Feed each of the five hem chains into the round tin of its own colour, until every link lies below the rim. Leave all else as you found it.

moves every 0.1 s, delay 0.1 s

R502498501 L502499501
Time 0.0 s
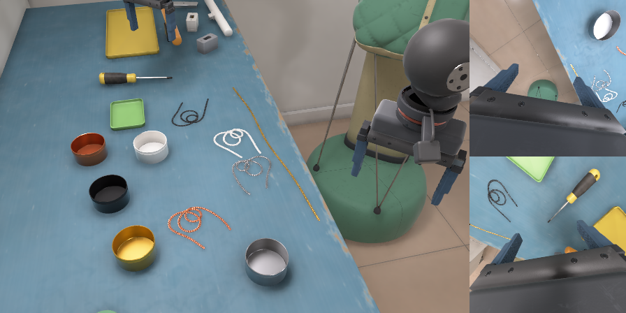C543 R446621494500600500412500548110e460539618 L561615358500600500412500548110e684574390

L506498501
R501498501 L513498503
L527498505
L542499508
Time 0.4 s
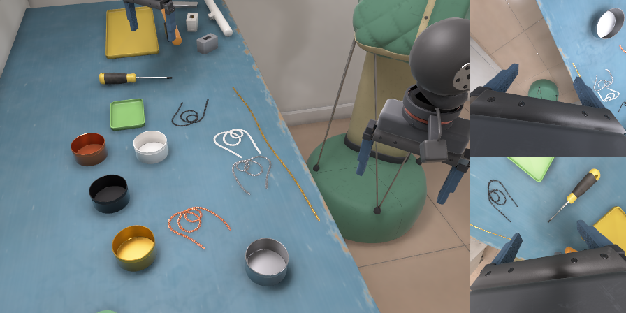C543 R446621494500600500412500548110e460539618 L565615359500600500412500548110e686574390

L550498509
L551498510e544502504
L542499509
L530499506
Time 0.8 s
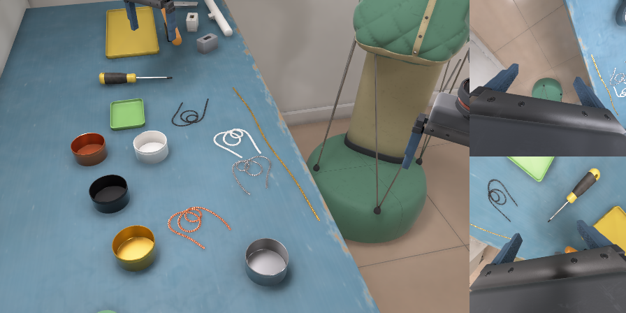C543 R446621495500600500412500548110e460539619 L585615362500600500412500548110e706575391

L515499504
L507499501
R501498501
hold
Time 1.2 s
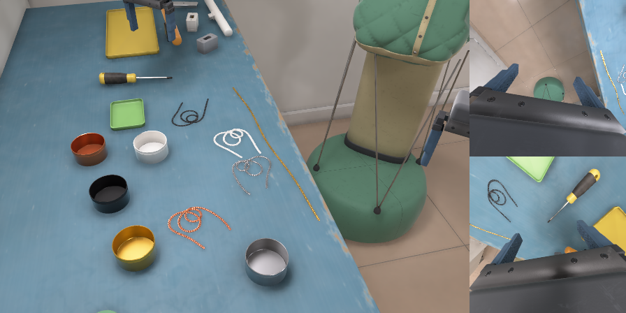C543 R446621494500600500412500548110e460539618 L591615364500600500412500548110e713575392

hold
R502498501
L501499501
L502498501
hold
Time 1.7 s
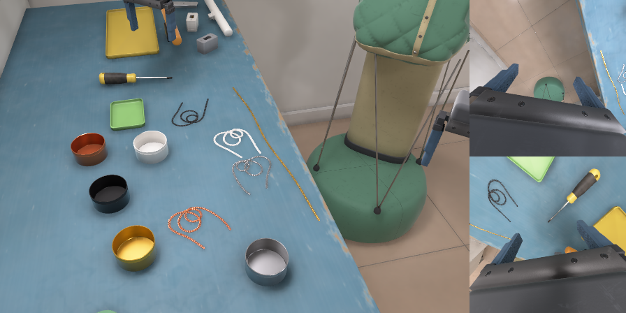C543 R446621494500600500412500548110e460539618 L591615364500600500412500548110e713575392

hold
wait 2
R501498501 L501498501
R500498502
R499498504
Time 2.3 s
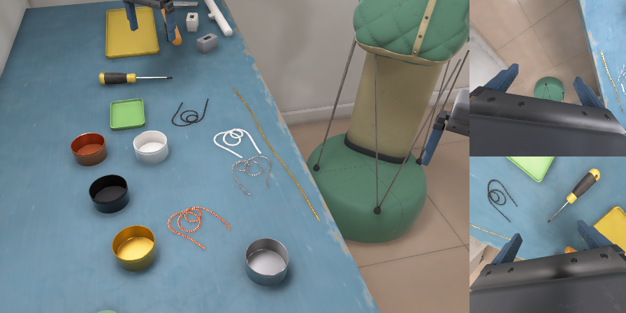C543 R446621495500600500412500548110e460539618 L591615364500600500412500548110e714575392

R498498505499500501500
R498498506
R497499507
R496500508499499501500
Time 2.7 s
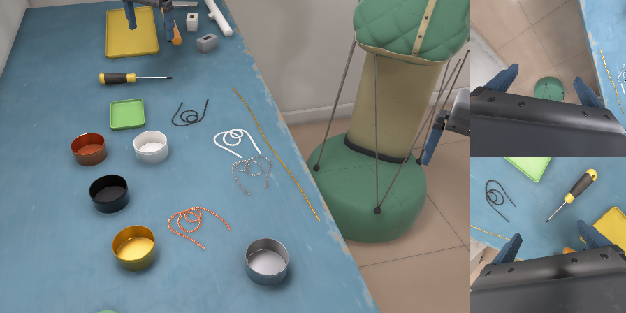C543 R444621497500600499412500548110e460542621 L591614364500600500412500548110e714575392

R495500508
R494499509498500500500e500503502
R494500509498500500500e500503503
R494501510499499501500
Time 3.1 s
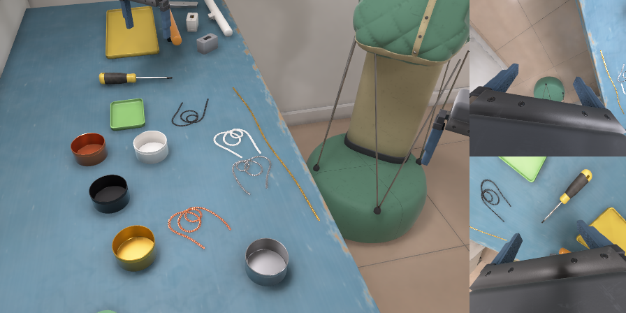C543 R441622500499600496412501547110e460546626 L591615364500600500412500548110e714575392

R494502511499499501500
R494502511498499501500
R495503510498499501500
R494504510498498501500
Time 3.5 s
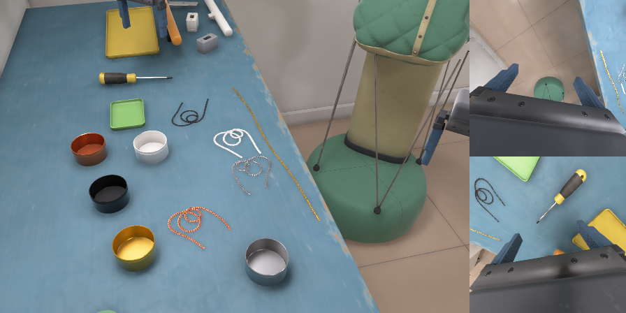C543 R438624504498600494411501545110e460553632 L591615364500600500412500548110e714575392

R495505510498498501500e499511505
R495506510498498501500
R496506509498498501500
R497508509497498501500
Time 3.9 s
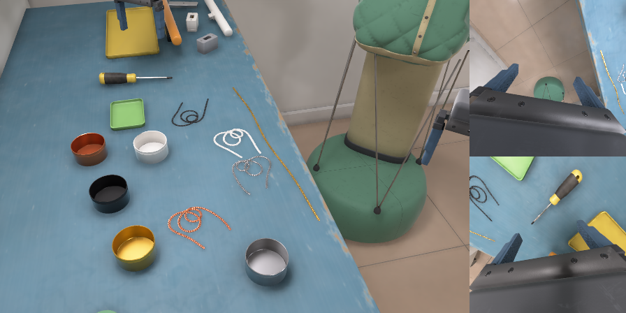C543 R435628507497600491409502542110e460562637 L591615364500600500412500548110e714575392

R498509508497497501500e499516504
R499510506498496501500e499510502
R500510504498496501500e498514501
R502511501497496501500e497526502
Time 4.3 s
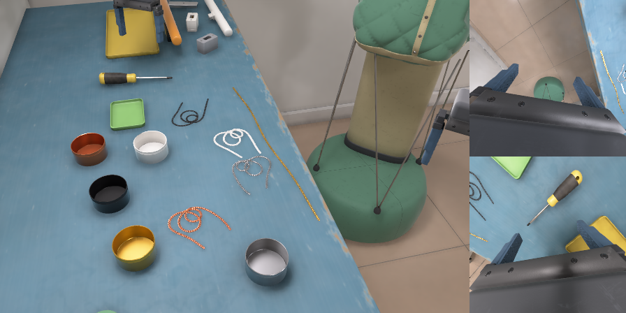C543 R434632508497599487407502538110e460570640 L591615364500600500412500548110e714575392

R503511499497495501500e496535501
R504511496497495501500e494544496
R505512493497494501500e494549494
R507512490496494501500e493557492
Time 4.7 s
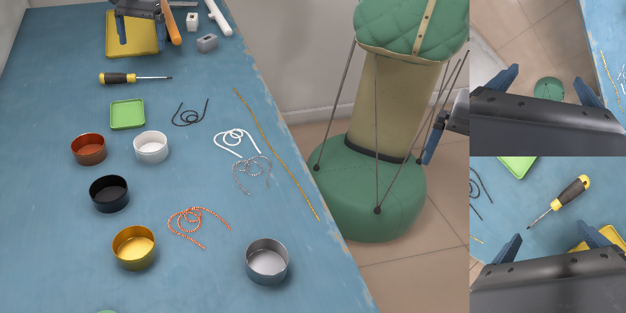C543 R435638505497598482405503530110e459579640 L591614364500600500412500548110e714575392

R508511488496494502500e494561489
R510509484496493502500e494560484
R512508479496492502500e494560481 L502499501
R513508475496492502500e494555477
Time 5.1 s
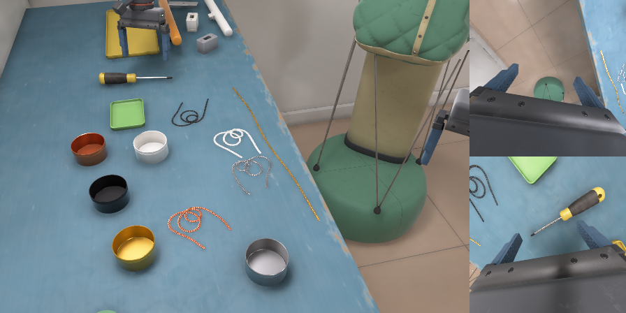C543 R438643499497597477402502521110e457592639 L591615364500600500412500548110e713575392

R514506474496492503500e495547475
R516504471496491503500e495544472
R518503470497491503500e494537468
R520502469497491502500e494533464
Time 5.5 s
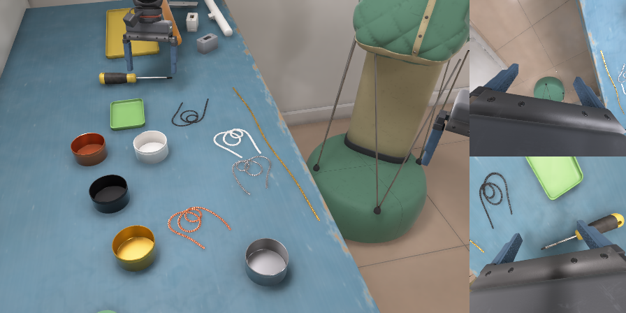C543 R444646487497596471400500509110e456609630 L591615364500600500412500548110e714575392

R523500468497492502500e495531464
R524499468497492501500e496527464
R527499468498493500500e495522462
R527499471499494499500e495516462
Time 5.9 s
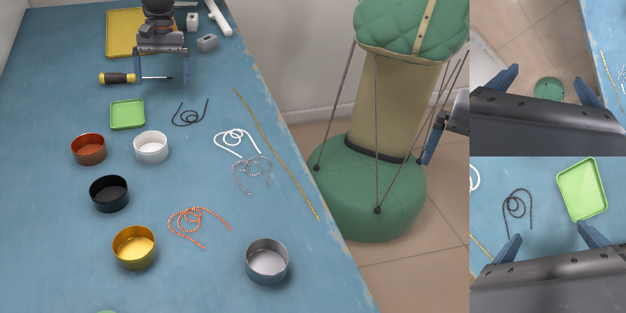C543 R453646473499594467400498496110e453619617 L591615364500600500412500548110e714575392

R529499472500494498500e496515461
R529498474500495498500e497512463
R531498475501495497500e496507463
R531498477502495497500e496504463
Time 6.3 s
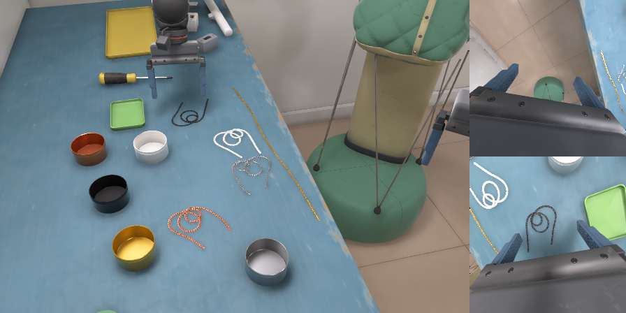C543 R467647460506595468401502487110e451624600 L591615364500600500412500548110e714575392

R531497479503496497500e497503462
R531496480503496498500e497499463
R530496481503496498500e497496465
R530495482503496498500e498496465
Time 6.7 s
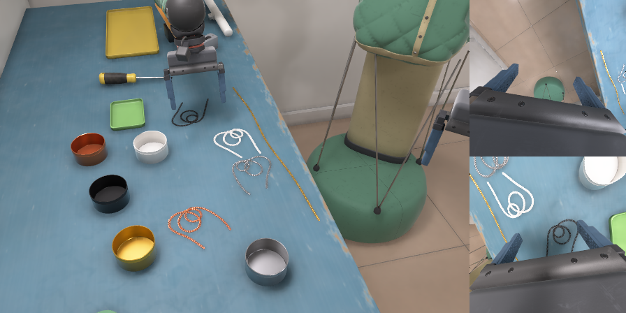C543 R479646452510596473402505482110e450623589 L591615364500600500412500548110e714575392

R529494483503496499500e499496465
R527494484503496500500e499493466
R526494486503496500500e500492467
R526493487504496500500e500490466
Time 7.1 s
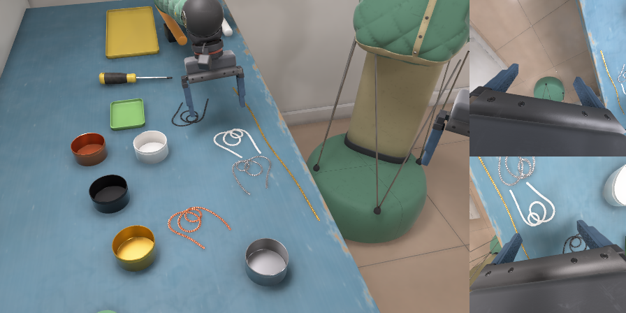C543 R490645444512597478403507476110e449620577 L591615364500600500412500548110e714575392

R526492488504496500500e501489466
R524492488503497501500e501488469
R522493490503497502500e501487472
R520493492504497502500e502488472
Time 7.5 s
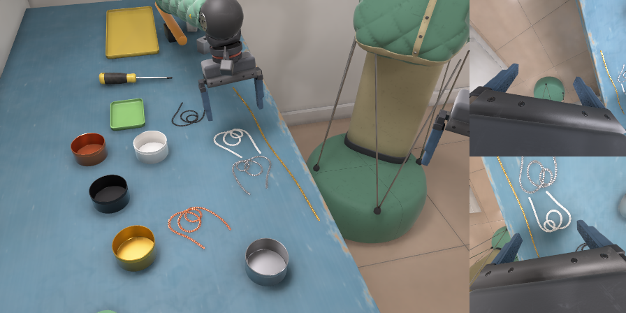C543 R501642439512598484404507472110e449614565 L591615364500600500412500548110e714575392

R519493493504497502500e502488474
R518493493503497502500e503487474
R516493494503498502500e503487476
R514492495503498502500e503486478
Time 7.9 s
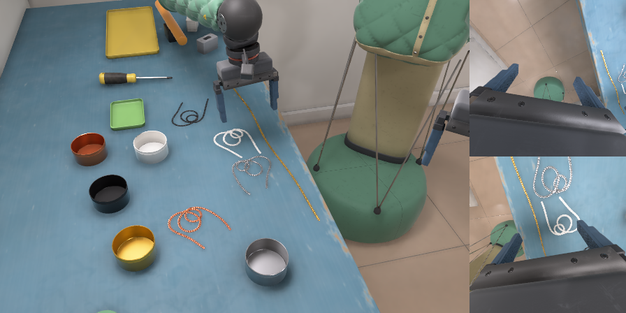C543 R508640436510599490405506468110e449607555 L591615364500600500412500548110e714575392

R513493496503498502500e503488480
R512494497503499503500e503487481
R511495498502499503500e504487481
R510494498502499502500e504490483
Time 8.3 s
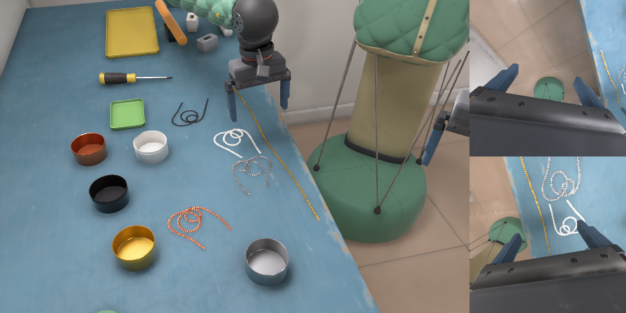C543 R514638434506600495406503466110e451599547 L591615364500600500412500548110e714575392

R508495498502499502500e504491484
R507495498502499502500e504492485
R506495499502499502500e504494486
R506496499502499502500e503493488
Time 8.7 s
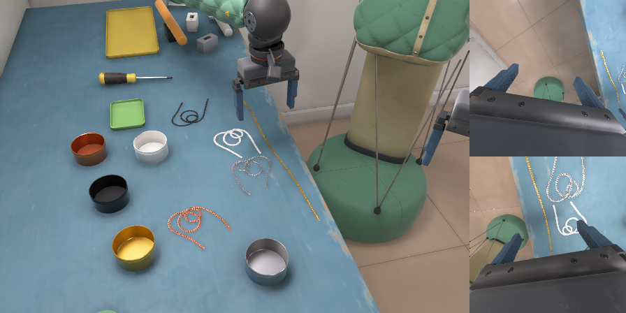C543 R517636433503600498406502465110e452594542 L591615364500600500412500548110e714575392

R505497500e503494490
R504496500501500501500e502495492
R503497500501500501500e502497492
R502497500e503500492
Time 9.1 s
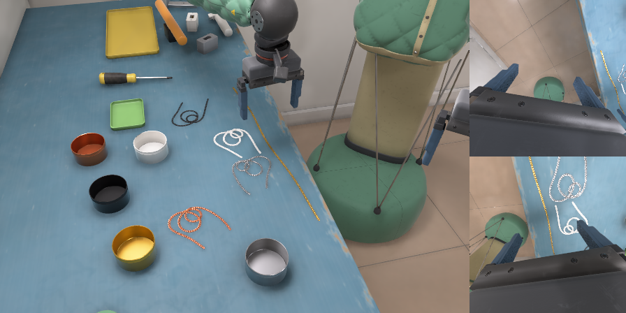C543 R519636432501600500407501464110e452591540 L591615364500600500412500548110e714575392

R502496500500499501500e503499492
hold
R501501502
hold
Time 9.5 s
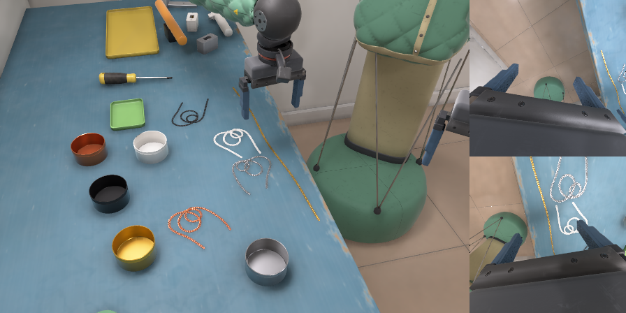C543 R519635432500600500407500463110e452590539 L591615364500600500412500548110e714575392

hold
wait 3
R501497502
hold
hold
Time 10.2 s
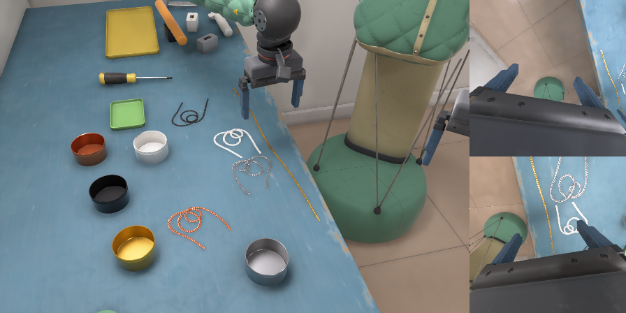C543 R519635432500600500407500463110e452590540 L591615364500600500412500548110e714575392

hold
R501501501500500500460
R501504501500500500460
R500511501500500500460
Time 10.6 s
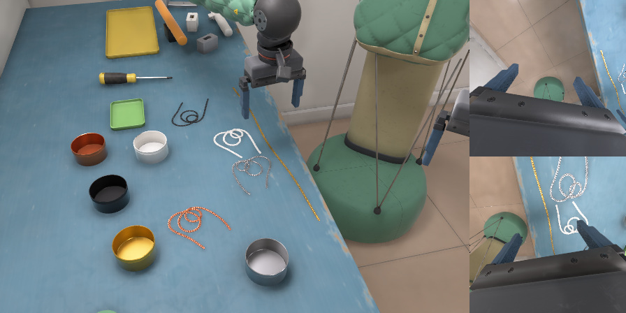C543 R519636433500600500407500463100e452590540 L591615364500600500412500548110e714575392

R500517501500501500460
R501523501500501500460
R501527501500500500475
R501529501
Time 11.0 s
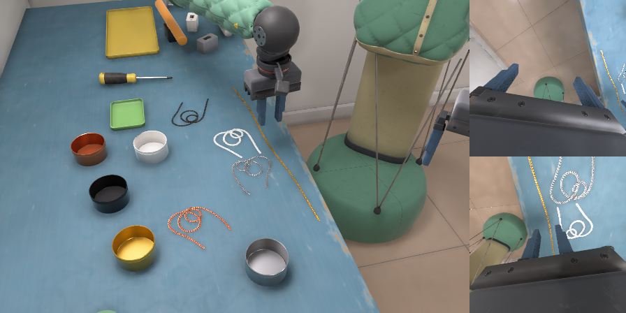C543 R519644433500600500407500464025e452594540 L591615364500600500412500548110e714575392

R500529501e502512496
R500526501e502511496
R500520501
R501513501
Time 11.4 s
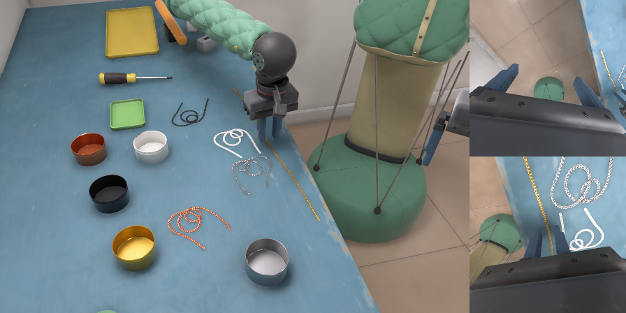C543 R519657433500600500407500464025e453599540 L591615364500600500412500548110e714575392

R501507501
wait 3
R501499501
R500501501
R500502501
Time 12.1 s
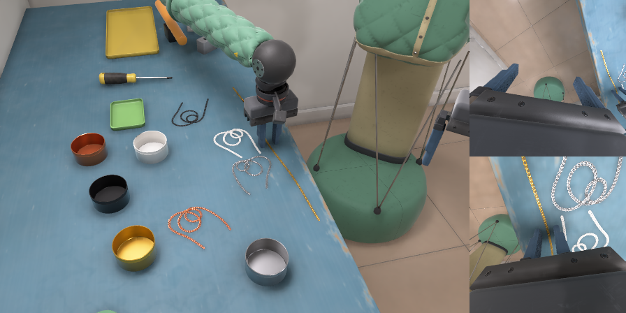C543 R519660433500600500407500464025e453601540 L591615364500600500412500548110e714575392

R500499501
hold
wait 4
R500499501500500500476
hold
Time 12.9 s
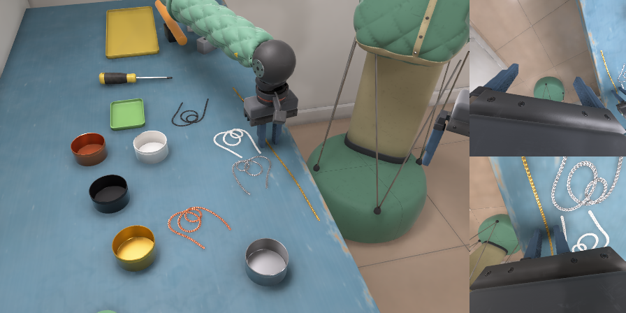C543 R519660433500600500407500464025e453601540 L591615364500600500412500548110e714575392

hold
hold
R501498501
R501497501
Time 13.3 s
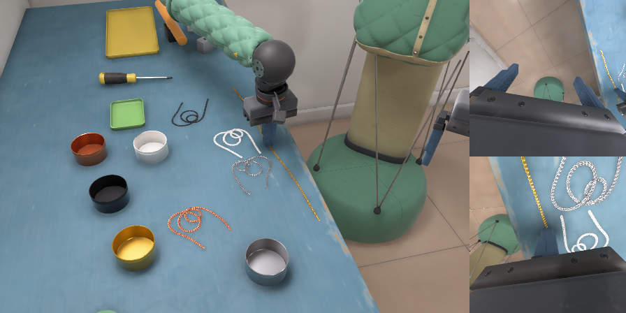C543 R519660433500600500407500464000e453601540 L591615364500600500412500548110e714575392

R501495501
R501490501
R500485501
R500480500
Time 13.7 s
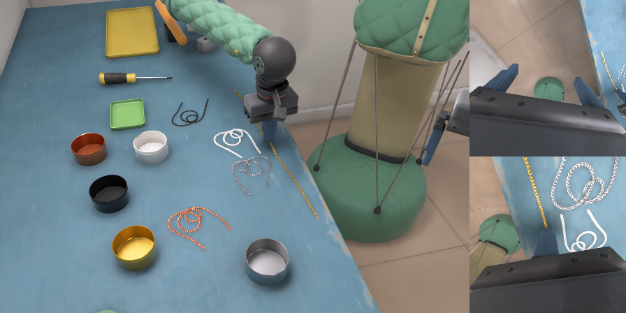C543 R519657433500600500407500464000e453600540 L591615364500600500412500548110e714575392

R501476500
R501470501
R501465501
R500460501e502484493
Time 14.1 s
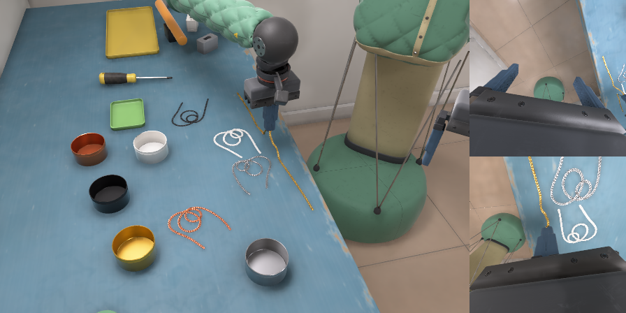C543 R519646433500600500407500464000e452596540 L591615364500600500412500548110e714575392

R500455501e502480493 Le494500499
R501449500e502479492
R501448501e503481491 Le492508498
R500447500e504480490
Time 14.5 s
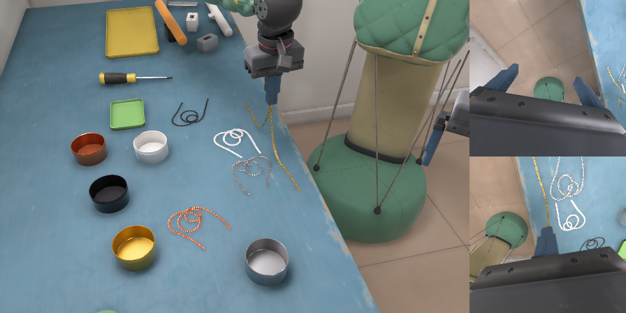C543 R519624433500600500407500464000e453585539 L591614364500600500412500548110e714575392

R501449501e504480491
R501449501
R500451501
R499459500e505477493
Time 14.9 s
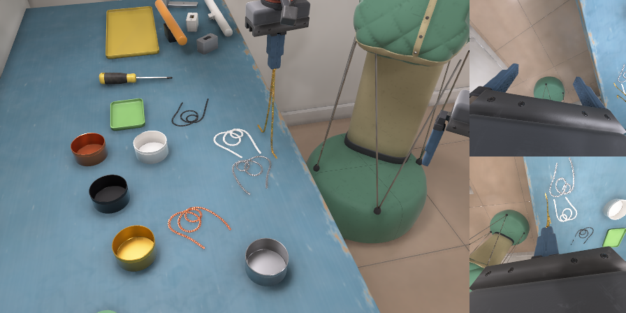C543 R519605433500600500407500464000e453578538 L591615364500600500412500548110e714575392

R498463498e506469495
R495467495499500501500e506475494
R492472491e506486490
R488478485499499501500e506493487
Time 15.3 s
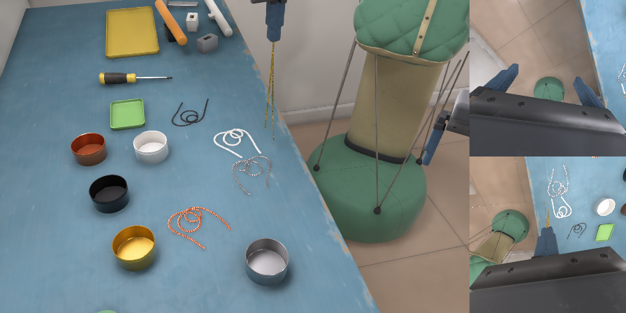C543 R517589430500600499407499464000e456565536 L591615364500600500412500548110e714575392

R484484481499499501500e506496486
R479490476498499501500
R476493472498499501500
R472497468497499502500
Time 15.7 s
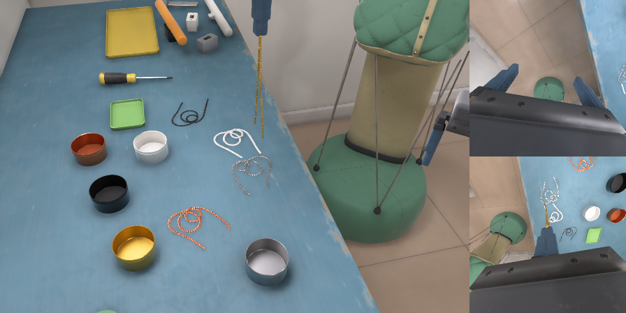C543 R510585421499600498407498462000e457563533 L591615364500600500412500548110e714575392

R469498464497499502500e509501479
R467499462497498502500
R466498461497498503500
R466499460496499503500
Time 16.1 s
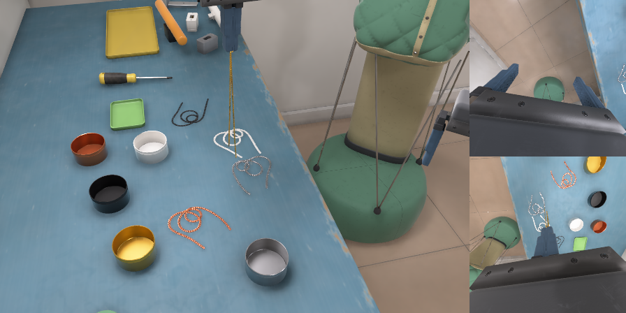C543 R494584403496600494408494460000e462562523 L591615364500600500412500548110e714575392

R465499459496499503500e516501469
R465499459496498502500e518499468
R466498460496498502500e520500466
R466499461496499503500e522502464
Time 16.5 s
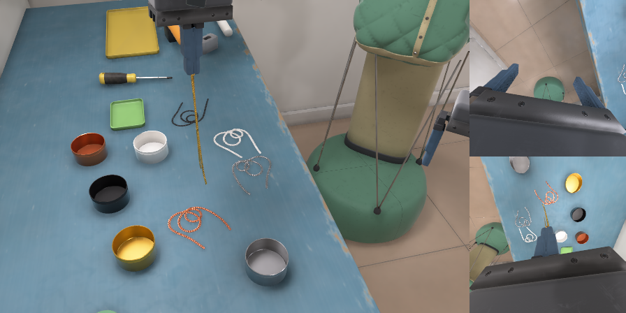C543 R481584387495599490409491459000e466562516 L591615364500600500412500548110e714575392

R467499462496499503500e524502463
R468498463497498503500e529501459
R470498466497498503500e531500458
R474499470497499502500
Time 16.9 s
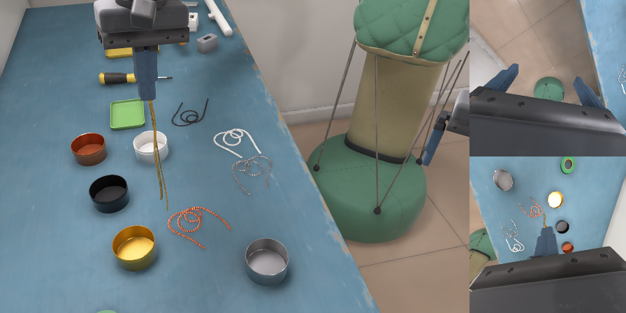C543 R467584370492599486411487457000e475560503 L591615364500600500412500548110e714575392

R477499474497499502500
R482499480497499502500
R485498484
R490499490
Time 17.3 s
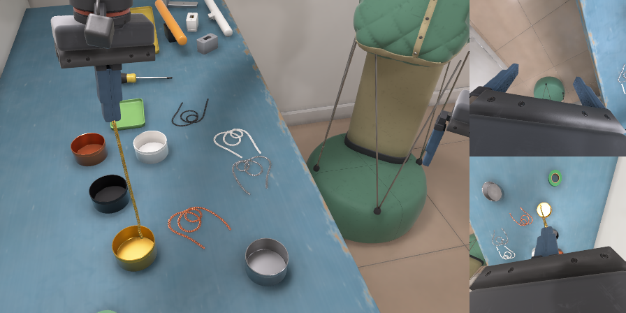C543 R458584359491598483412484456000e485560492 L591615364500600500412500548110e714575392

R494499494499500501500
hold
R498498501499500501500
hold
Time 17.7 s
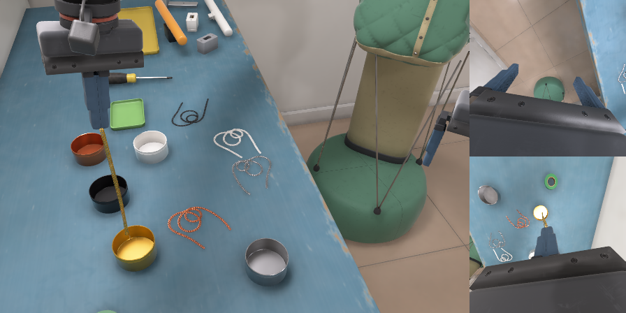C543 R456584355490598482412483456000e489559487 L591615364500600500412500548110e714575392

hold
R501499502
R501501502
R500505502
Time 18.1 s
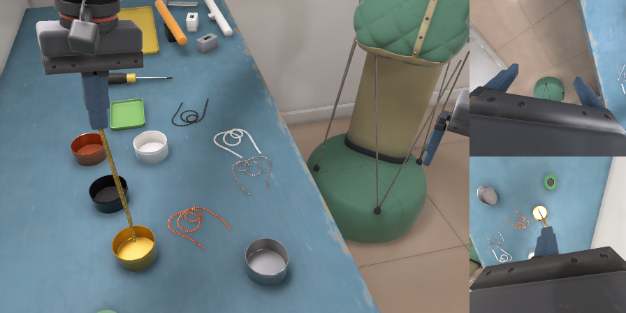C543 R455584355489598482412482456000e489559487 L591615364500600500412500548110e714575392

R499514502
R499527502
R499539502
R499548501
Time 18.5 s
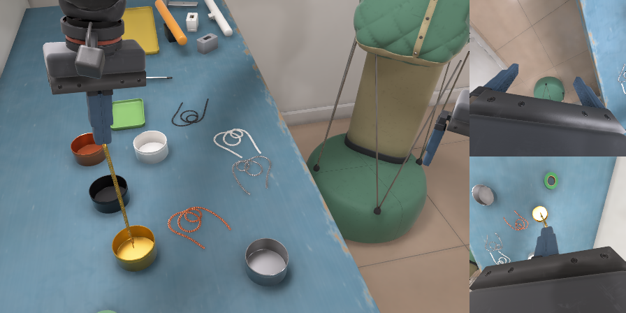C543 R455596355489598482412482456000e486566488 L591615364500600500412500548110e714575392

R499553501
R500553502
R501552502e504530492
R501553502e506529491
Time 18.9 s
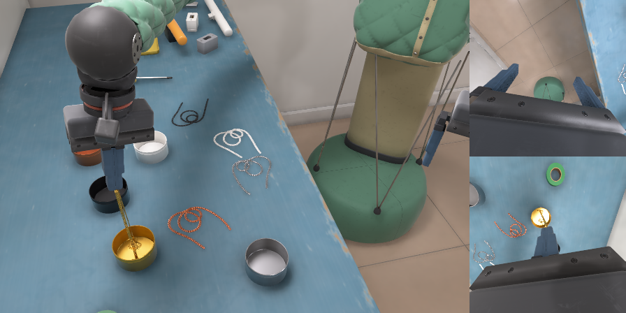C543 R455619355489598482412482456000e482579490 L591615364500600500412500548110e714576392

R500552502e507530491
R499553502e508531489
R500549501
R500546501
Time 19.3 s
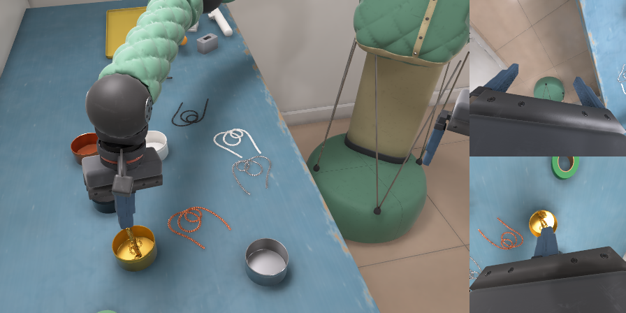C543 R455640355489598482412482456000e481587491 L591615364500600500412500548110e714575392

R500533501
R500521501
R500509501
hold
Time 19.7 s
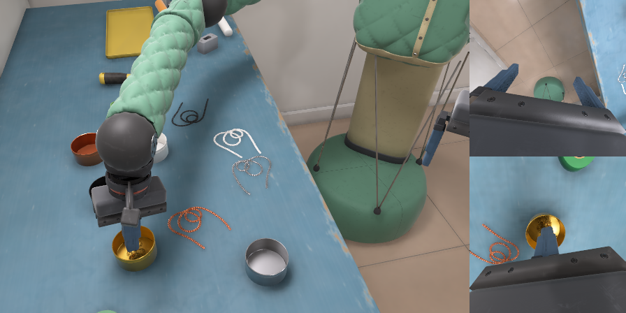C543 R455653354490598482412482456000e481595491 L591615364500600500412500548110e714576392

hold
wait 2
R500499502500500500520
hold
hold
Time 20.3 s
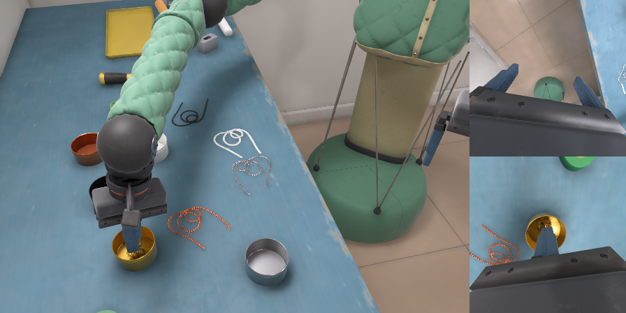C543 R454654354490598482412482456000e481596491 L591615364500600500412500548110e714576392

hold
hold
hold
hold
hold
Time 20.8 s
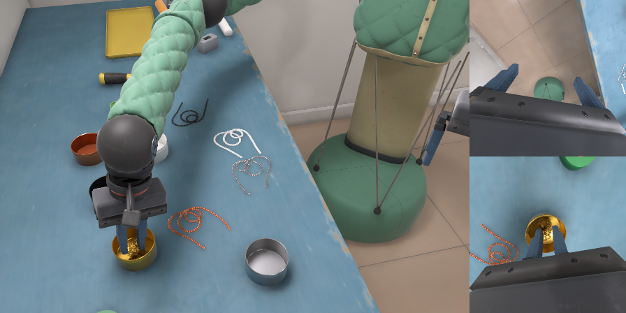C543 R454654354489598482412482456020e481596491 L591615364500600500412500548110e714576392

R500497501
R500492501
R501486502
R503478505500499500500
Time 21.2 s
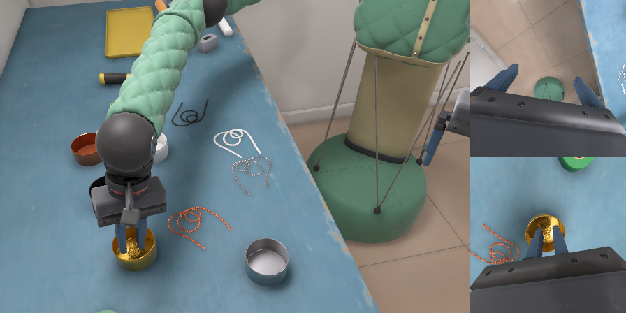C543 R455651354490598482412482456020e481595491 L591615364500600500412500548110e714576392

R507474508501496499500
R516479514503492498500e502493496
R525489521506488498500
R532496527508485498500
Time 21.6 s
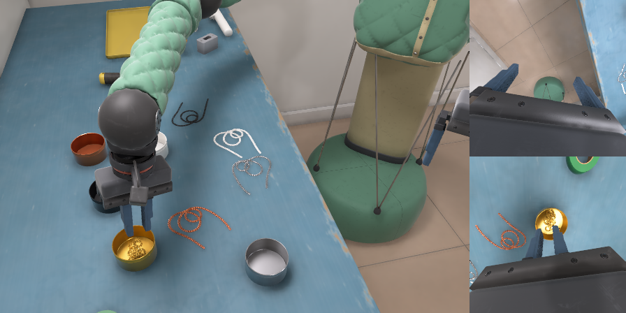C543 R461643360493599486417486446020e477590495 L591615364500600500412500548110e714575392

R536502530509482497500
R536503530509482496500e497505505
R531503527508484497500
R522501520505489498500
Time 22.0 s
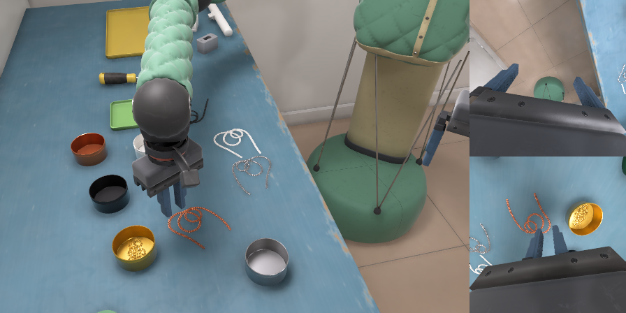C543 R475644372498600497433496426020e472591501 L591615364500600500412500548110e714575392

R514501512504494498500
R508500506502497498500
hold
hold
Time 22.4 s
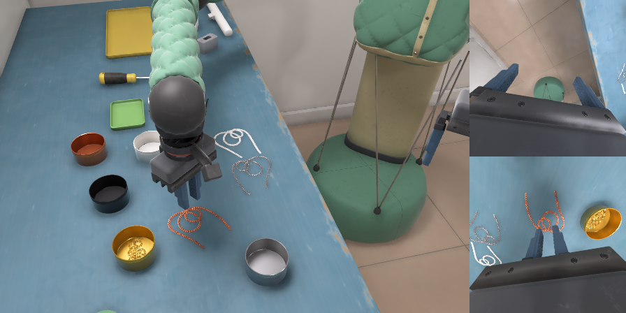C543 R479645375501600500437500422020e471591503 L591615364500600500412500548110e714575392

hold
R500500502500500500540
R500502502500500501540
R501506501500500501540
R502510501500500500540
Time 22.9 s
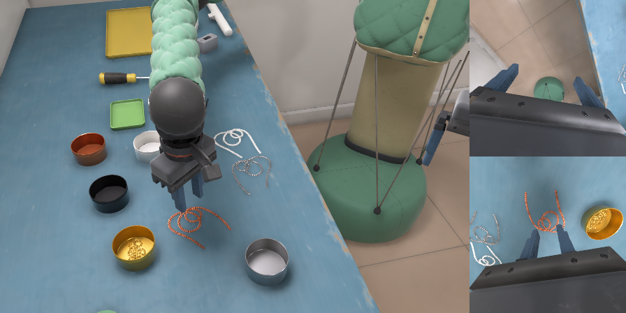C543 R479646375500600500437500422057e472592502 L591615364500600500412500548110e714575392

R502514501500500500540
R501515501
R500516501
R500517502
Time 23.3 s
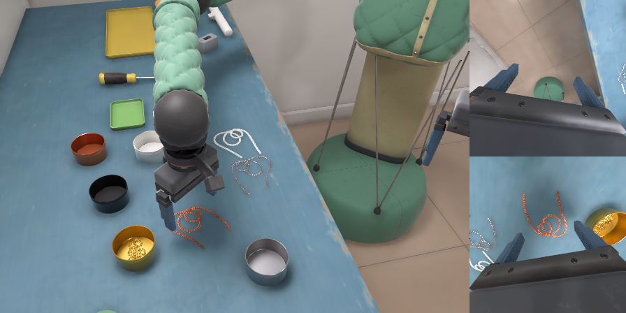C543 R480652375500600500437500422100e472595502 L591615364500600500412500548110e714575392

R500515502
R500512501
R500507501e508506489
R501503501e507503491
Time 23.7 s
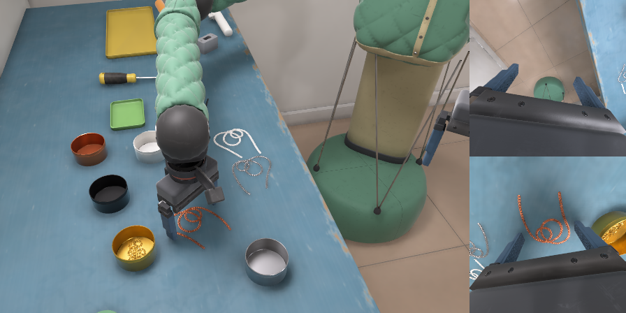C543 R479659375500600500437500422100e472599502 L591615364500600500412500548110e714575392

R500500501500500500500
R500499502
hold
hold
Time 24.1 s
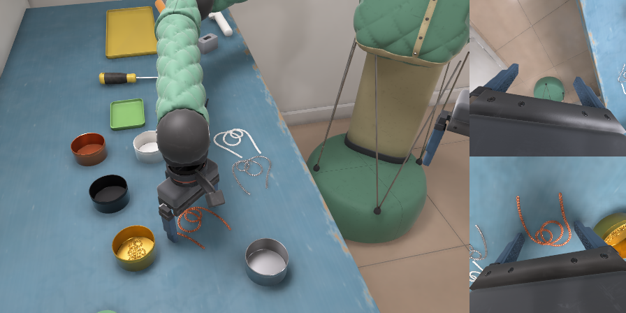C543 R480660375500600500437500422100e472598502 L591615364500600500412500548110e714576392

R500499501500500500460
R500499501500500500460
R500499501500500500460
R500499501500500500460
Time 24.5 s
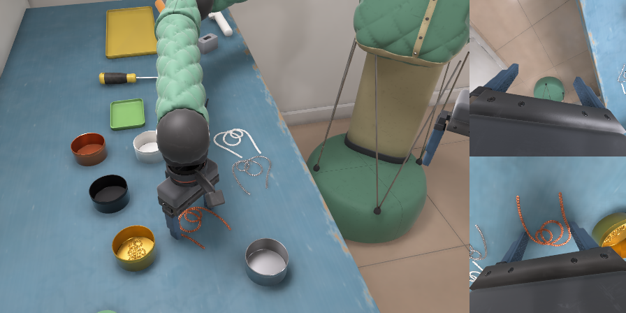C543 R479660375500600500437500422062e472598502 L591615364500600500412500548110e714576392

R500499502500500500490
R500499502500500500460
R500499502500500500490
R500499501500500500460
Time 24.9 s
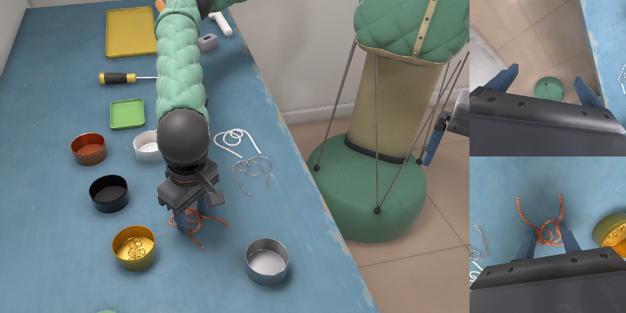C543 R479660375500600500437500422037e472598502 L591615364500600500412500548110e714576392

R500500501500500500463
hold
hold
hold
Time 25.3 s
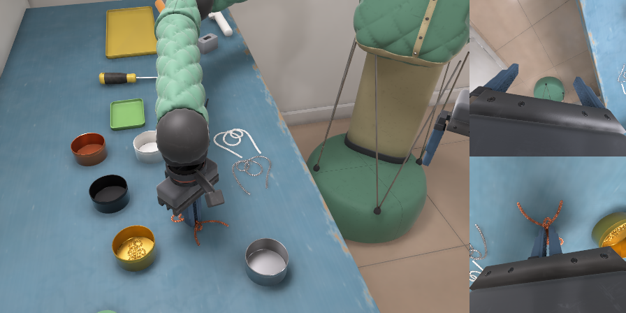C543 R479660375500600500437500422004e472598502 L591615364500600500412500548110e714576392

R500499501
R500497501
R500494501
R500485501
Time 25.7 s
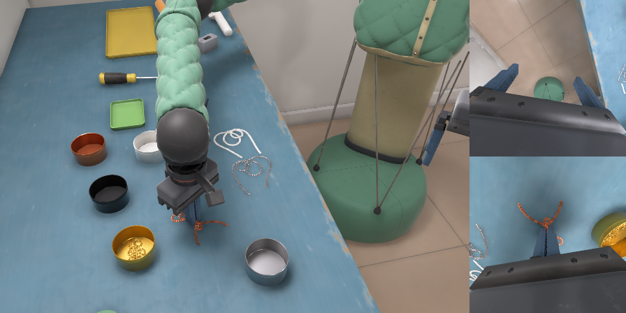C543 R479659375500600501437500422002e472598502 L591615364500600500412500548110e714576392

R500475501
R500465502
R499459504e505485492
R493457507e502482496 Le492501498
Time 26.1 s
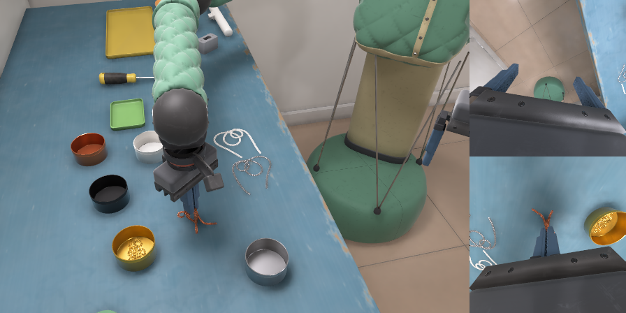C543 R479648375500600500437500422002e472594502 L591615364500600500412500548110e714576392

R485458512e499485501
R475468520e494492508
R468475525e491493514 Le493501499
R462485530e489498518
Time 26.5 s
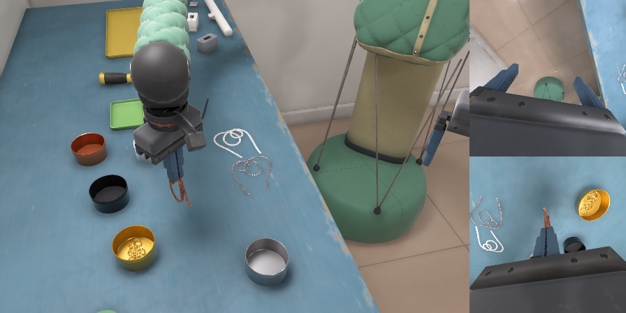C543 R469631382500600500437500422002e467585510 L591615364500600500412500548110e714574392

R458492533e488502520
R459495532e489501519
R460499532e490503520
R459499532e491505519 Le493508498
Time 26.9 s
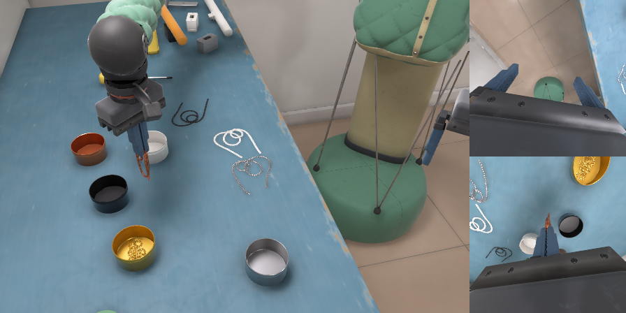C543 R451630396500600500437500422002e459584523 L591615364500600500412500548110e714574392

R459498532e492504517
R459498532e493503516
R460498532
R460498533
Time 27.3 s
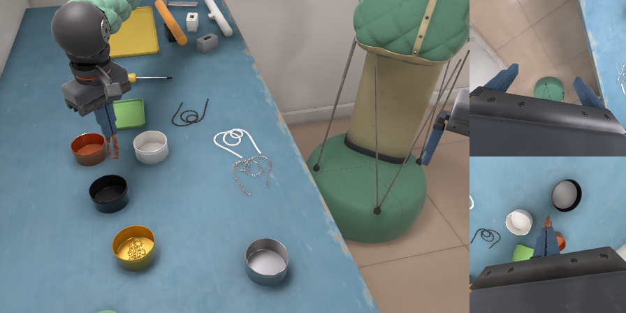C543 R435630407500600500437500422002e455585532 L591615364500600500412500548110e714575392

R463498531
R468498525
R477498518e500501501
R487498511e501501496
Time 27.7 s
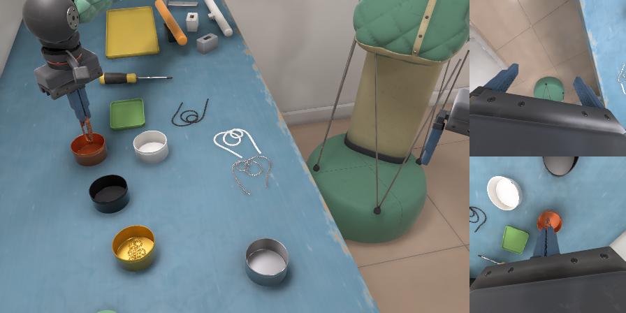C543 R419630420500600500437500422002e451585543 L591615364500600500412500548110e714575392

R494497506e501501494 Le493504499
hold
hold
hold
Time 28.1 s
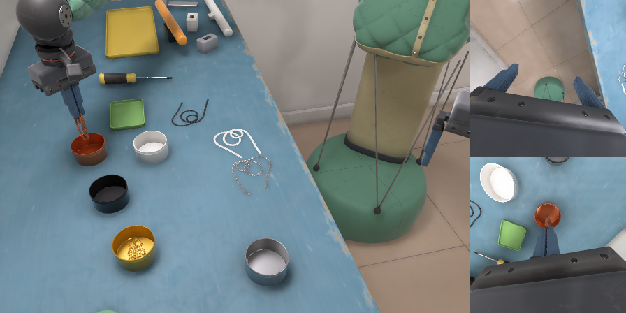C543 R417630421500600500437500422002e451585544 L591615364500600500412500548110e714575392

hold
hold
R501498501
R501500501
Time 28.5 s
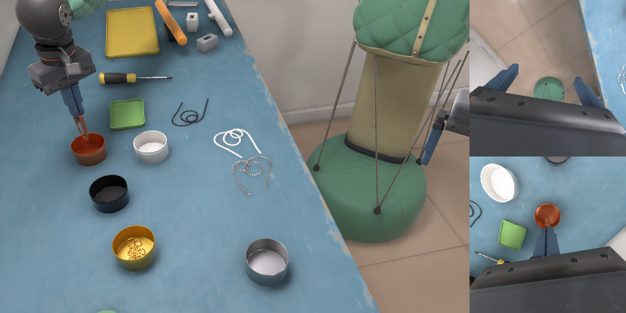C543 R416630421500600500437500422002e451585544 L591615364500600500412500548110e714575392

R502504500
R502513501
R501526501
R501537502
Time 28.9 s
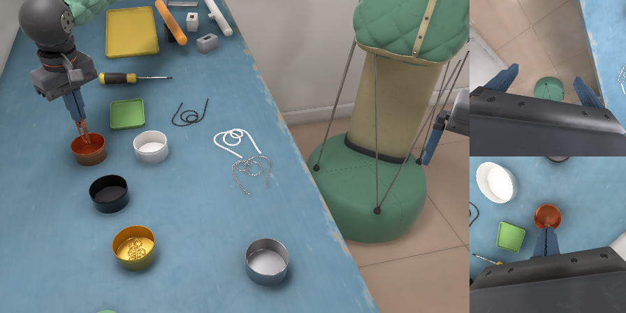C543 R416637422500600500437500422002e451588544 L591615364500600500412500548110e714575392

R501541501
R501535501e504516491
R502523501
R502511501
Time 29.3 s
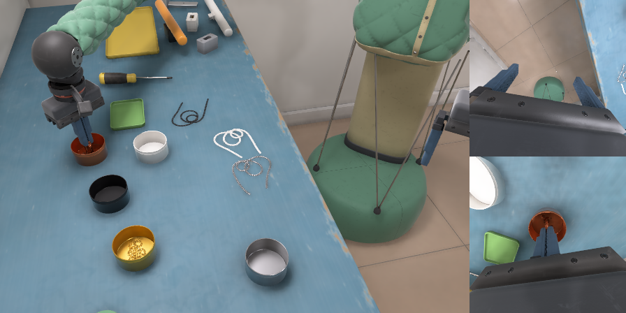C543 R416651422500600501437501422002e451593545 L591615364500600500412500548110e714575392

hold
hold
hold
hold
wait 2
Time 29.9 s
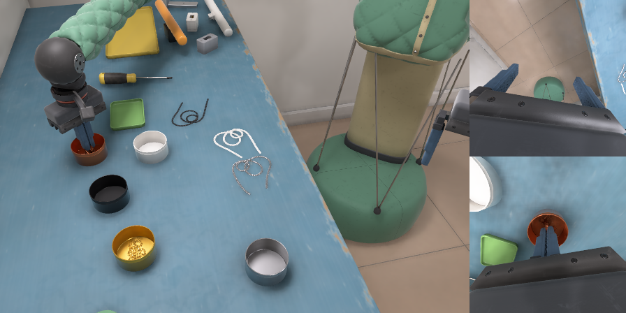C543 R416653422500600500437500422002e451594545 L591615364500600500412500548110e714574392

R502497500
hold
hold
hold
R502498501500499500519
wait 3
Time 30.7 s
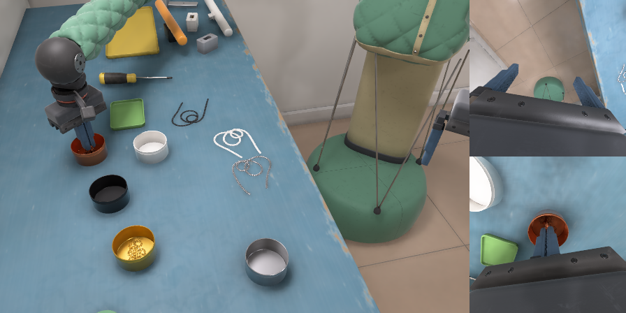C543 R417653422500600500438500422015e451594545 L591615364500600500412500548110e714574392

hold
hold
R501495500
R501489500
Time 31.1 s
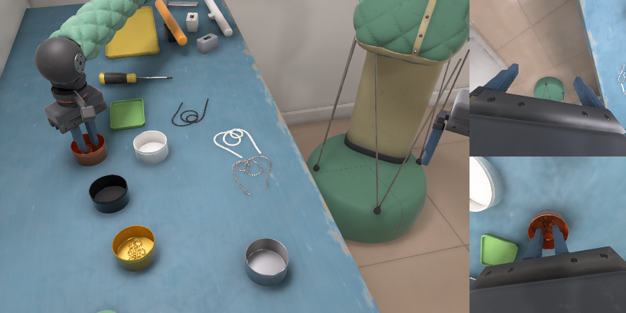C543 R417653422500600500438500422021e451594545 L591615364500600500412500548110e714574392

R503480501
R507470502499501500500
R515468503499502500500
R527477506500504500500e500493500 Le493503499
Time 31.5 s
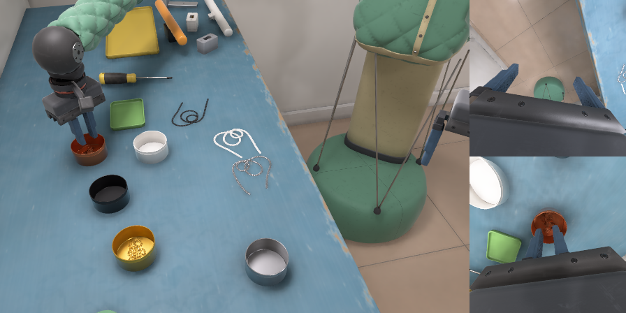C543 R418646422500600500438500422021e451592546 L591615364500600500412500548110e714574392

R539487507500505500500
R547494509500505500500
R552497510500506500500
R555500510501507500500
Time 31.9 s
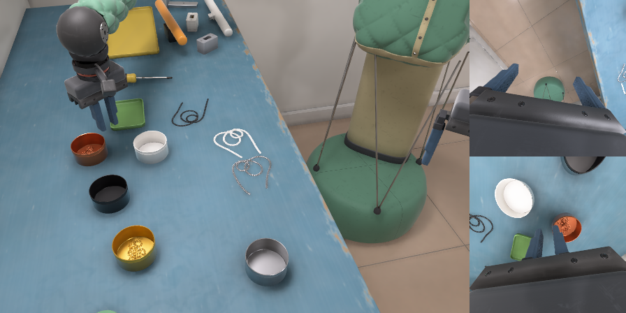C543 R435640425499600499432499427021e448590554 L591615364500600500412500548110e714574392

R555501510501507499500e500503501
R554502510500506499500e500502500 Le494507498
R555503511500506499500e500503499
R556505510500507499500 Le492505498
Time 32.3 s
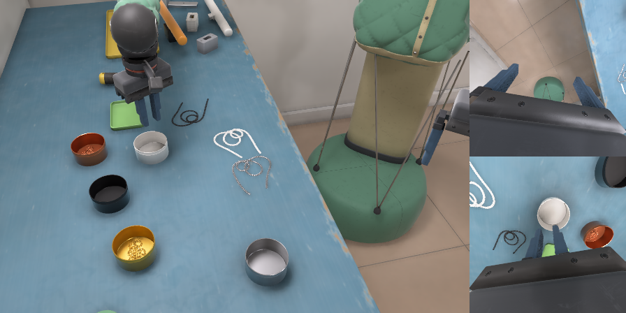C543 R455640429499600499426499433021e448590557 L591615364500600500412500548110e714575392

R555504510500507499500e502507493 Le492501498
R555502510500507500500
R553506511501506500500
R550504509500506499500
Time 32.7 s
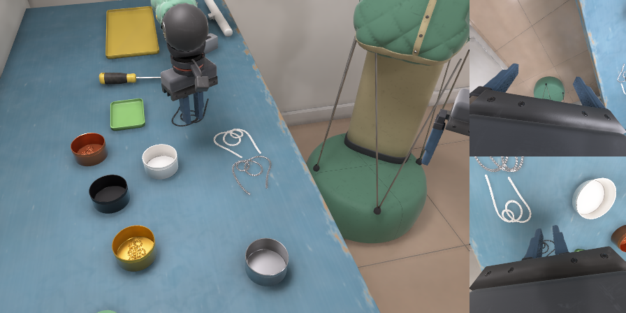C543 R478643434499600499419499441021e448591557 L591615364500600500412500548110e714575392

R542503507500505499500
R529502505500503499500
R517500503500502500500
R508499502
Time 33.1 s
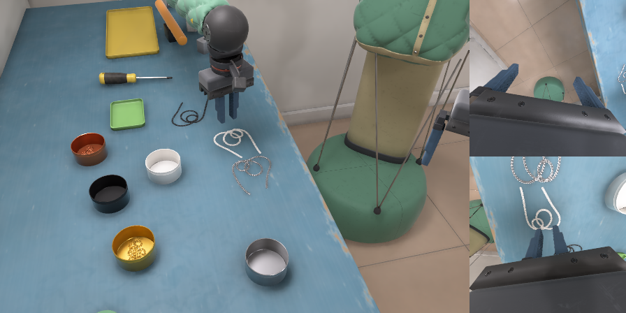C543 R496645437500600499415499447021e448593555 L591615364500600500412500548110e714575392

hold
hold
hold
hold
hold
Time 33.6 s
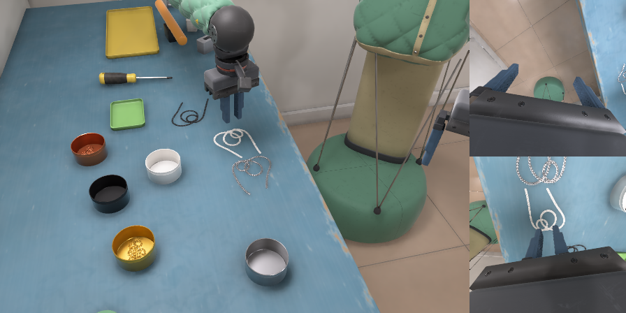C543 R497645437500600499415499448021e448593554 L591615364500600500412500548110e714575392

R500499501
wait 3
R501500501500500500540
R501502501500500499540e501501495
R500506500500500499540
R500509500500500500540
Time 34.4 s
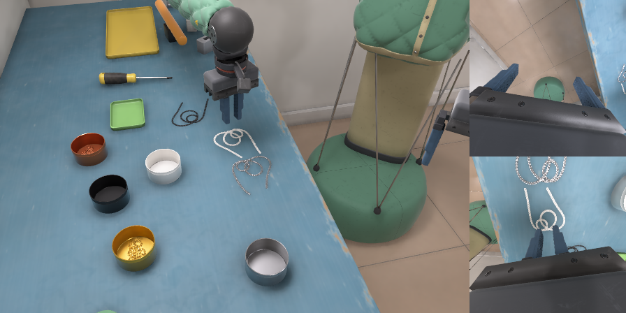C543 R497646437500600499415500448040e448593555 L591615364500600500412500548110e714576392

R501513500501500500540
R501516500501500500535
R501517500500500500500
R501517501
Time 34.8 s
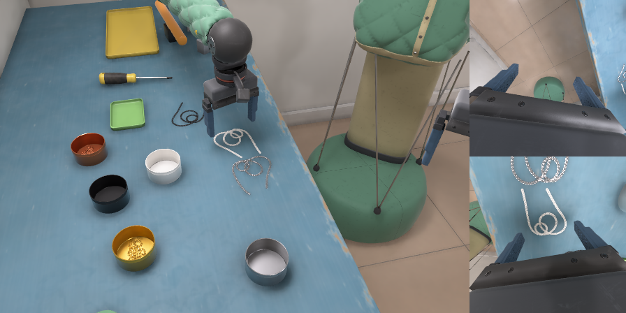C543 R497653437500600501415501448104e449597554 L591615364500600500412500548110e714576392

R501515501
R500512501
R501507501
R501503501
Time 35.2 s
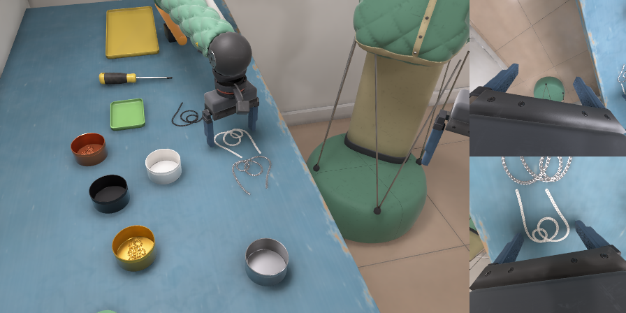C543 R497659437501600500415501448104e449599554 L591615364500600500412500548110e714576392

hold
hold
R501499501500500500460
R501499501500500500460
R501499500500500500460
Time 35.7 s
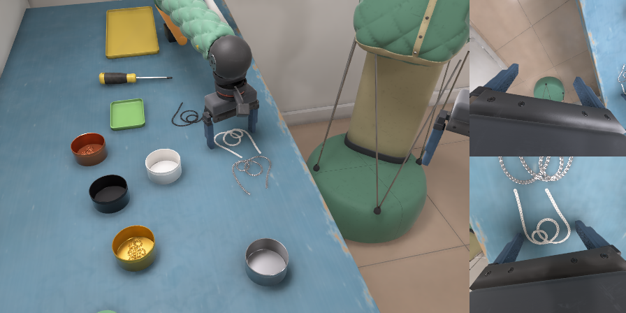C543 R497660437500600500415500448104e449599554 L591615364500600500412500548110e714576392

R501499500500500500460
R501499501500500500460
R501499501500500500490
R501499501500500500490
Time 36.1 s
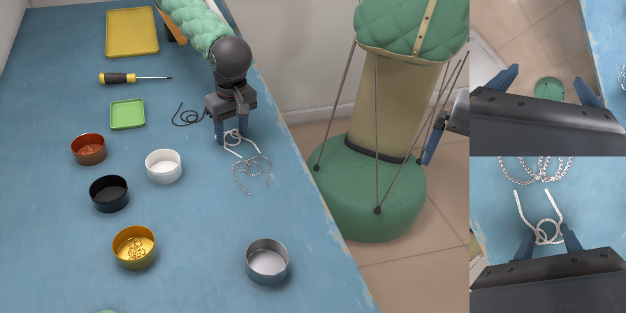C543 R497660437500600500415500448030e449599554 L591615364500600500412500548110e714576392

R501499501500500500490
R500499500500500500460
R501499500500500500460
R501499501500500500471
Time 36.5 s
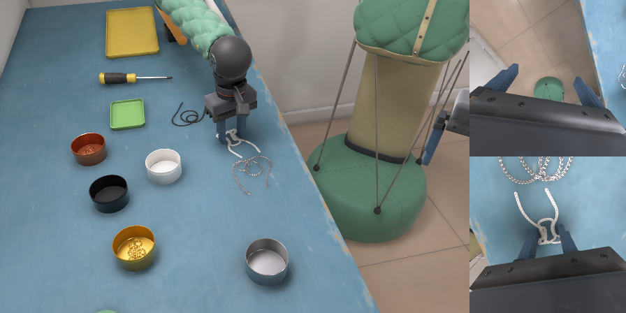C543 R497660437500600500415500448019e449599554 L591615364500600500412500548110e714576392

hold
hold
hold
hold
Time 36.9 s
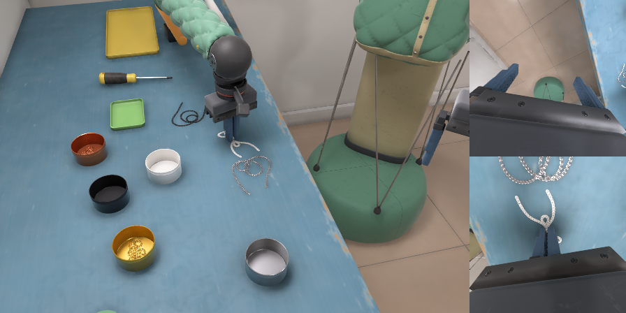C543 R497660437500600500415500448003e449599554 L591615364500600500412500548110e714576392

R501496500
R501493500
R501486501e501495494
R501477501e500492496
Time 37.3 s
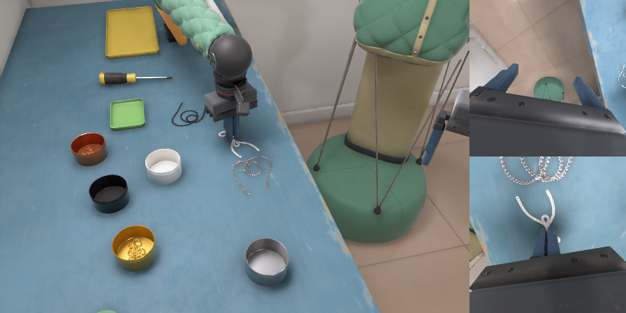C543 R497658437500600500415500448003e449598554 L591615364500600500412500548110e714576392

R501467501e501488493
R500461500e501486492
R498455498
R495455496
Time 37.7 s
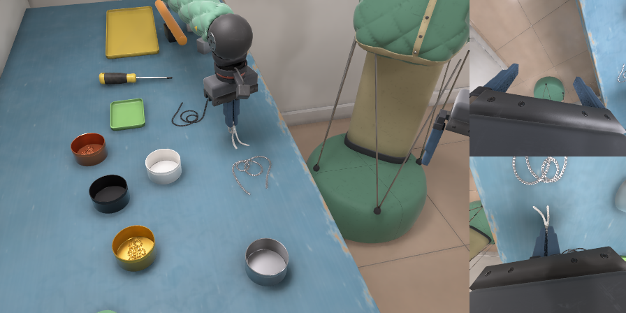C543 R497646437500600500415500448003e448593554 L591615364500600500412500548110e714576392

R488458490
R480468484
R471477477e505491480
R465485472 Le495499499
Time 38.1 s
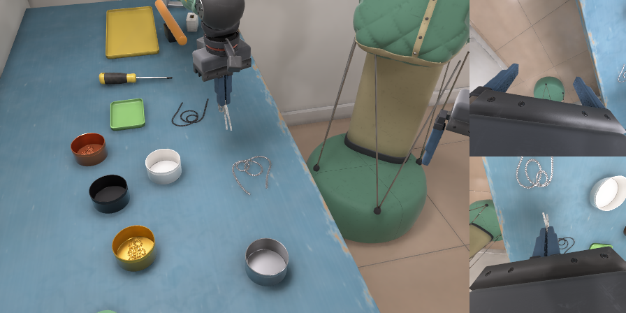C543 R490629431501600500415501448003e449586550 L591615364500600500412500548110e714576392

R461491470
R460495469
R462500471
R464499472
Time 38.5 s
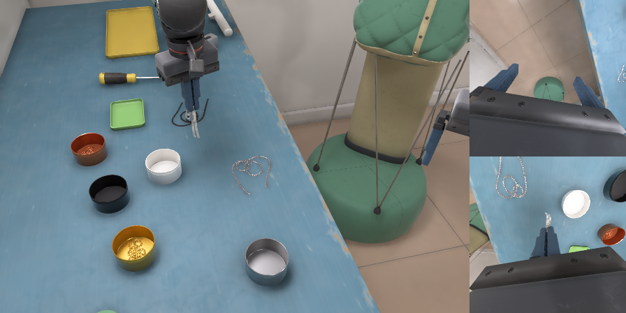C543 R473626418501600501415501448003e452585541 L591615364500600500412500548110e714575392

R472499478
R479498484
R488498491
R495498496499500501500
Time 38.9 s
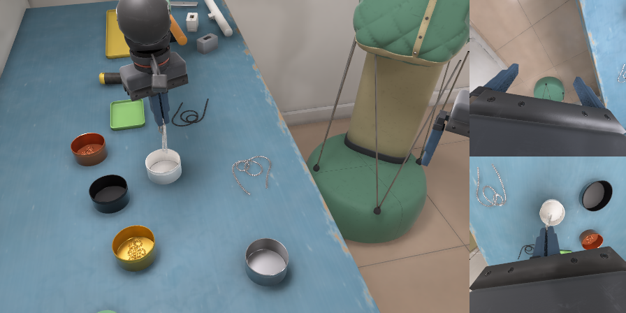C543 R462626410501600501415501448003e454585536 L591615364500600500412500548110e714575392

R499499499
hold
hold
hold
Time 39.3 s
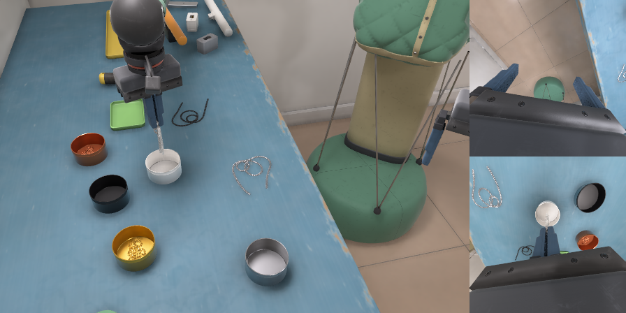C543 R461626408500600500415500448003e454585535 L591615364500600500412500548110e714575392

R501502501
R501506501
R501516501e503507491
R500526500e502511493
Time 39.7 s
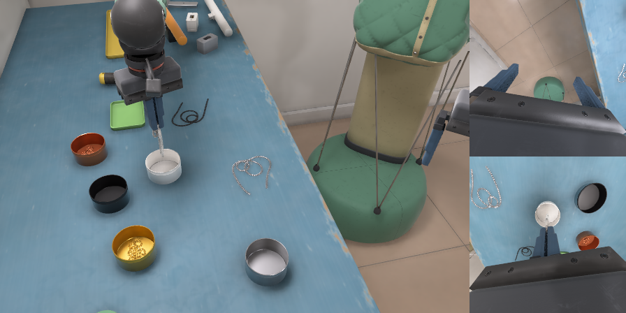C543 R461628408500600500415500448003e454586535 L591615364500600500412500548110e714575392

R500536500e503519492
R501541501e503522492
R501541501e503520494
R500532501
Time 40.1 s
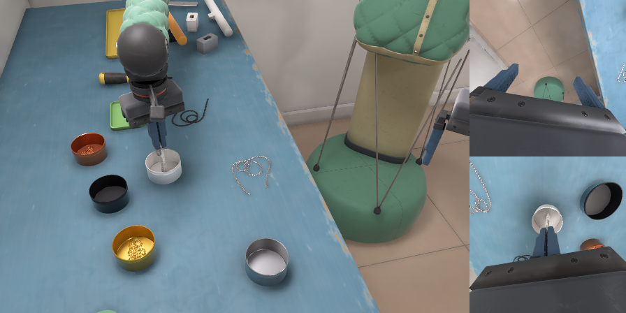C543 R461645408500600500415500448003e454593535 L591615364500600500412500548110e714575392

R501517500
R502510501
R501503501
hold
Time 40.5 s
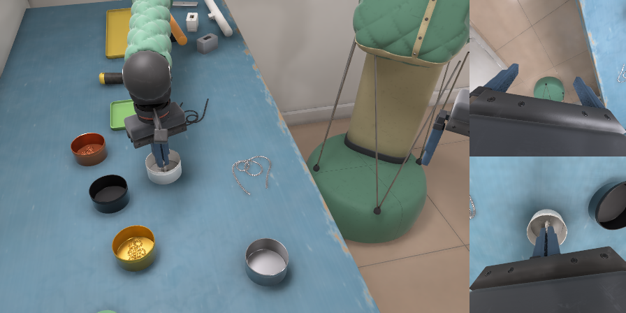C543 R461653408500600500415500448003e454596536 L591615364500600500412500548110e714575392

hold
hold
R501498501500500500518
hold
hold
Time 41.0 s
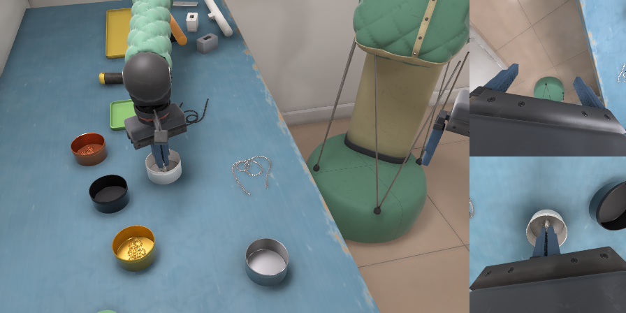C543 R460653408500600500415500448009e454596536 L591615364500600500412500548110e714575392

hold
R501496501
R501490501
R501482502500501500500
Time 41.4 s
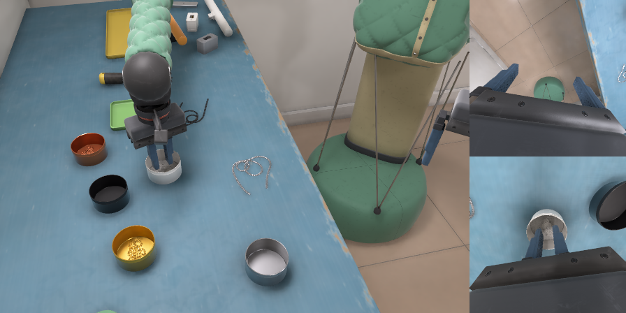C543 R460653408500600500415500448021e454595536 L591615364500600500412500548110e714575392

R502474507500502500500
R504472515500504500500
R506480529500509500500e494494518
R508490542500513500500e491497529
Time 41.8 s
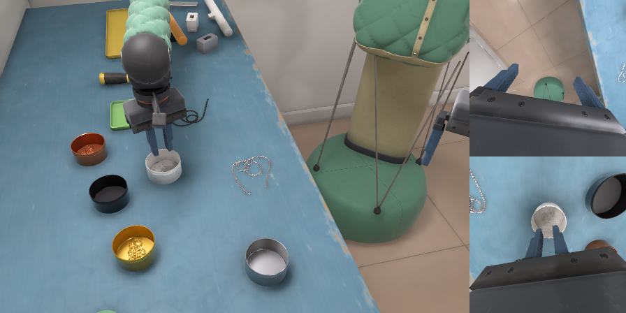C543 R461644411500600500413500451021e453592539 L591615364500600500412500548110e714575392

R509497551500515500500e490502538
R511502556500516499500e490505545
R511503557500517499500
R511503555501517499500
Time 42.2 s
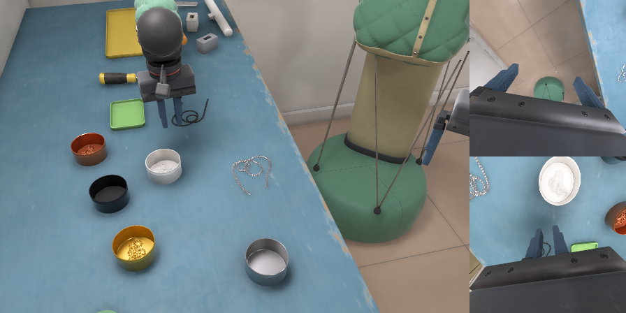C543 R465643434500600499404500473021e447592563 L591615364500600500412500548110e714576392

R511503552501516500500
R510504545500513500500
R507502532500509499500e500501523
R504501518501506499500 L502499500
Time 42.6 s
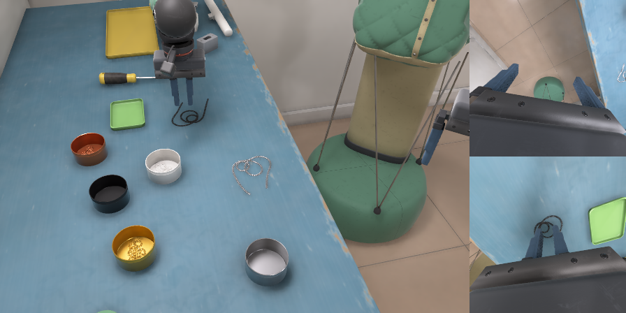C543 R469644455499600499400499494021e445592581 L591615364500600500412500548110e714575392

R503500508
hold
hold
hold
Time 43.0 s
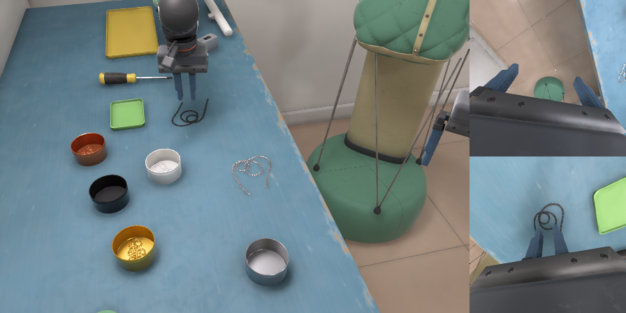C543 R469645458500600500400500498021e445592583 L591615364500600500412500548110e714575392

R501498501
R501498501500500500540 L502498501
R501499500500500500540
R501500500500500500540
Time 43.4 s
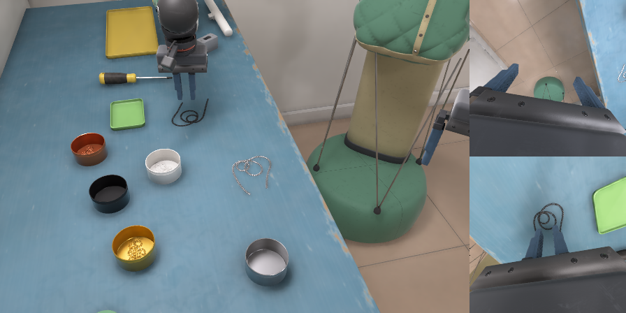C543 R469645458500600500400500498021e445592583 L591615364500600500412500548110e714575392

R501504500500500500540
R501509500500500501539
R501513500
R500515500
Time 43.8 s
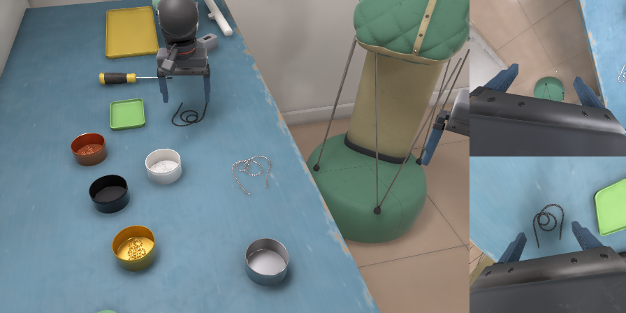C543 R469648458500600500400500498100e445593583 L591615364500600500412500548110e714575392

R500516500
R501517501
R502516501
R501513500
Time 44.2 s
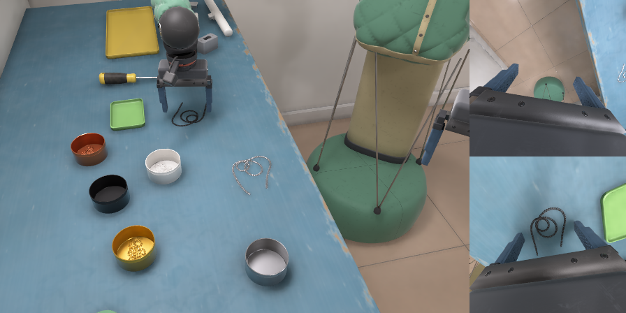C543 R469655458500600500400500498100e446596583 L591615364500600500412500548110e714575392

R501508500
R501504501
hold
hold
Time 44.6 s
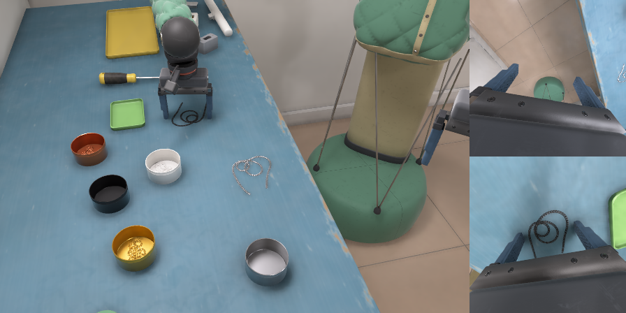C543 R469660458500600500400500498100e446597583 L591615364500600500412500548110e714575392

R501499500500499500460
R501499500500499500460
R501499500500500500460
R501499500500500501460
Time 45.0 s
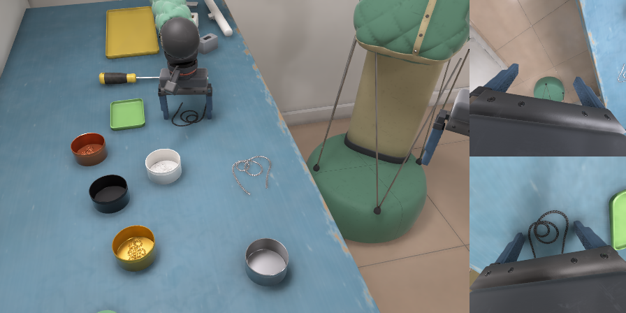C543 R469660458500600500400500497079e446597583 L591615364500600500412500548110e714575392

R502499501500500501490
R502499501500500500460
R501499501500500500460
R501499500500500500460
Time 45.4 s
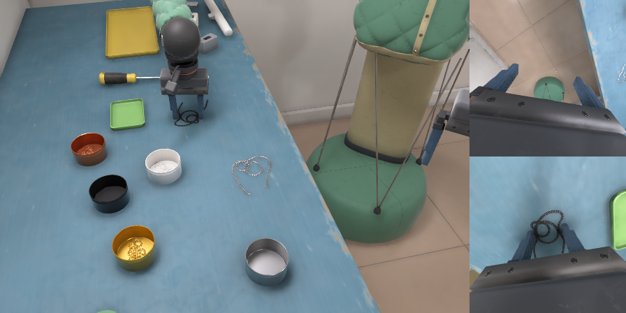C543 R469660458500600500400500497058e446597583 L591615364500600500412500548110e714575392

R501499500500500500490
R501499500500500500477
hold
hold
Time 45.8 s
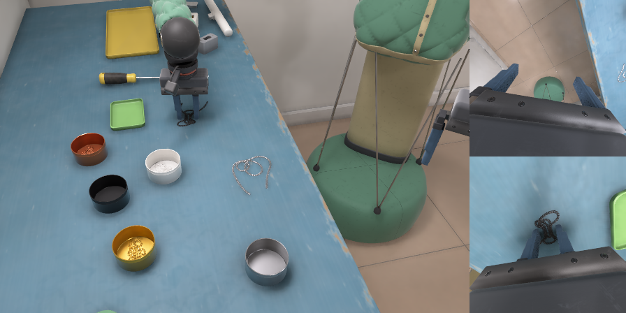C543 R469660458500600500400500497027e446597582 L591615364500600500412500548110e714575392

hold
hold
hold
R501497500
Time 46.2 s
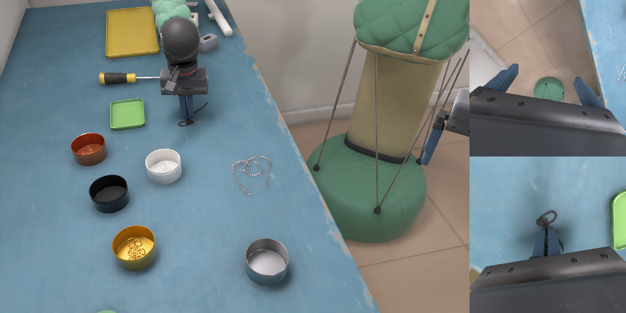C543 R469660458500600500400500497004e446597582 L591615364500600500412500548110e714575392

R501494500
R501486500
R501477501e499491495
R501466501
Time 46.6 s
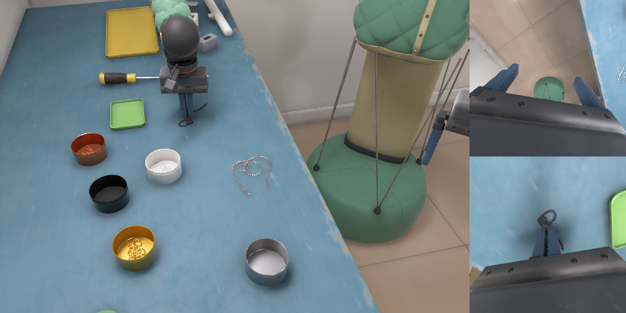C543 R469656458500600500400500497004e446595583 L591615364500600500412500548110e714575392

R501457500
R499452496
R497454491
R492461481
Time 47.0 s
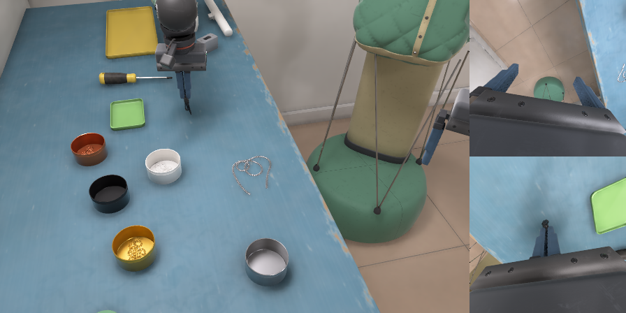C543 R469641457500600500400500497003e445591582 L591614364500600500412500548110e714575392

R488468471
R483478462e503493457
R480487456e504495453
R478494453499500501500e507499450
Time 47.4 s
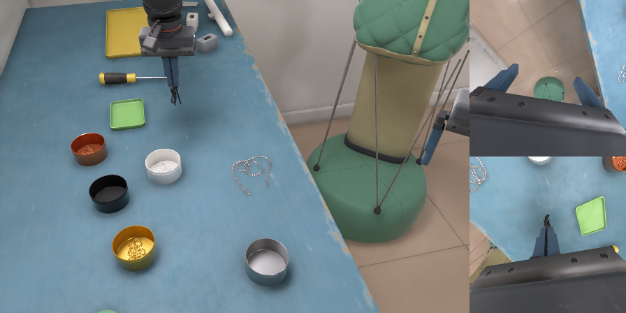C543 R462627443501600501400501497003e446586565 L591615364500600500412500548110e714574392

R478498452e509502448
R477498450e511501445
R478498450e515499443
R478499451e517499442
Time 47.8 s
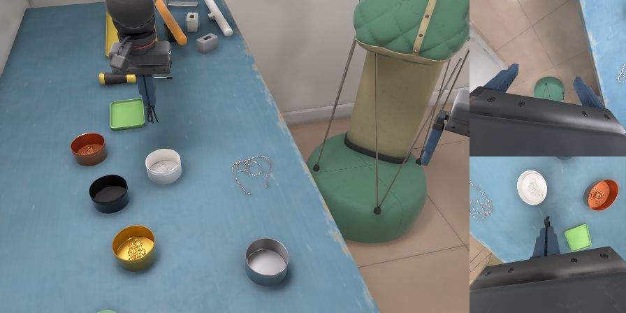C543 R452627421501600501400501497002e451585545 L591615364500600500412500548110e714574392

R477499451e520500442
R478498452e523500441
R479497453e527498439 Le492503498
R483500463e526499446
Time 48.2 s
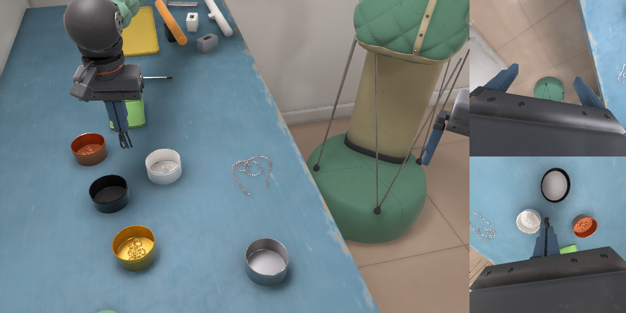C543 R443626402501600500400501497002e457584528 L591614364500600500412500548110e714573392

R486500471
R491497481
R495500491
hold
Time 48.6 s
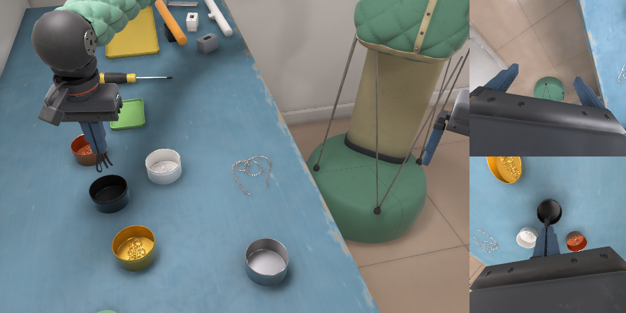C543 R437627388500600500400500497002e465583513 L591615364500600500412500548110e714574392

hold
hold
hold
R501502500
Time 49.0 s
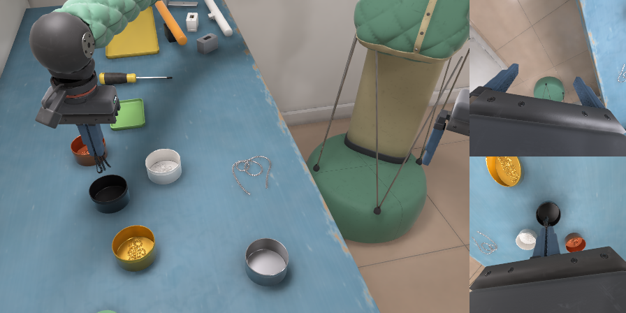C543 R436627388500600500400500497002e465583513 L591615364500600500412500548110e714574392

R500506500
R500516501
R500526501
R500536501
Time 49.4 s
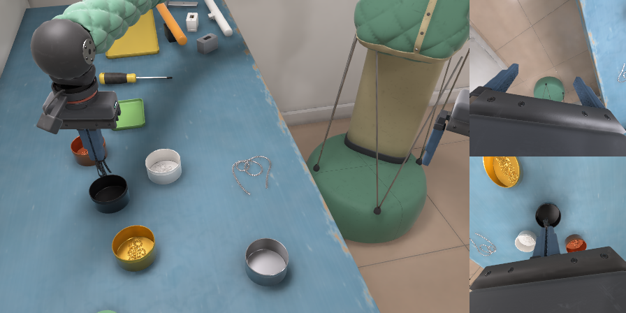C543 R436630388500600500400500497002e465585512 L591615364500600500412500548110e714574392

R500540501
R500537501e508518488
R500530501
R500518501
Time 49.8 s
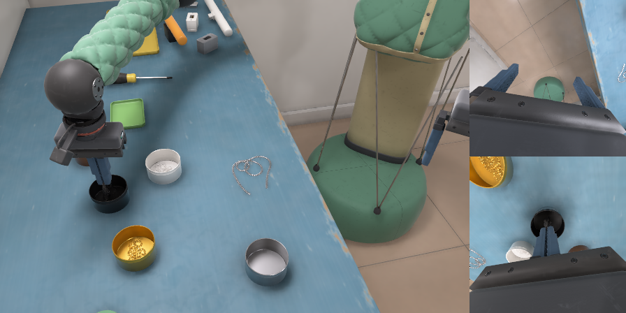C543 R436649388500600500400500497002e465594512 L591615364500600500412500548110e714574392

R501509501
R501502501
hold
hold
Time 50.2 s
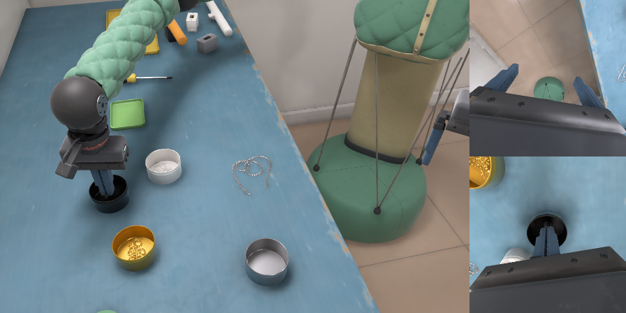C543 R436653388500600500400500497002e465595512 L591615364500600500412500548110e714574392

R501499501500500500518
hold
hold
hold
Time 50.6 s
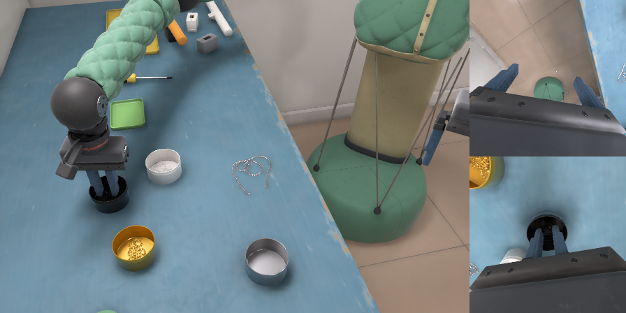C543 R436654388500600500400500497020e465595512 L591615364500600500412500548110e714574392

hold
R501492501
R501484501
R505474503
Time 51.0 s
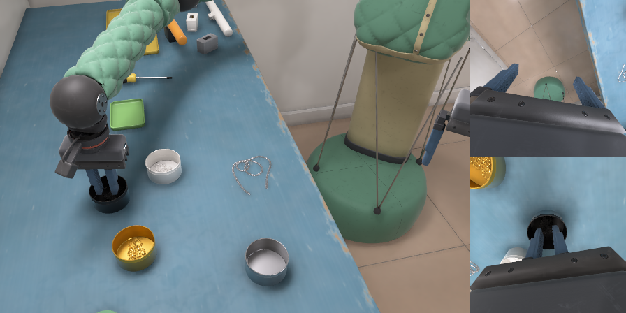C543 R436652388500600500400500497020e465595512 L591615364500600500412500548110e714574392

R511467504
R523471508
R536485512e497500505
R546494516e495504509
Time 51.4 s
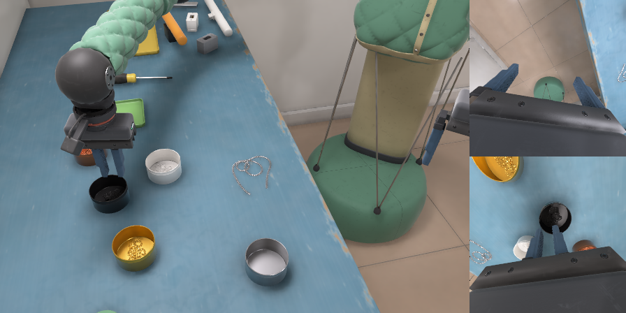C543 R445641391500600500400500497020e462591518 L591615364500600500412500548110e714574392

R553498517e495505510
R555501519e496509508
R556501518e497507507
R556502517
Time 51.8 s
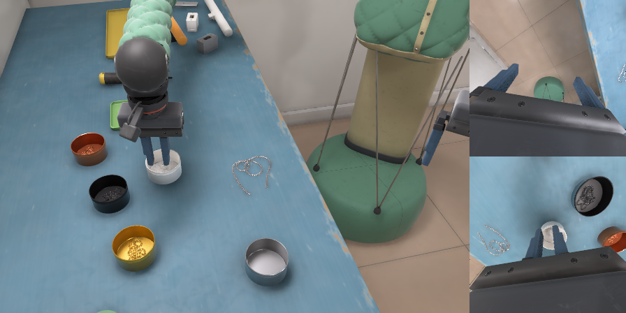C543 R468641398499600499400499497020e458592526 L591615364500600500412500548110e714574392

R556504518
R557504519
R555505518
R553505517e503507495
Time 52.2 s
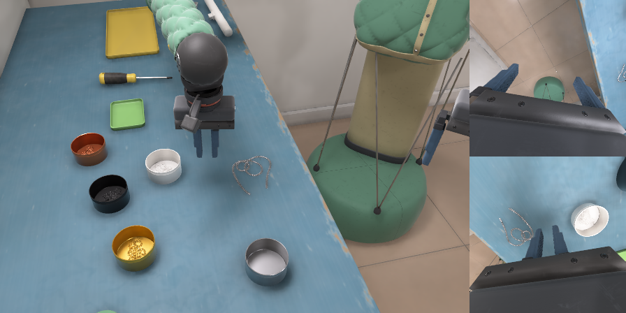C543 R491643406499600499400499497020e457594528 L591615364500600500412500548110e714574392

R550505516e504507493
R539503512e505506490
R526502509
R514500505
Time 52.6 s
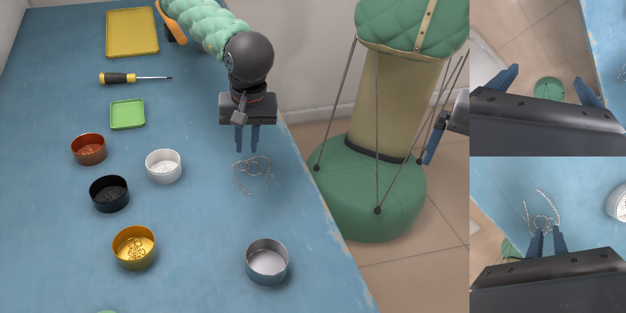C543 R507645411499600500400499497020e457595528 L591615364500600500412500548110e714574392

hold
hold
R500498501
R500498501500500500540
R500499501500500500540
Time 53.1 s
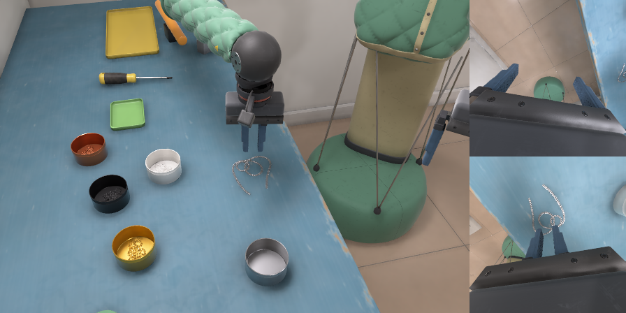C543 R509645412500600500400500497020e457596527 L591615364500600500412500548110e714574392

R501501501500500500540
R501505501500500500540
R501509501500500500540
R500513501500501500530
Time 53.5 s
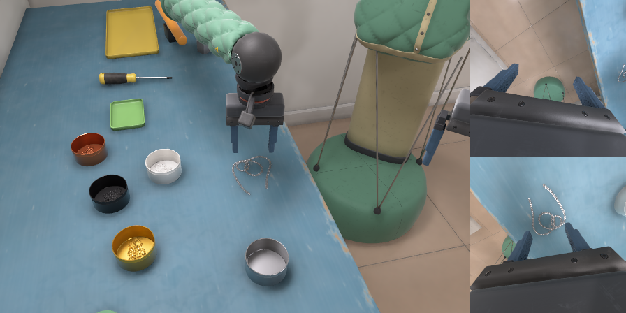C543 R509646412500600500400500497075e458596527 L591615364500600500412500548110e714574392

R500515501
R501516501
R501516501
R500515501
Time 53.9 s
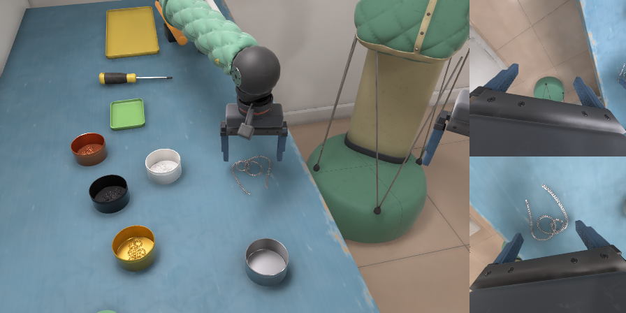C543 R509653412500600500400500498105e458600527 L591615364500600500412500548110e714574392

R500514501
R500509501
R500504501e503502494
hold
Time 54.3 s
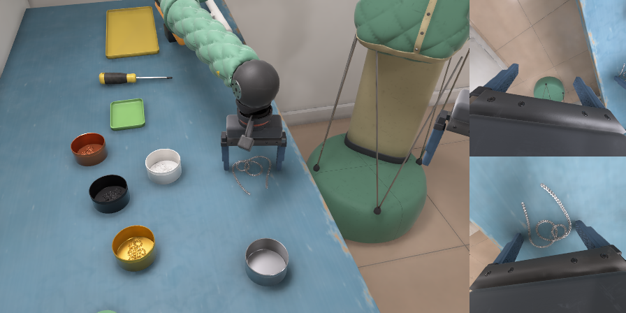C543 R509659412500600500400500498105e458603528 L591615364500600500412500548110e714574392

R501499501
hold
hold
R500499501500500499460
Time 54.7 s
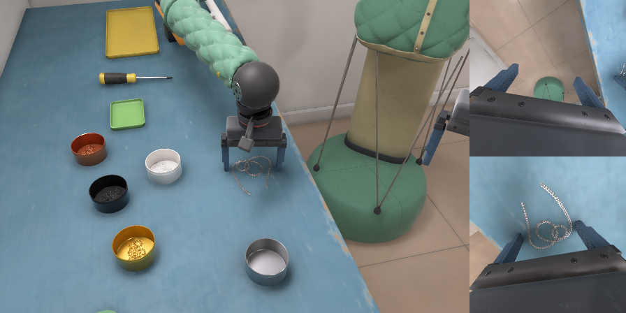C543 R509660412500600500400500498105e458602528 L591615364500600500412500548110e714574392

R500499501500500500460
R500499501500500500460
R500499501500500500460
R500499501500500500490
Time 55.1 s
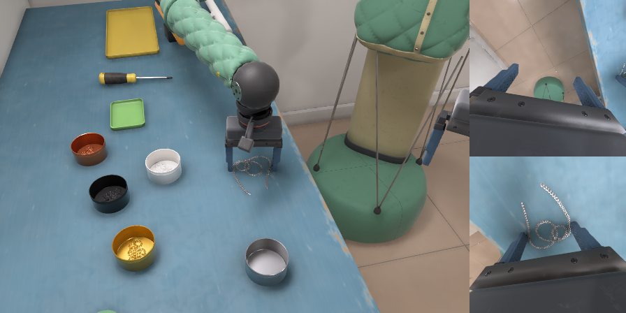C543 R509660412500600500400500498066e458602528 L591615364500600500412500548110e714574392

R501499501500500500490
R501499501500500500460
R500499501500500500460
R500499501500500500460
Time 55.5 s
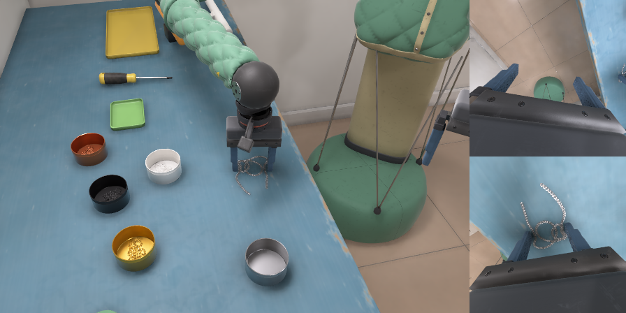C543 R509660412500600500400500498050e458602528 L591615364500600500412500548110e714574392

R500499501500500500490
R501499501500500500478
hold
hold
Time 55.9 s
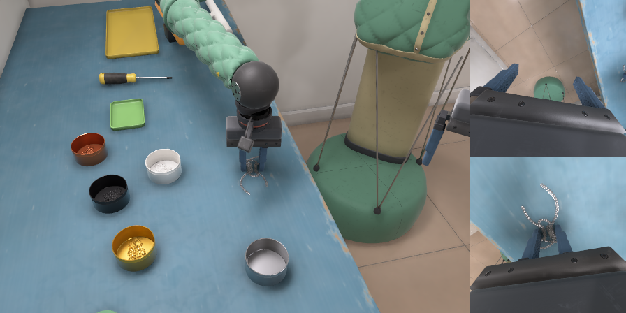C543 R509660412500600500400500498029e458602528 L591615364500600500412500548110e714574392

hold
hold
hold
hold
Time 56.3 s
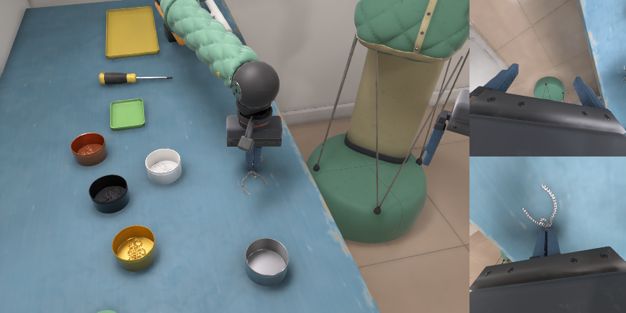C543 R509660412500600500400500498003e458602528 L591615364500600500412500548110e714574392

R500498501
R500495501
R500489501
R500481501
R501472501
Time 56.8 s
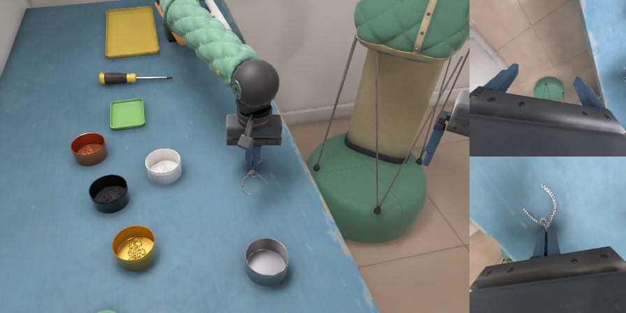C543 R509658412500600500400500498003e458601528 L591615364500600500412500548110e714574392

R501464501
R501457499e502484492
R501454498e503482490
R501456492e506481484
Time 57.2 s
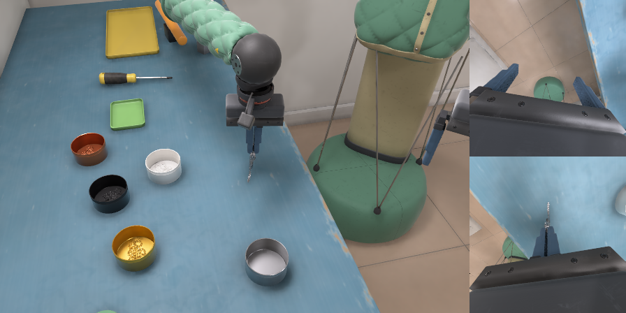C543 R509644412500600500400500498003e458595527 L591615364500600500412500548110e714574392

R501461484
R502471474
R503479464
R503488457
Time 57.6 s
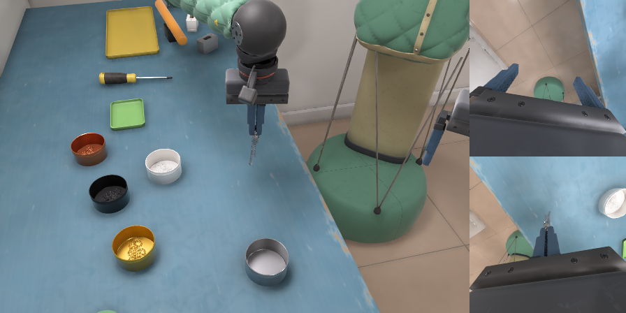C543 R510628404500600500400500498003e461588520 L591615364500600500412500548110e714574392

R503493452499499500500
R504496450e531497453
R504498450e534497453
R504498450e538498452
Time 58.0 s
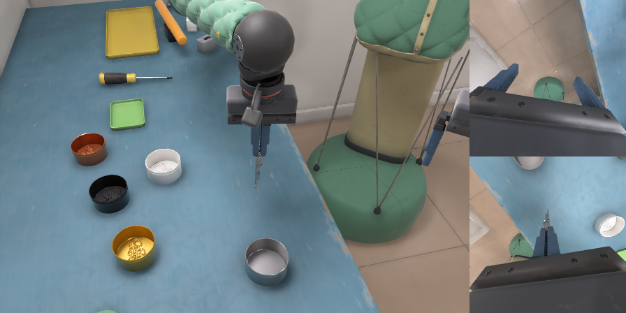C543 R511625384501600501400501497003e471585503 L591615364500600500412500548110e714574392

R503500450e541498453
R503499452
R502499457
R502499465
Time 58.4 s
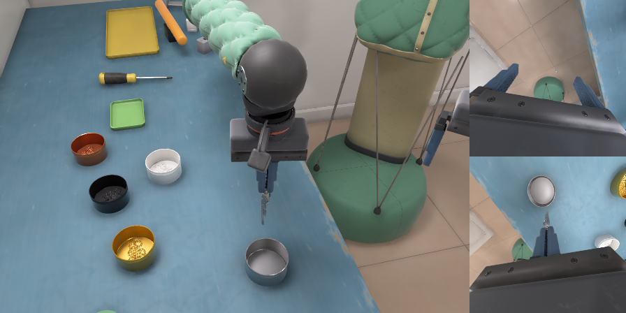C543 R513625362501600501400501497003e486583486 L591615364500600500412500548110e714574392

R501498474
R500498484
R500498493
hold
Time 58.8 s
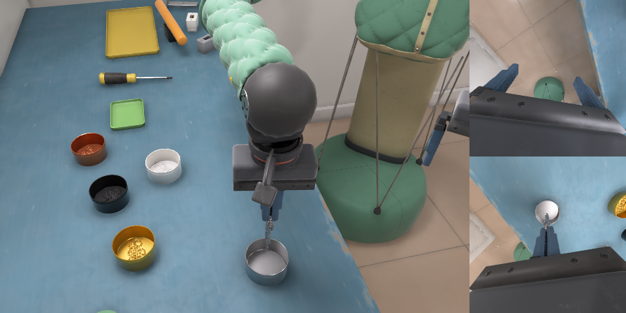C543 R514625350501600500400501497003e497582476 L591615364500600500412500548110e714574392

R500499501
hold
hold
hold
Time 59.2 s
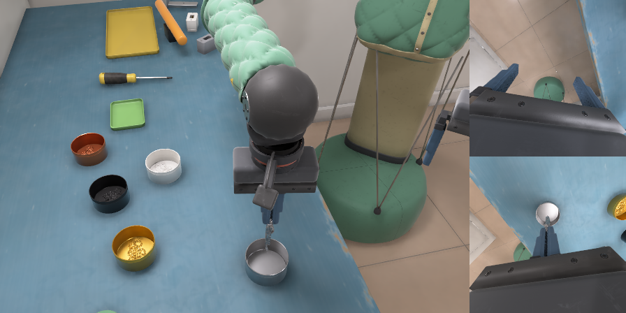C543 R514625349500600500400500497003e498582475 L591615364500600500412500548110e714574392

hold
hold
R498498503
hold
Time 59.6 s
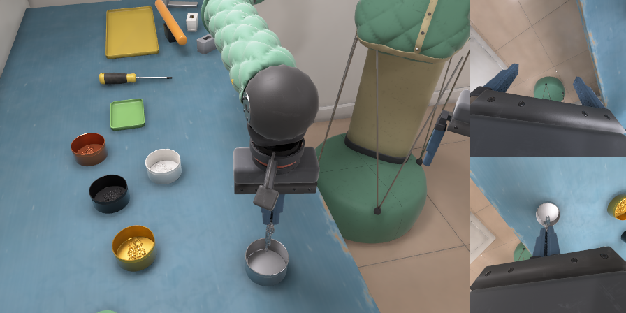C543 R514625349500600500400500497003e498582475 L592615364500600500412500548110e714574392

R499498503
hold
hold
R500502502
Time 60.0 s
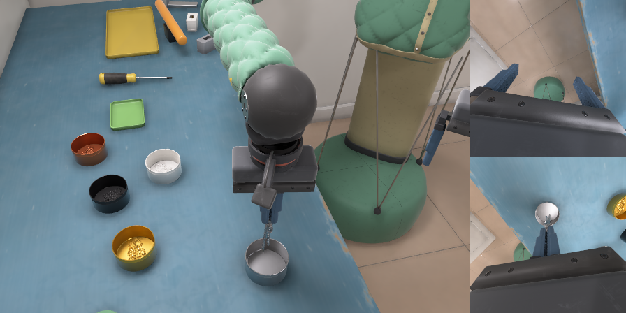C543 R514625349500600500400500497003e498582476 L591615364500600500412500548110e714574392

R500507502
R500518502
R501528502
R501539502e509522494
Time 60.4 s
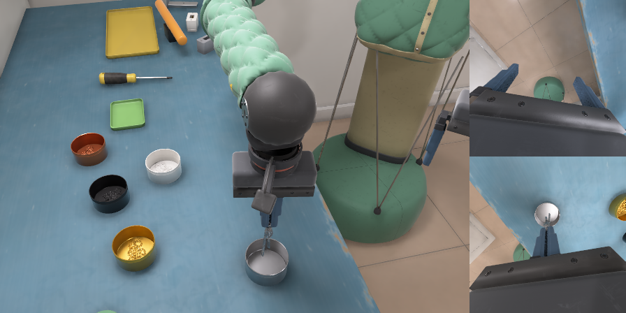C543 R514631349500600500400500497003e497586476 L591615364500600500412500548110e714574392

R501543501e510522494
R500540501
R500532502
R500521502
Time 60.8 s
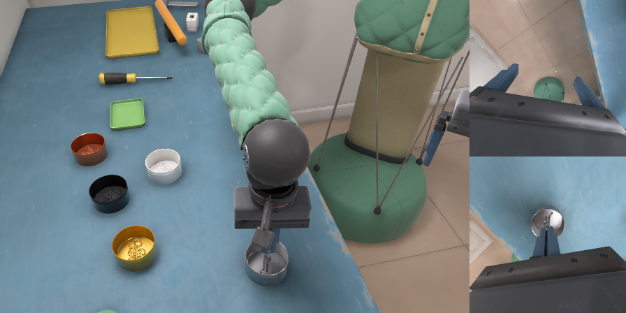C543 R514647349500600500400500497003e497592476 L591615364500600500412500548110e714574392

R500511502
hold
hold
hold
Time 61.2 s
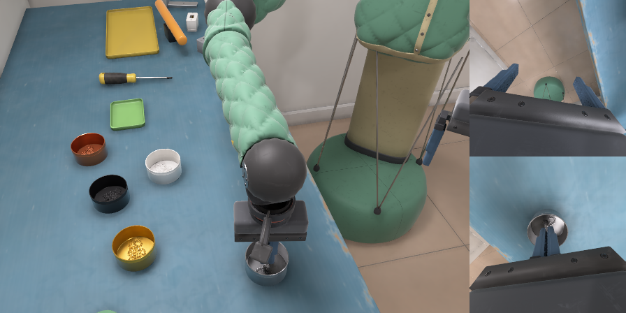C543 R514653349500600500400500497003e497596476 L591615364500600500412500548110e714574392

R500499502
R500499502500500500524
hold
hold
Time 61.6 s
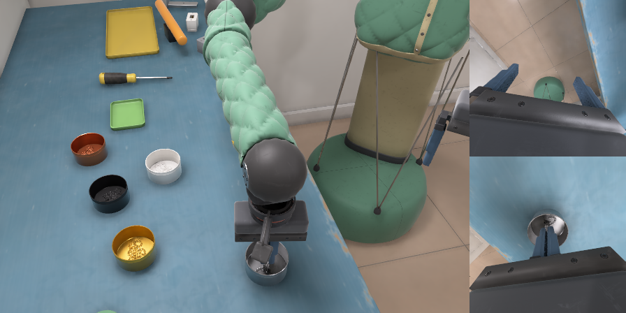C543 R514654349500600500400500497016e497596476 L591615364500600500412500548110e714574392

hold
hold
R500494501
R500489502
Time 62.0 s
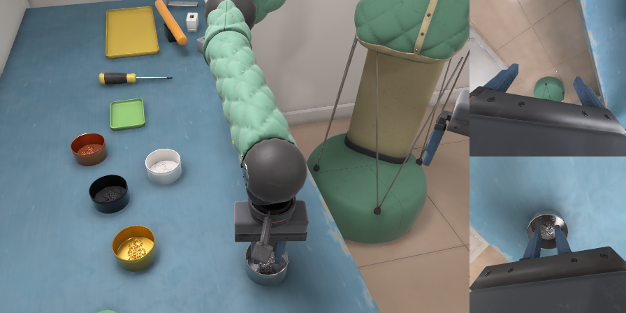C543 R514653349500600500400500497027e497596476 L591615364500600500412500548110e714574392

R501480504
R501471506
R503466513e498487502
R506467522
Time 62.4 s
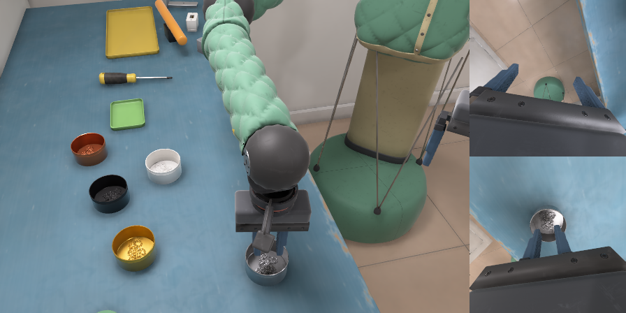C543 R514646350500600500400500497027e496593477 L591615364500600500412500548110e714574392

R508466530
R510465536
R510468536
R510470535e485492514
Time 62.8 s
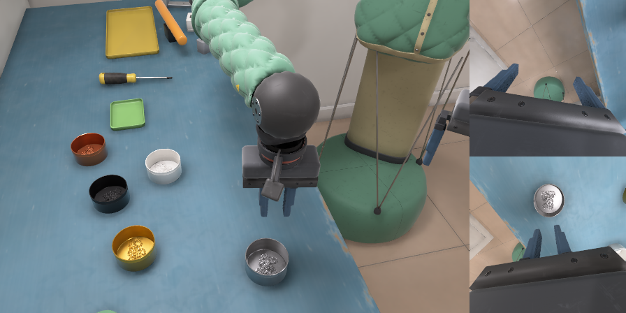C543 R518632362500600500400500497027e487587485 L591615364500600500412500548110e714574392

R508478526
R505486518
R503495510
R501497504
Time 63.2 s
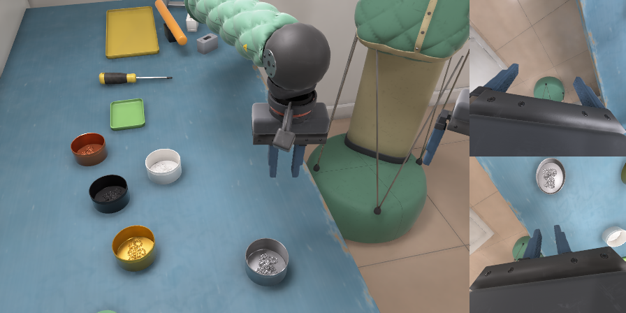C543 R521623373500600500400500497027e480583492 L592615364500600500412500548110e714574392

hold
hold
hold
hold
hold
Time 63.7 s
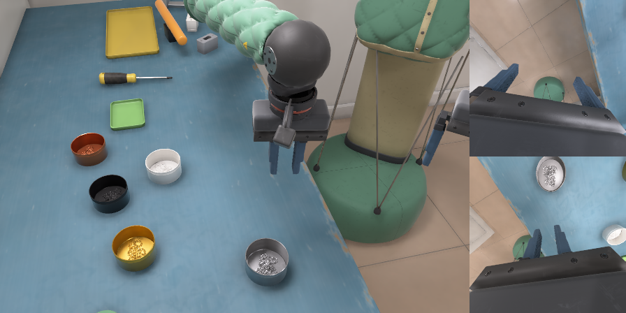C543 R521622373500600500400500497027e479583493 L591615364500600500412500548110e714574392

R501499501
hold
hold
R500498501
hold
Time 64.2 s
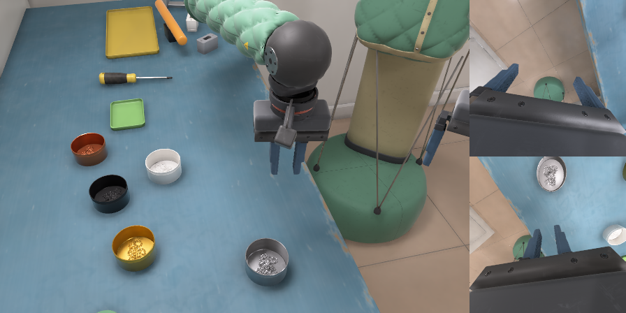C543 R521623373500600500400500497027e480583492 L591615364500600500412500548110e714574392

hold
hold
hold
hold
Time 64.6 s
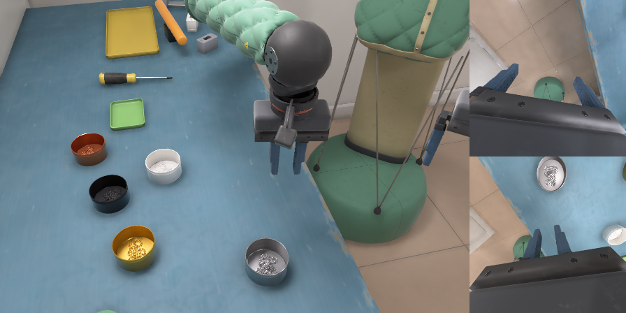C543 R522622373500600500400500497027e480583492 L591615364500600500412500548110e714574392

hold
hold
hold
hold
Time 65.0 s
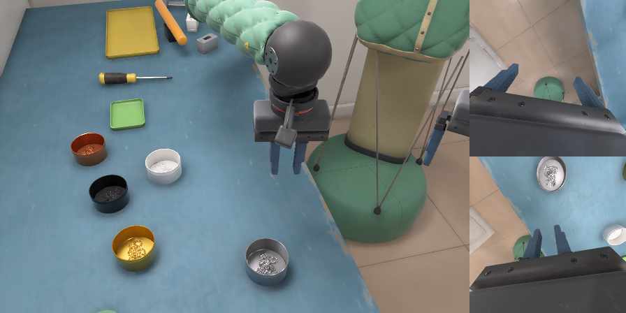C543 R522622373500600500400500497027e480583492 L591615364500600500412500548110e714574392

done
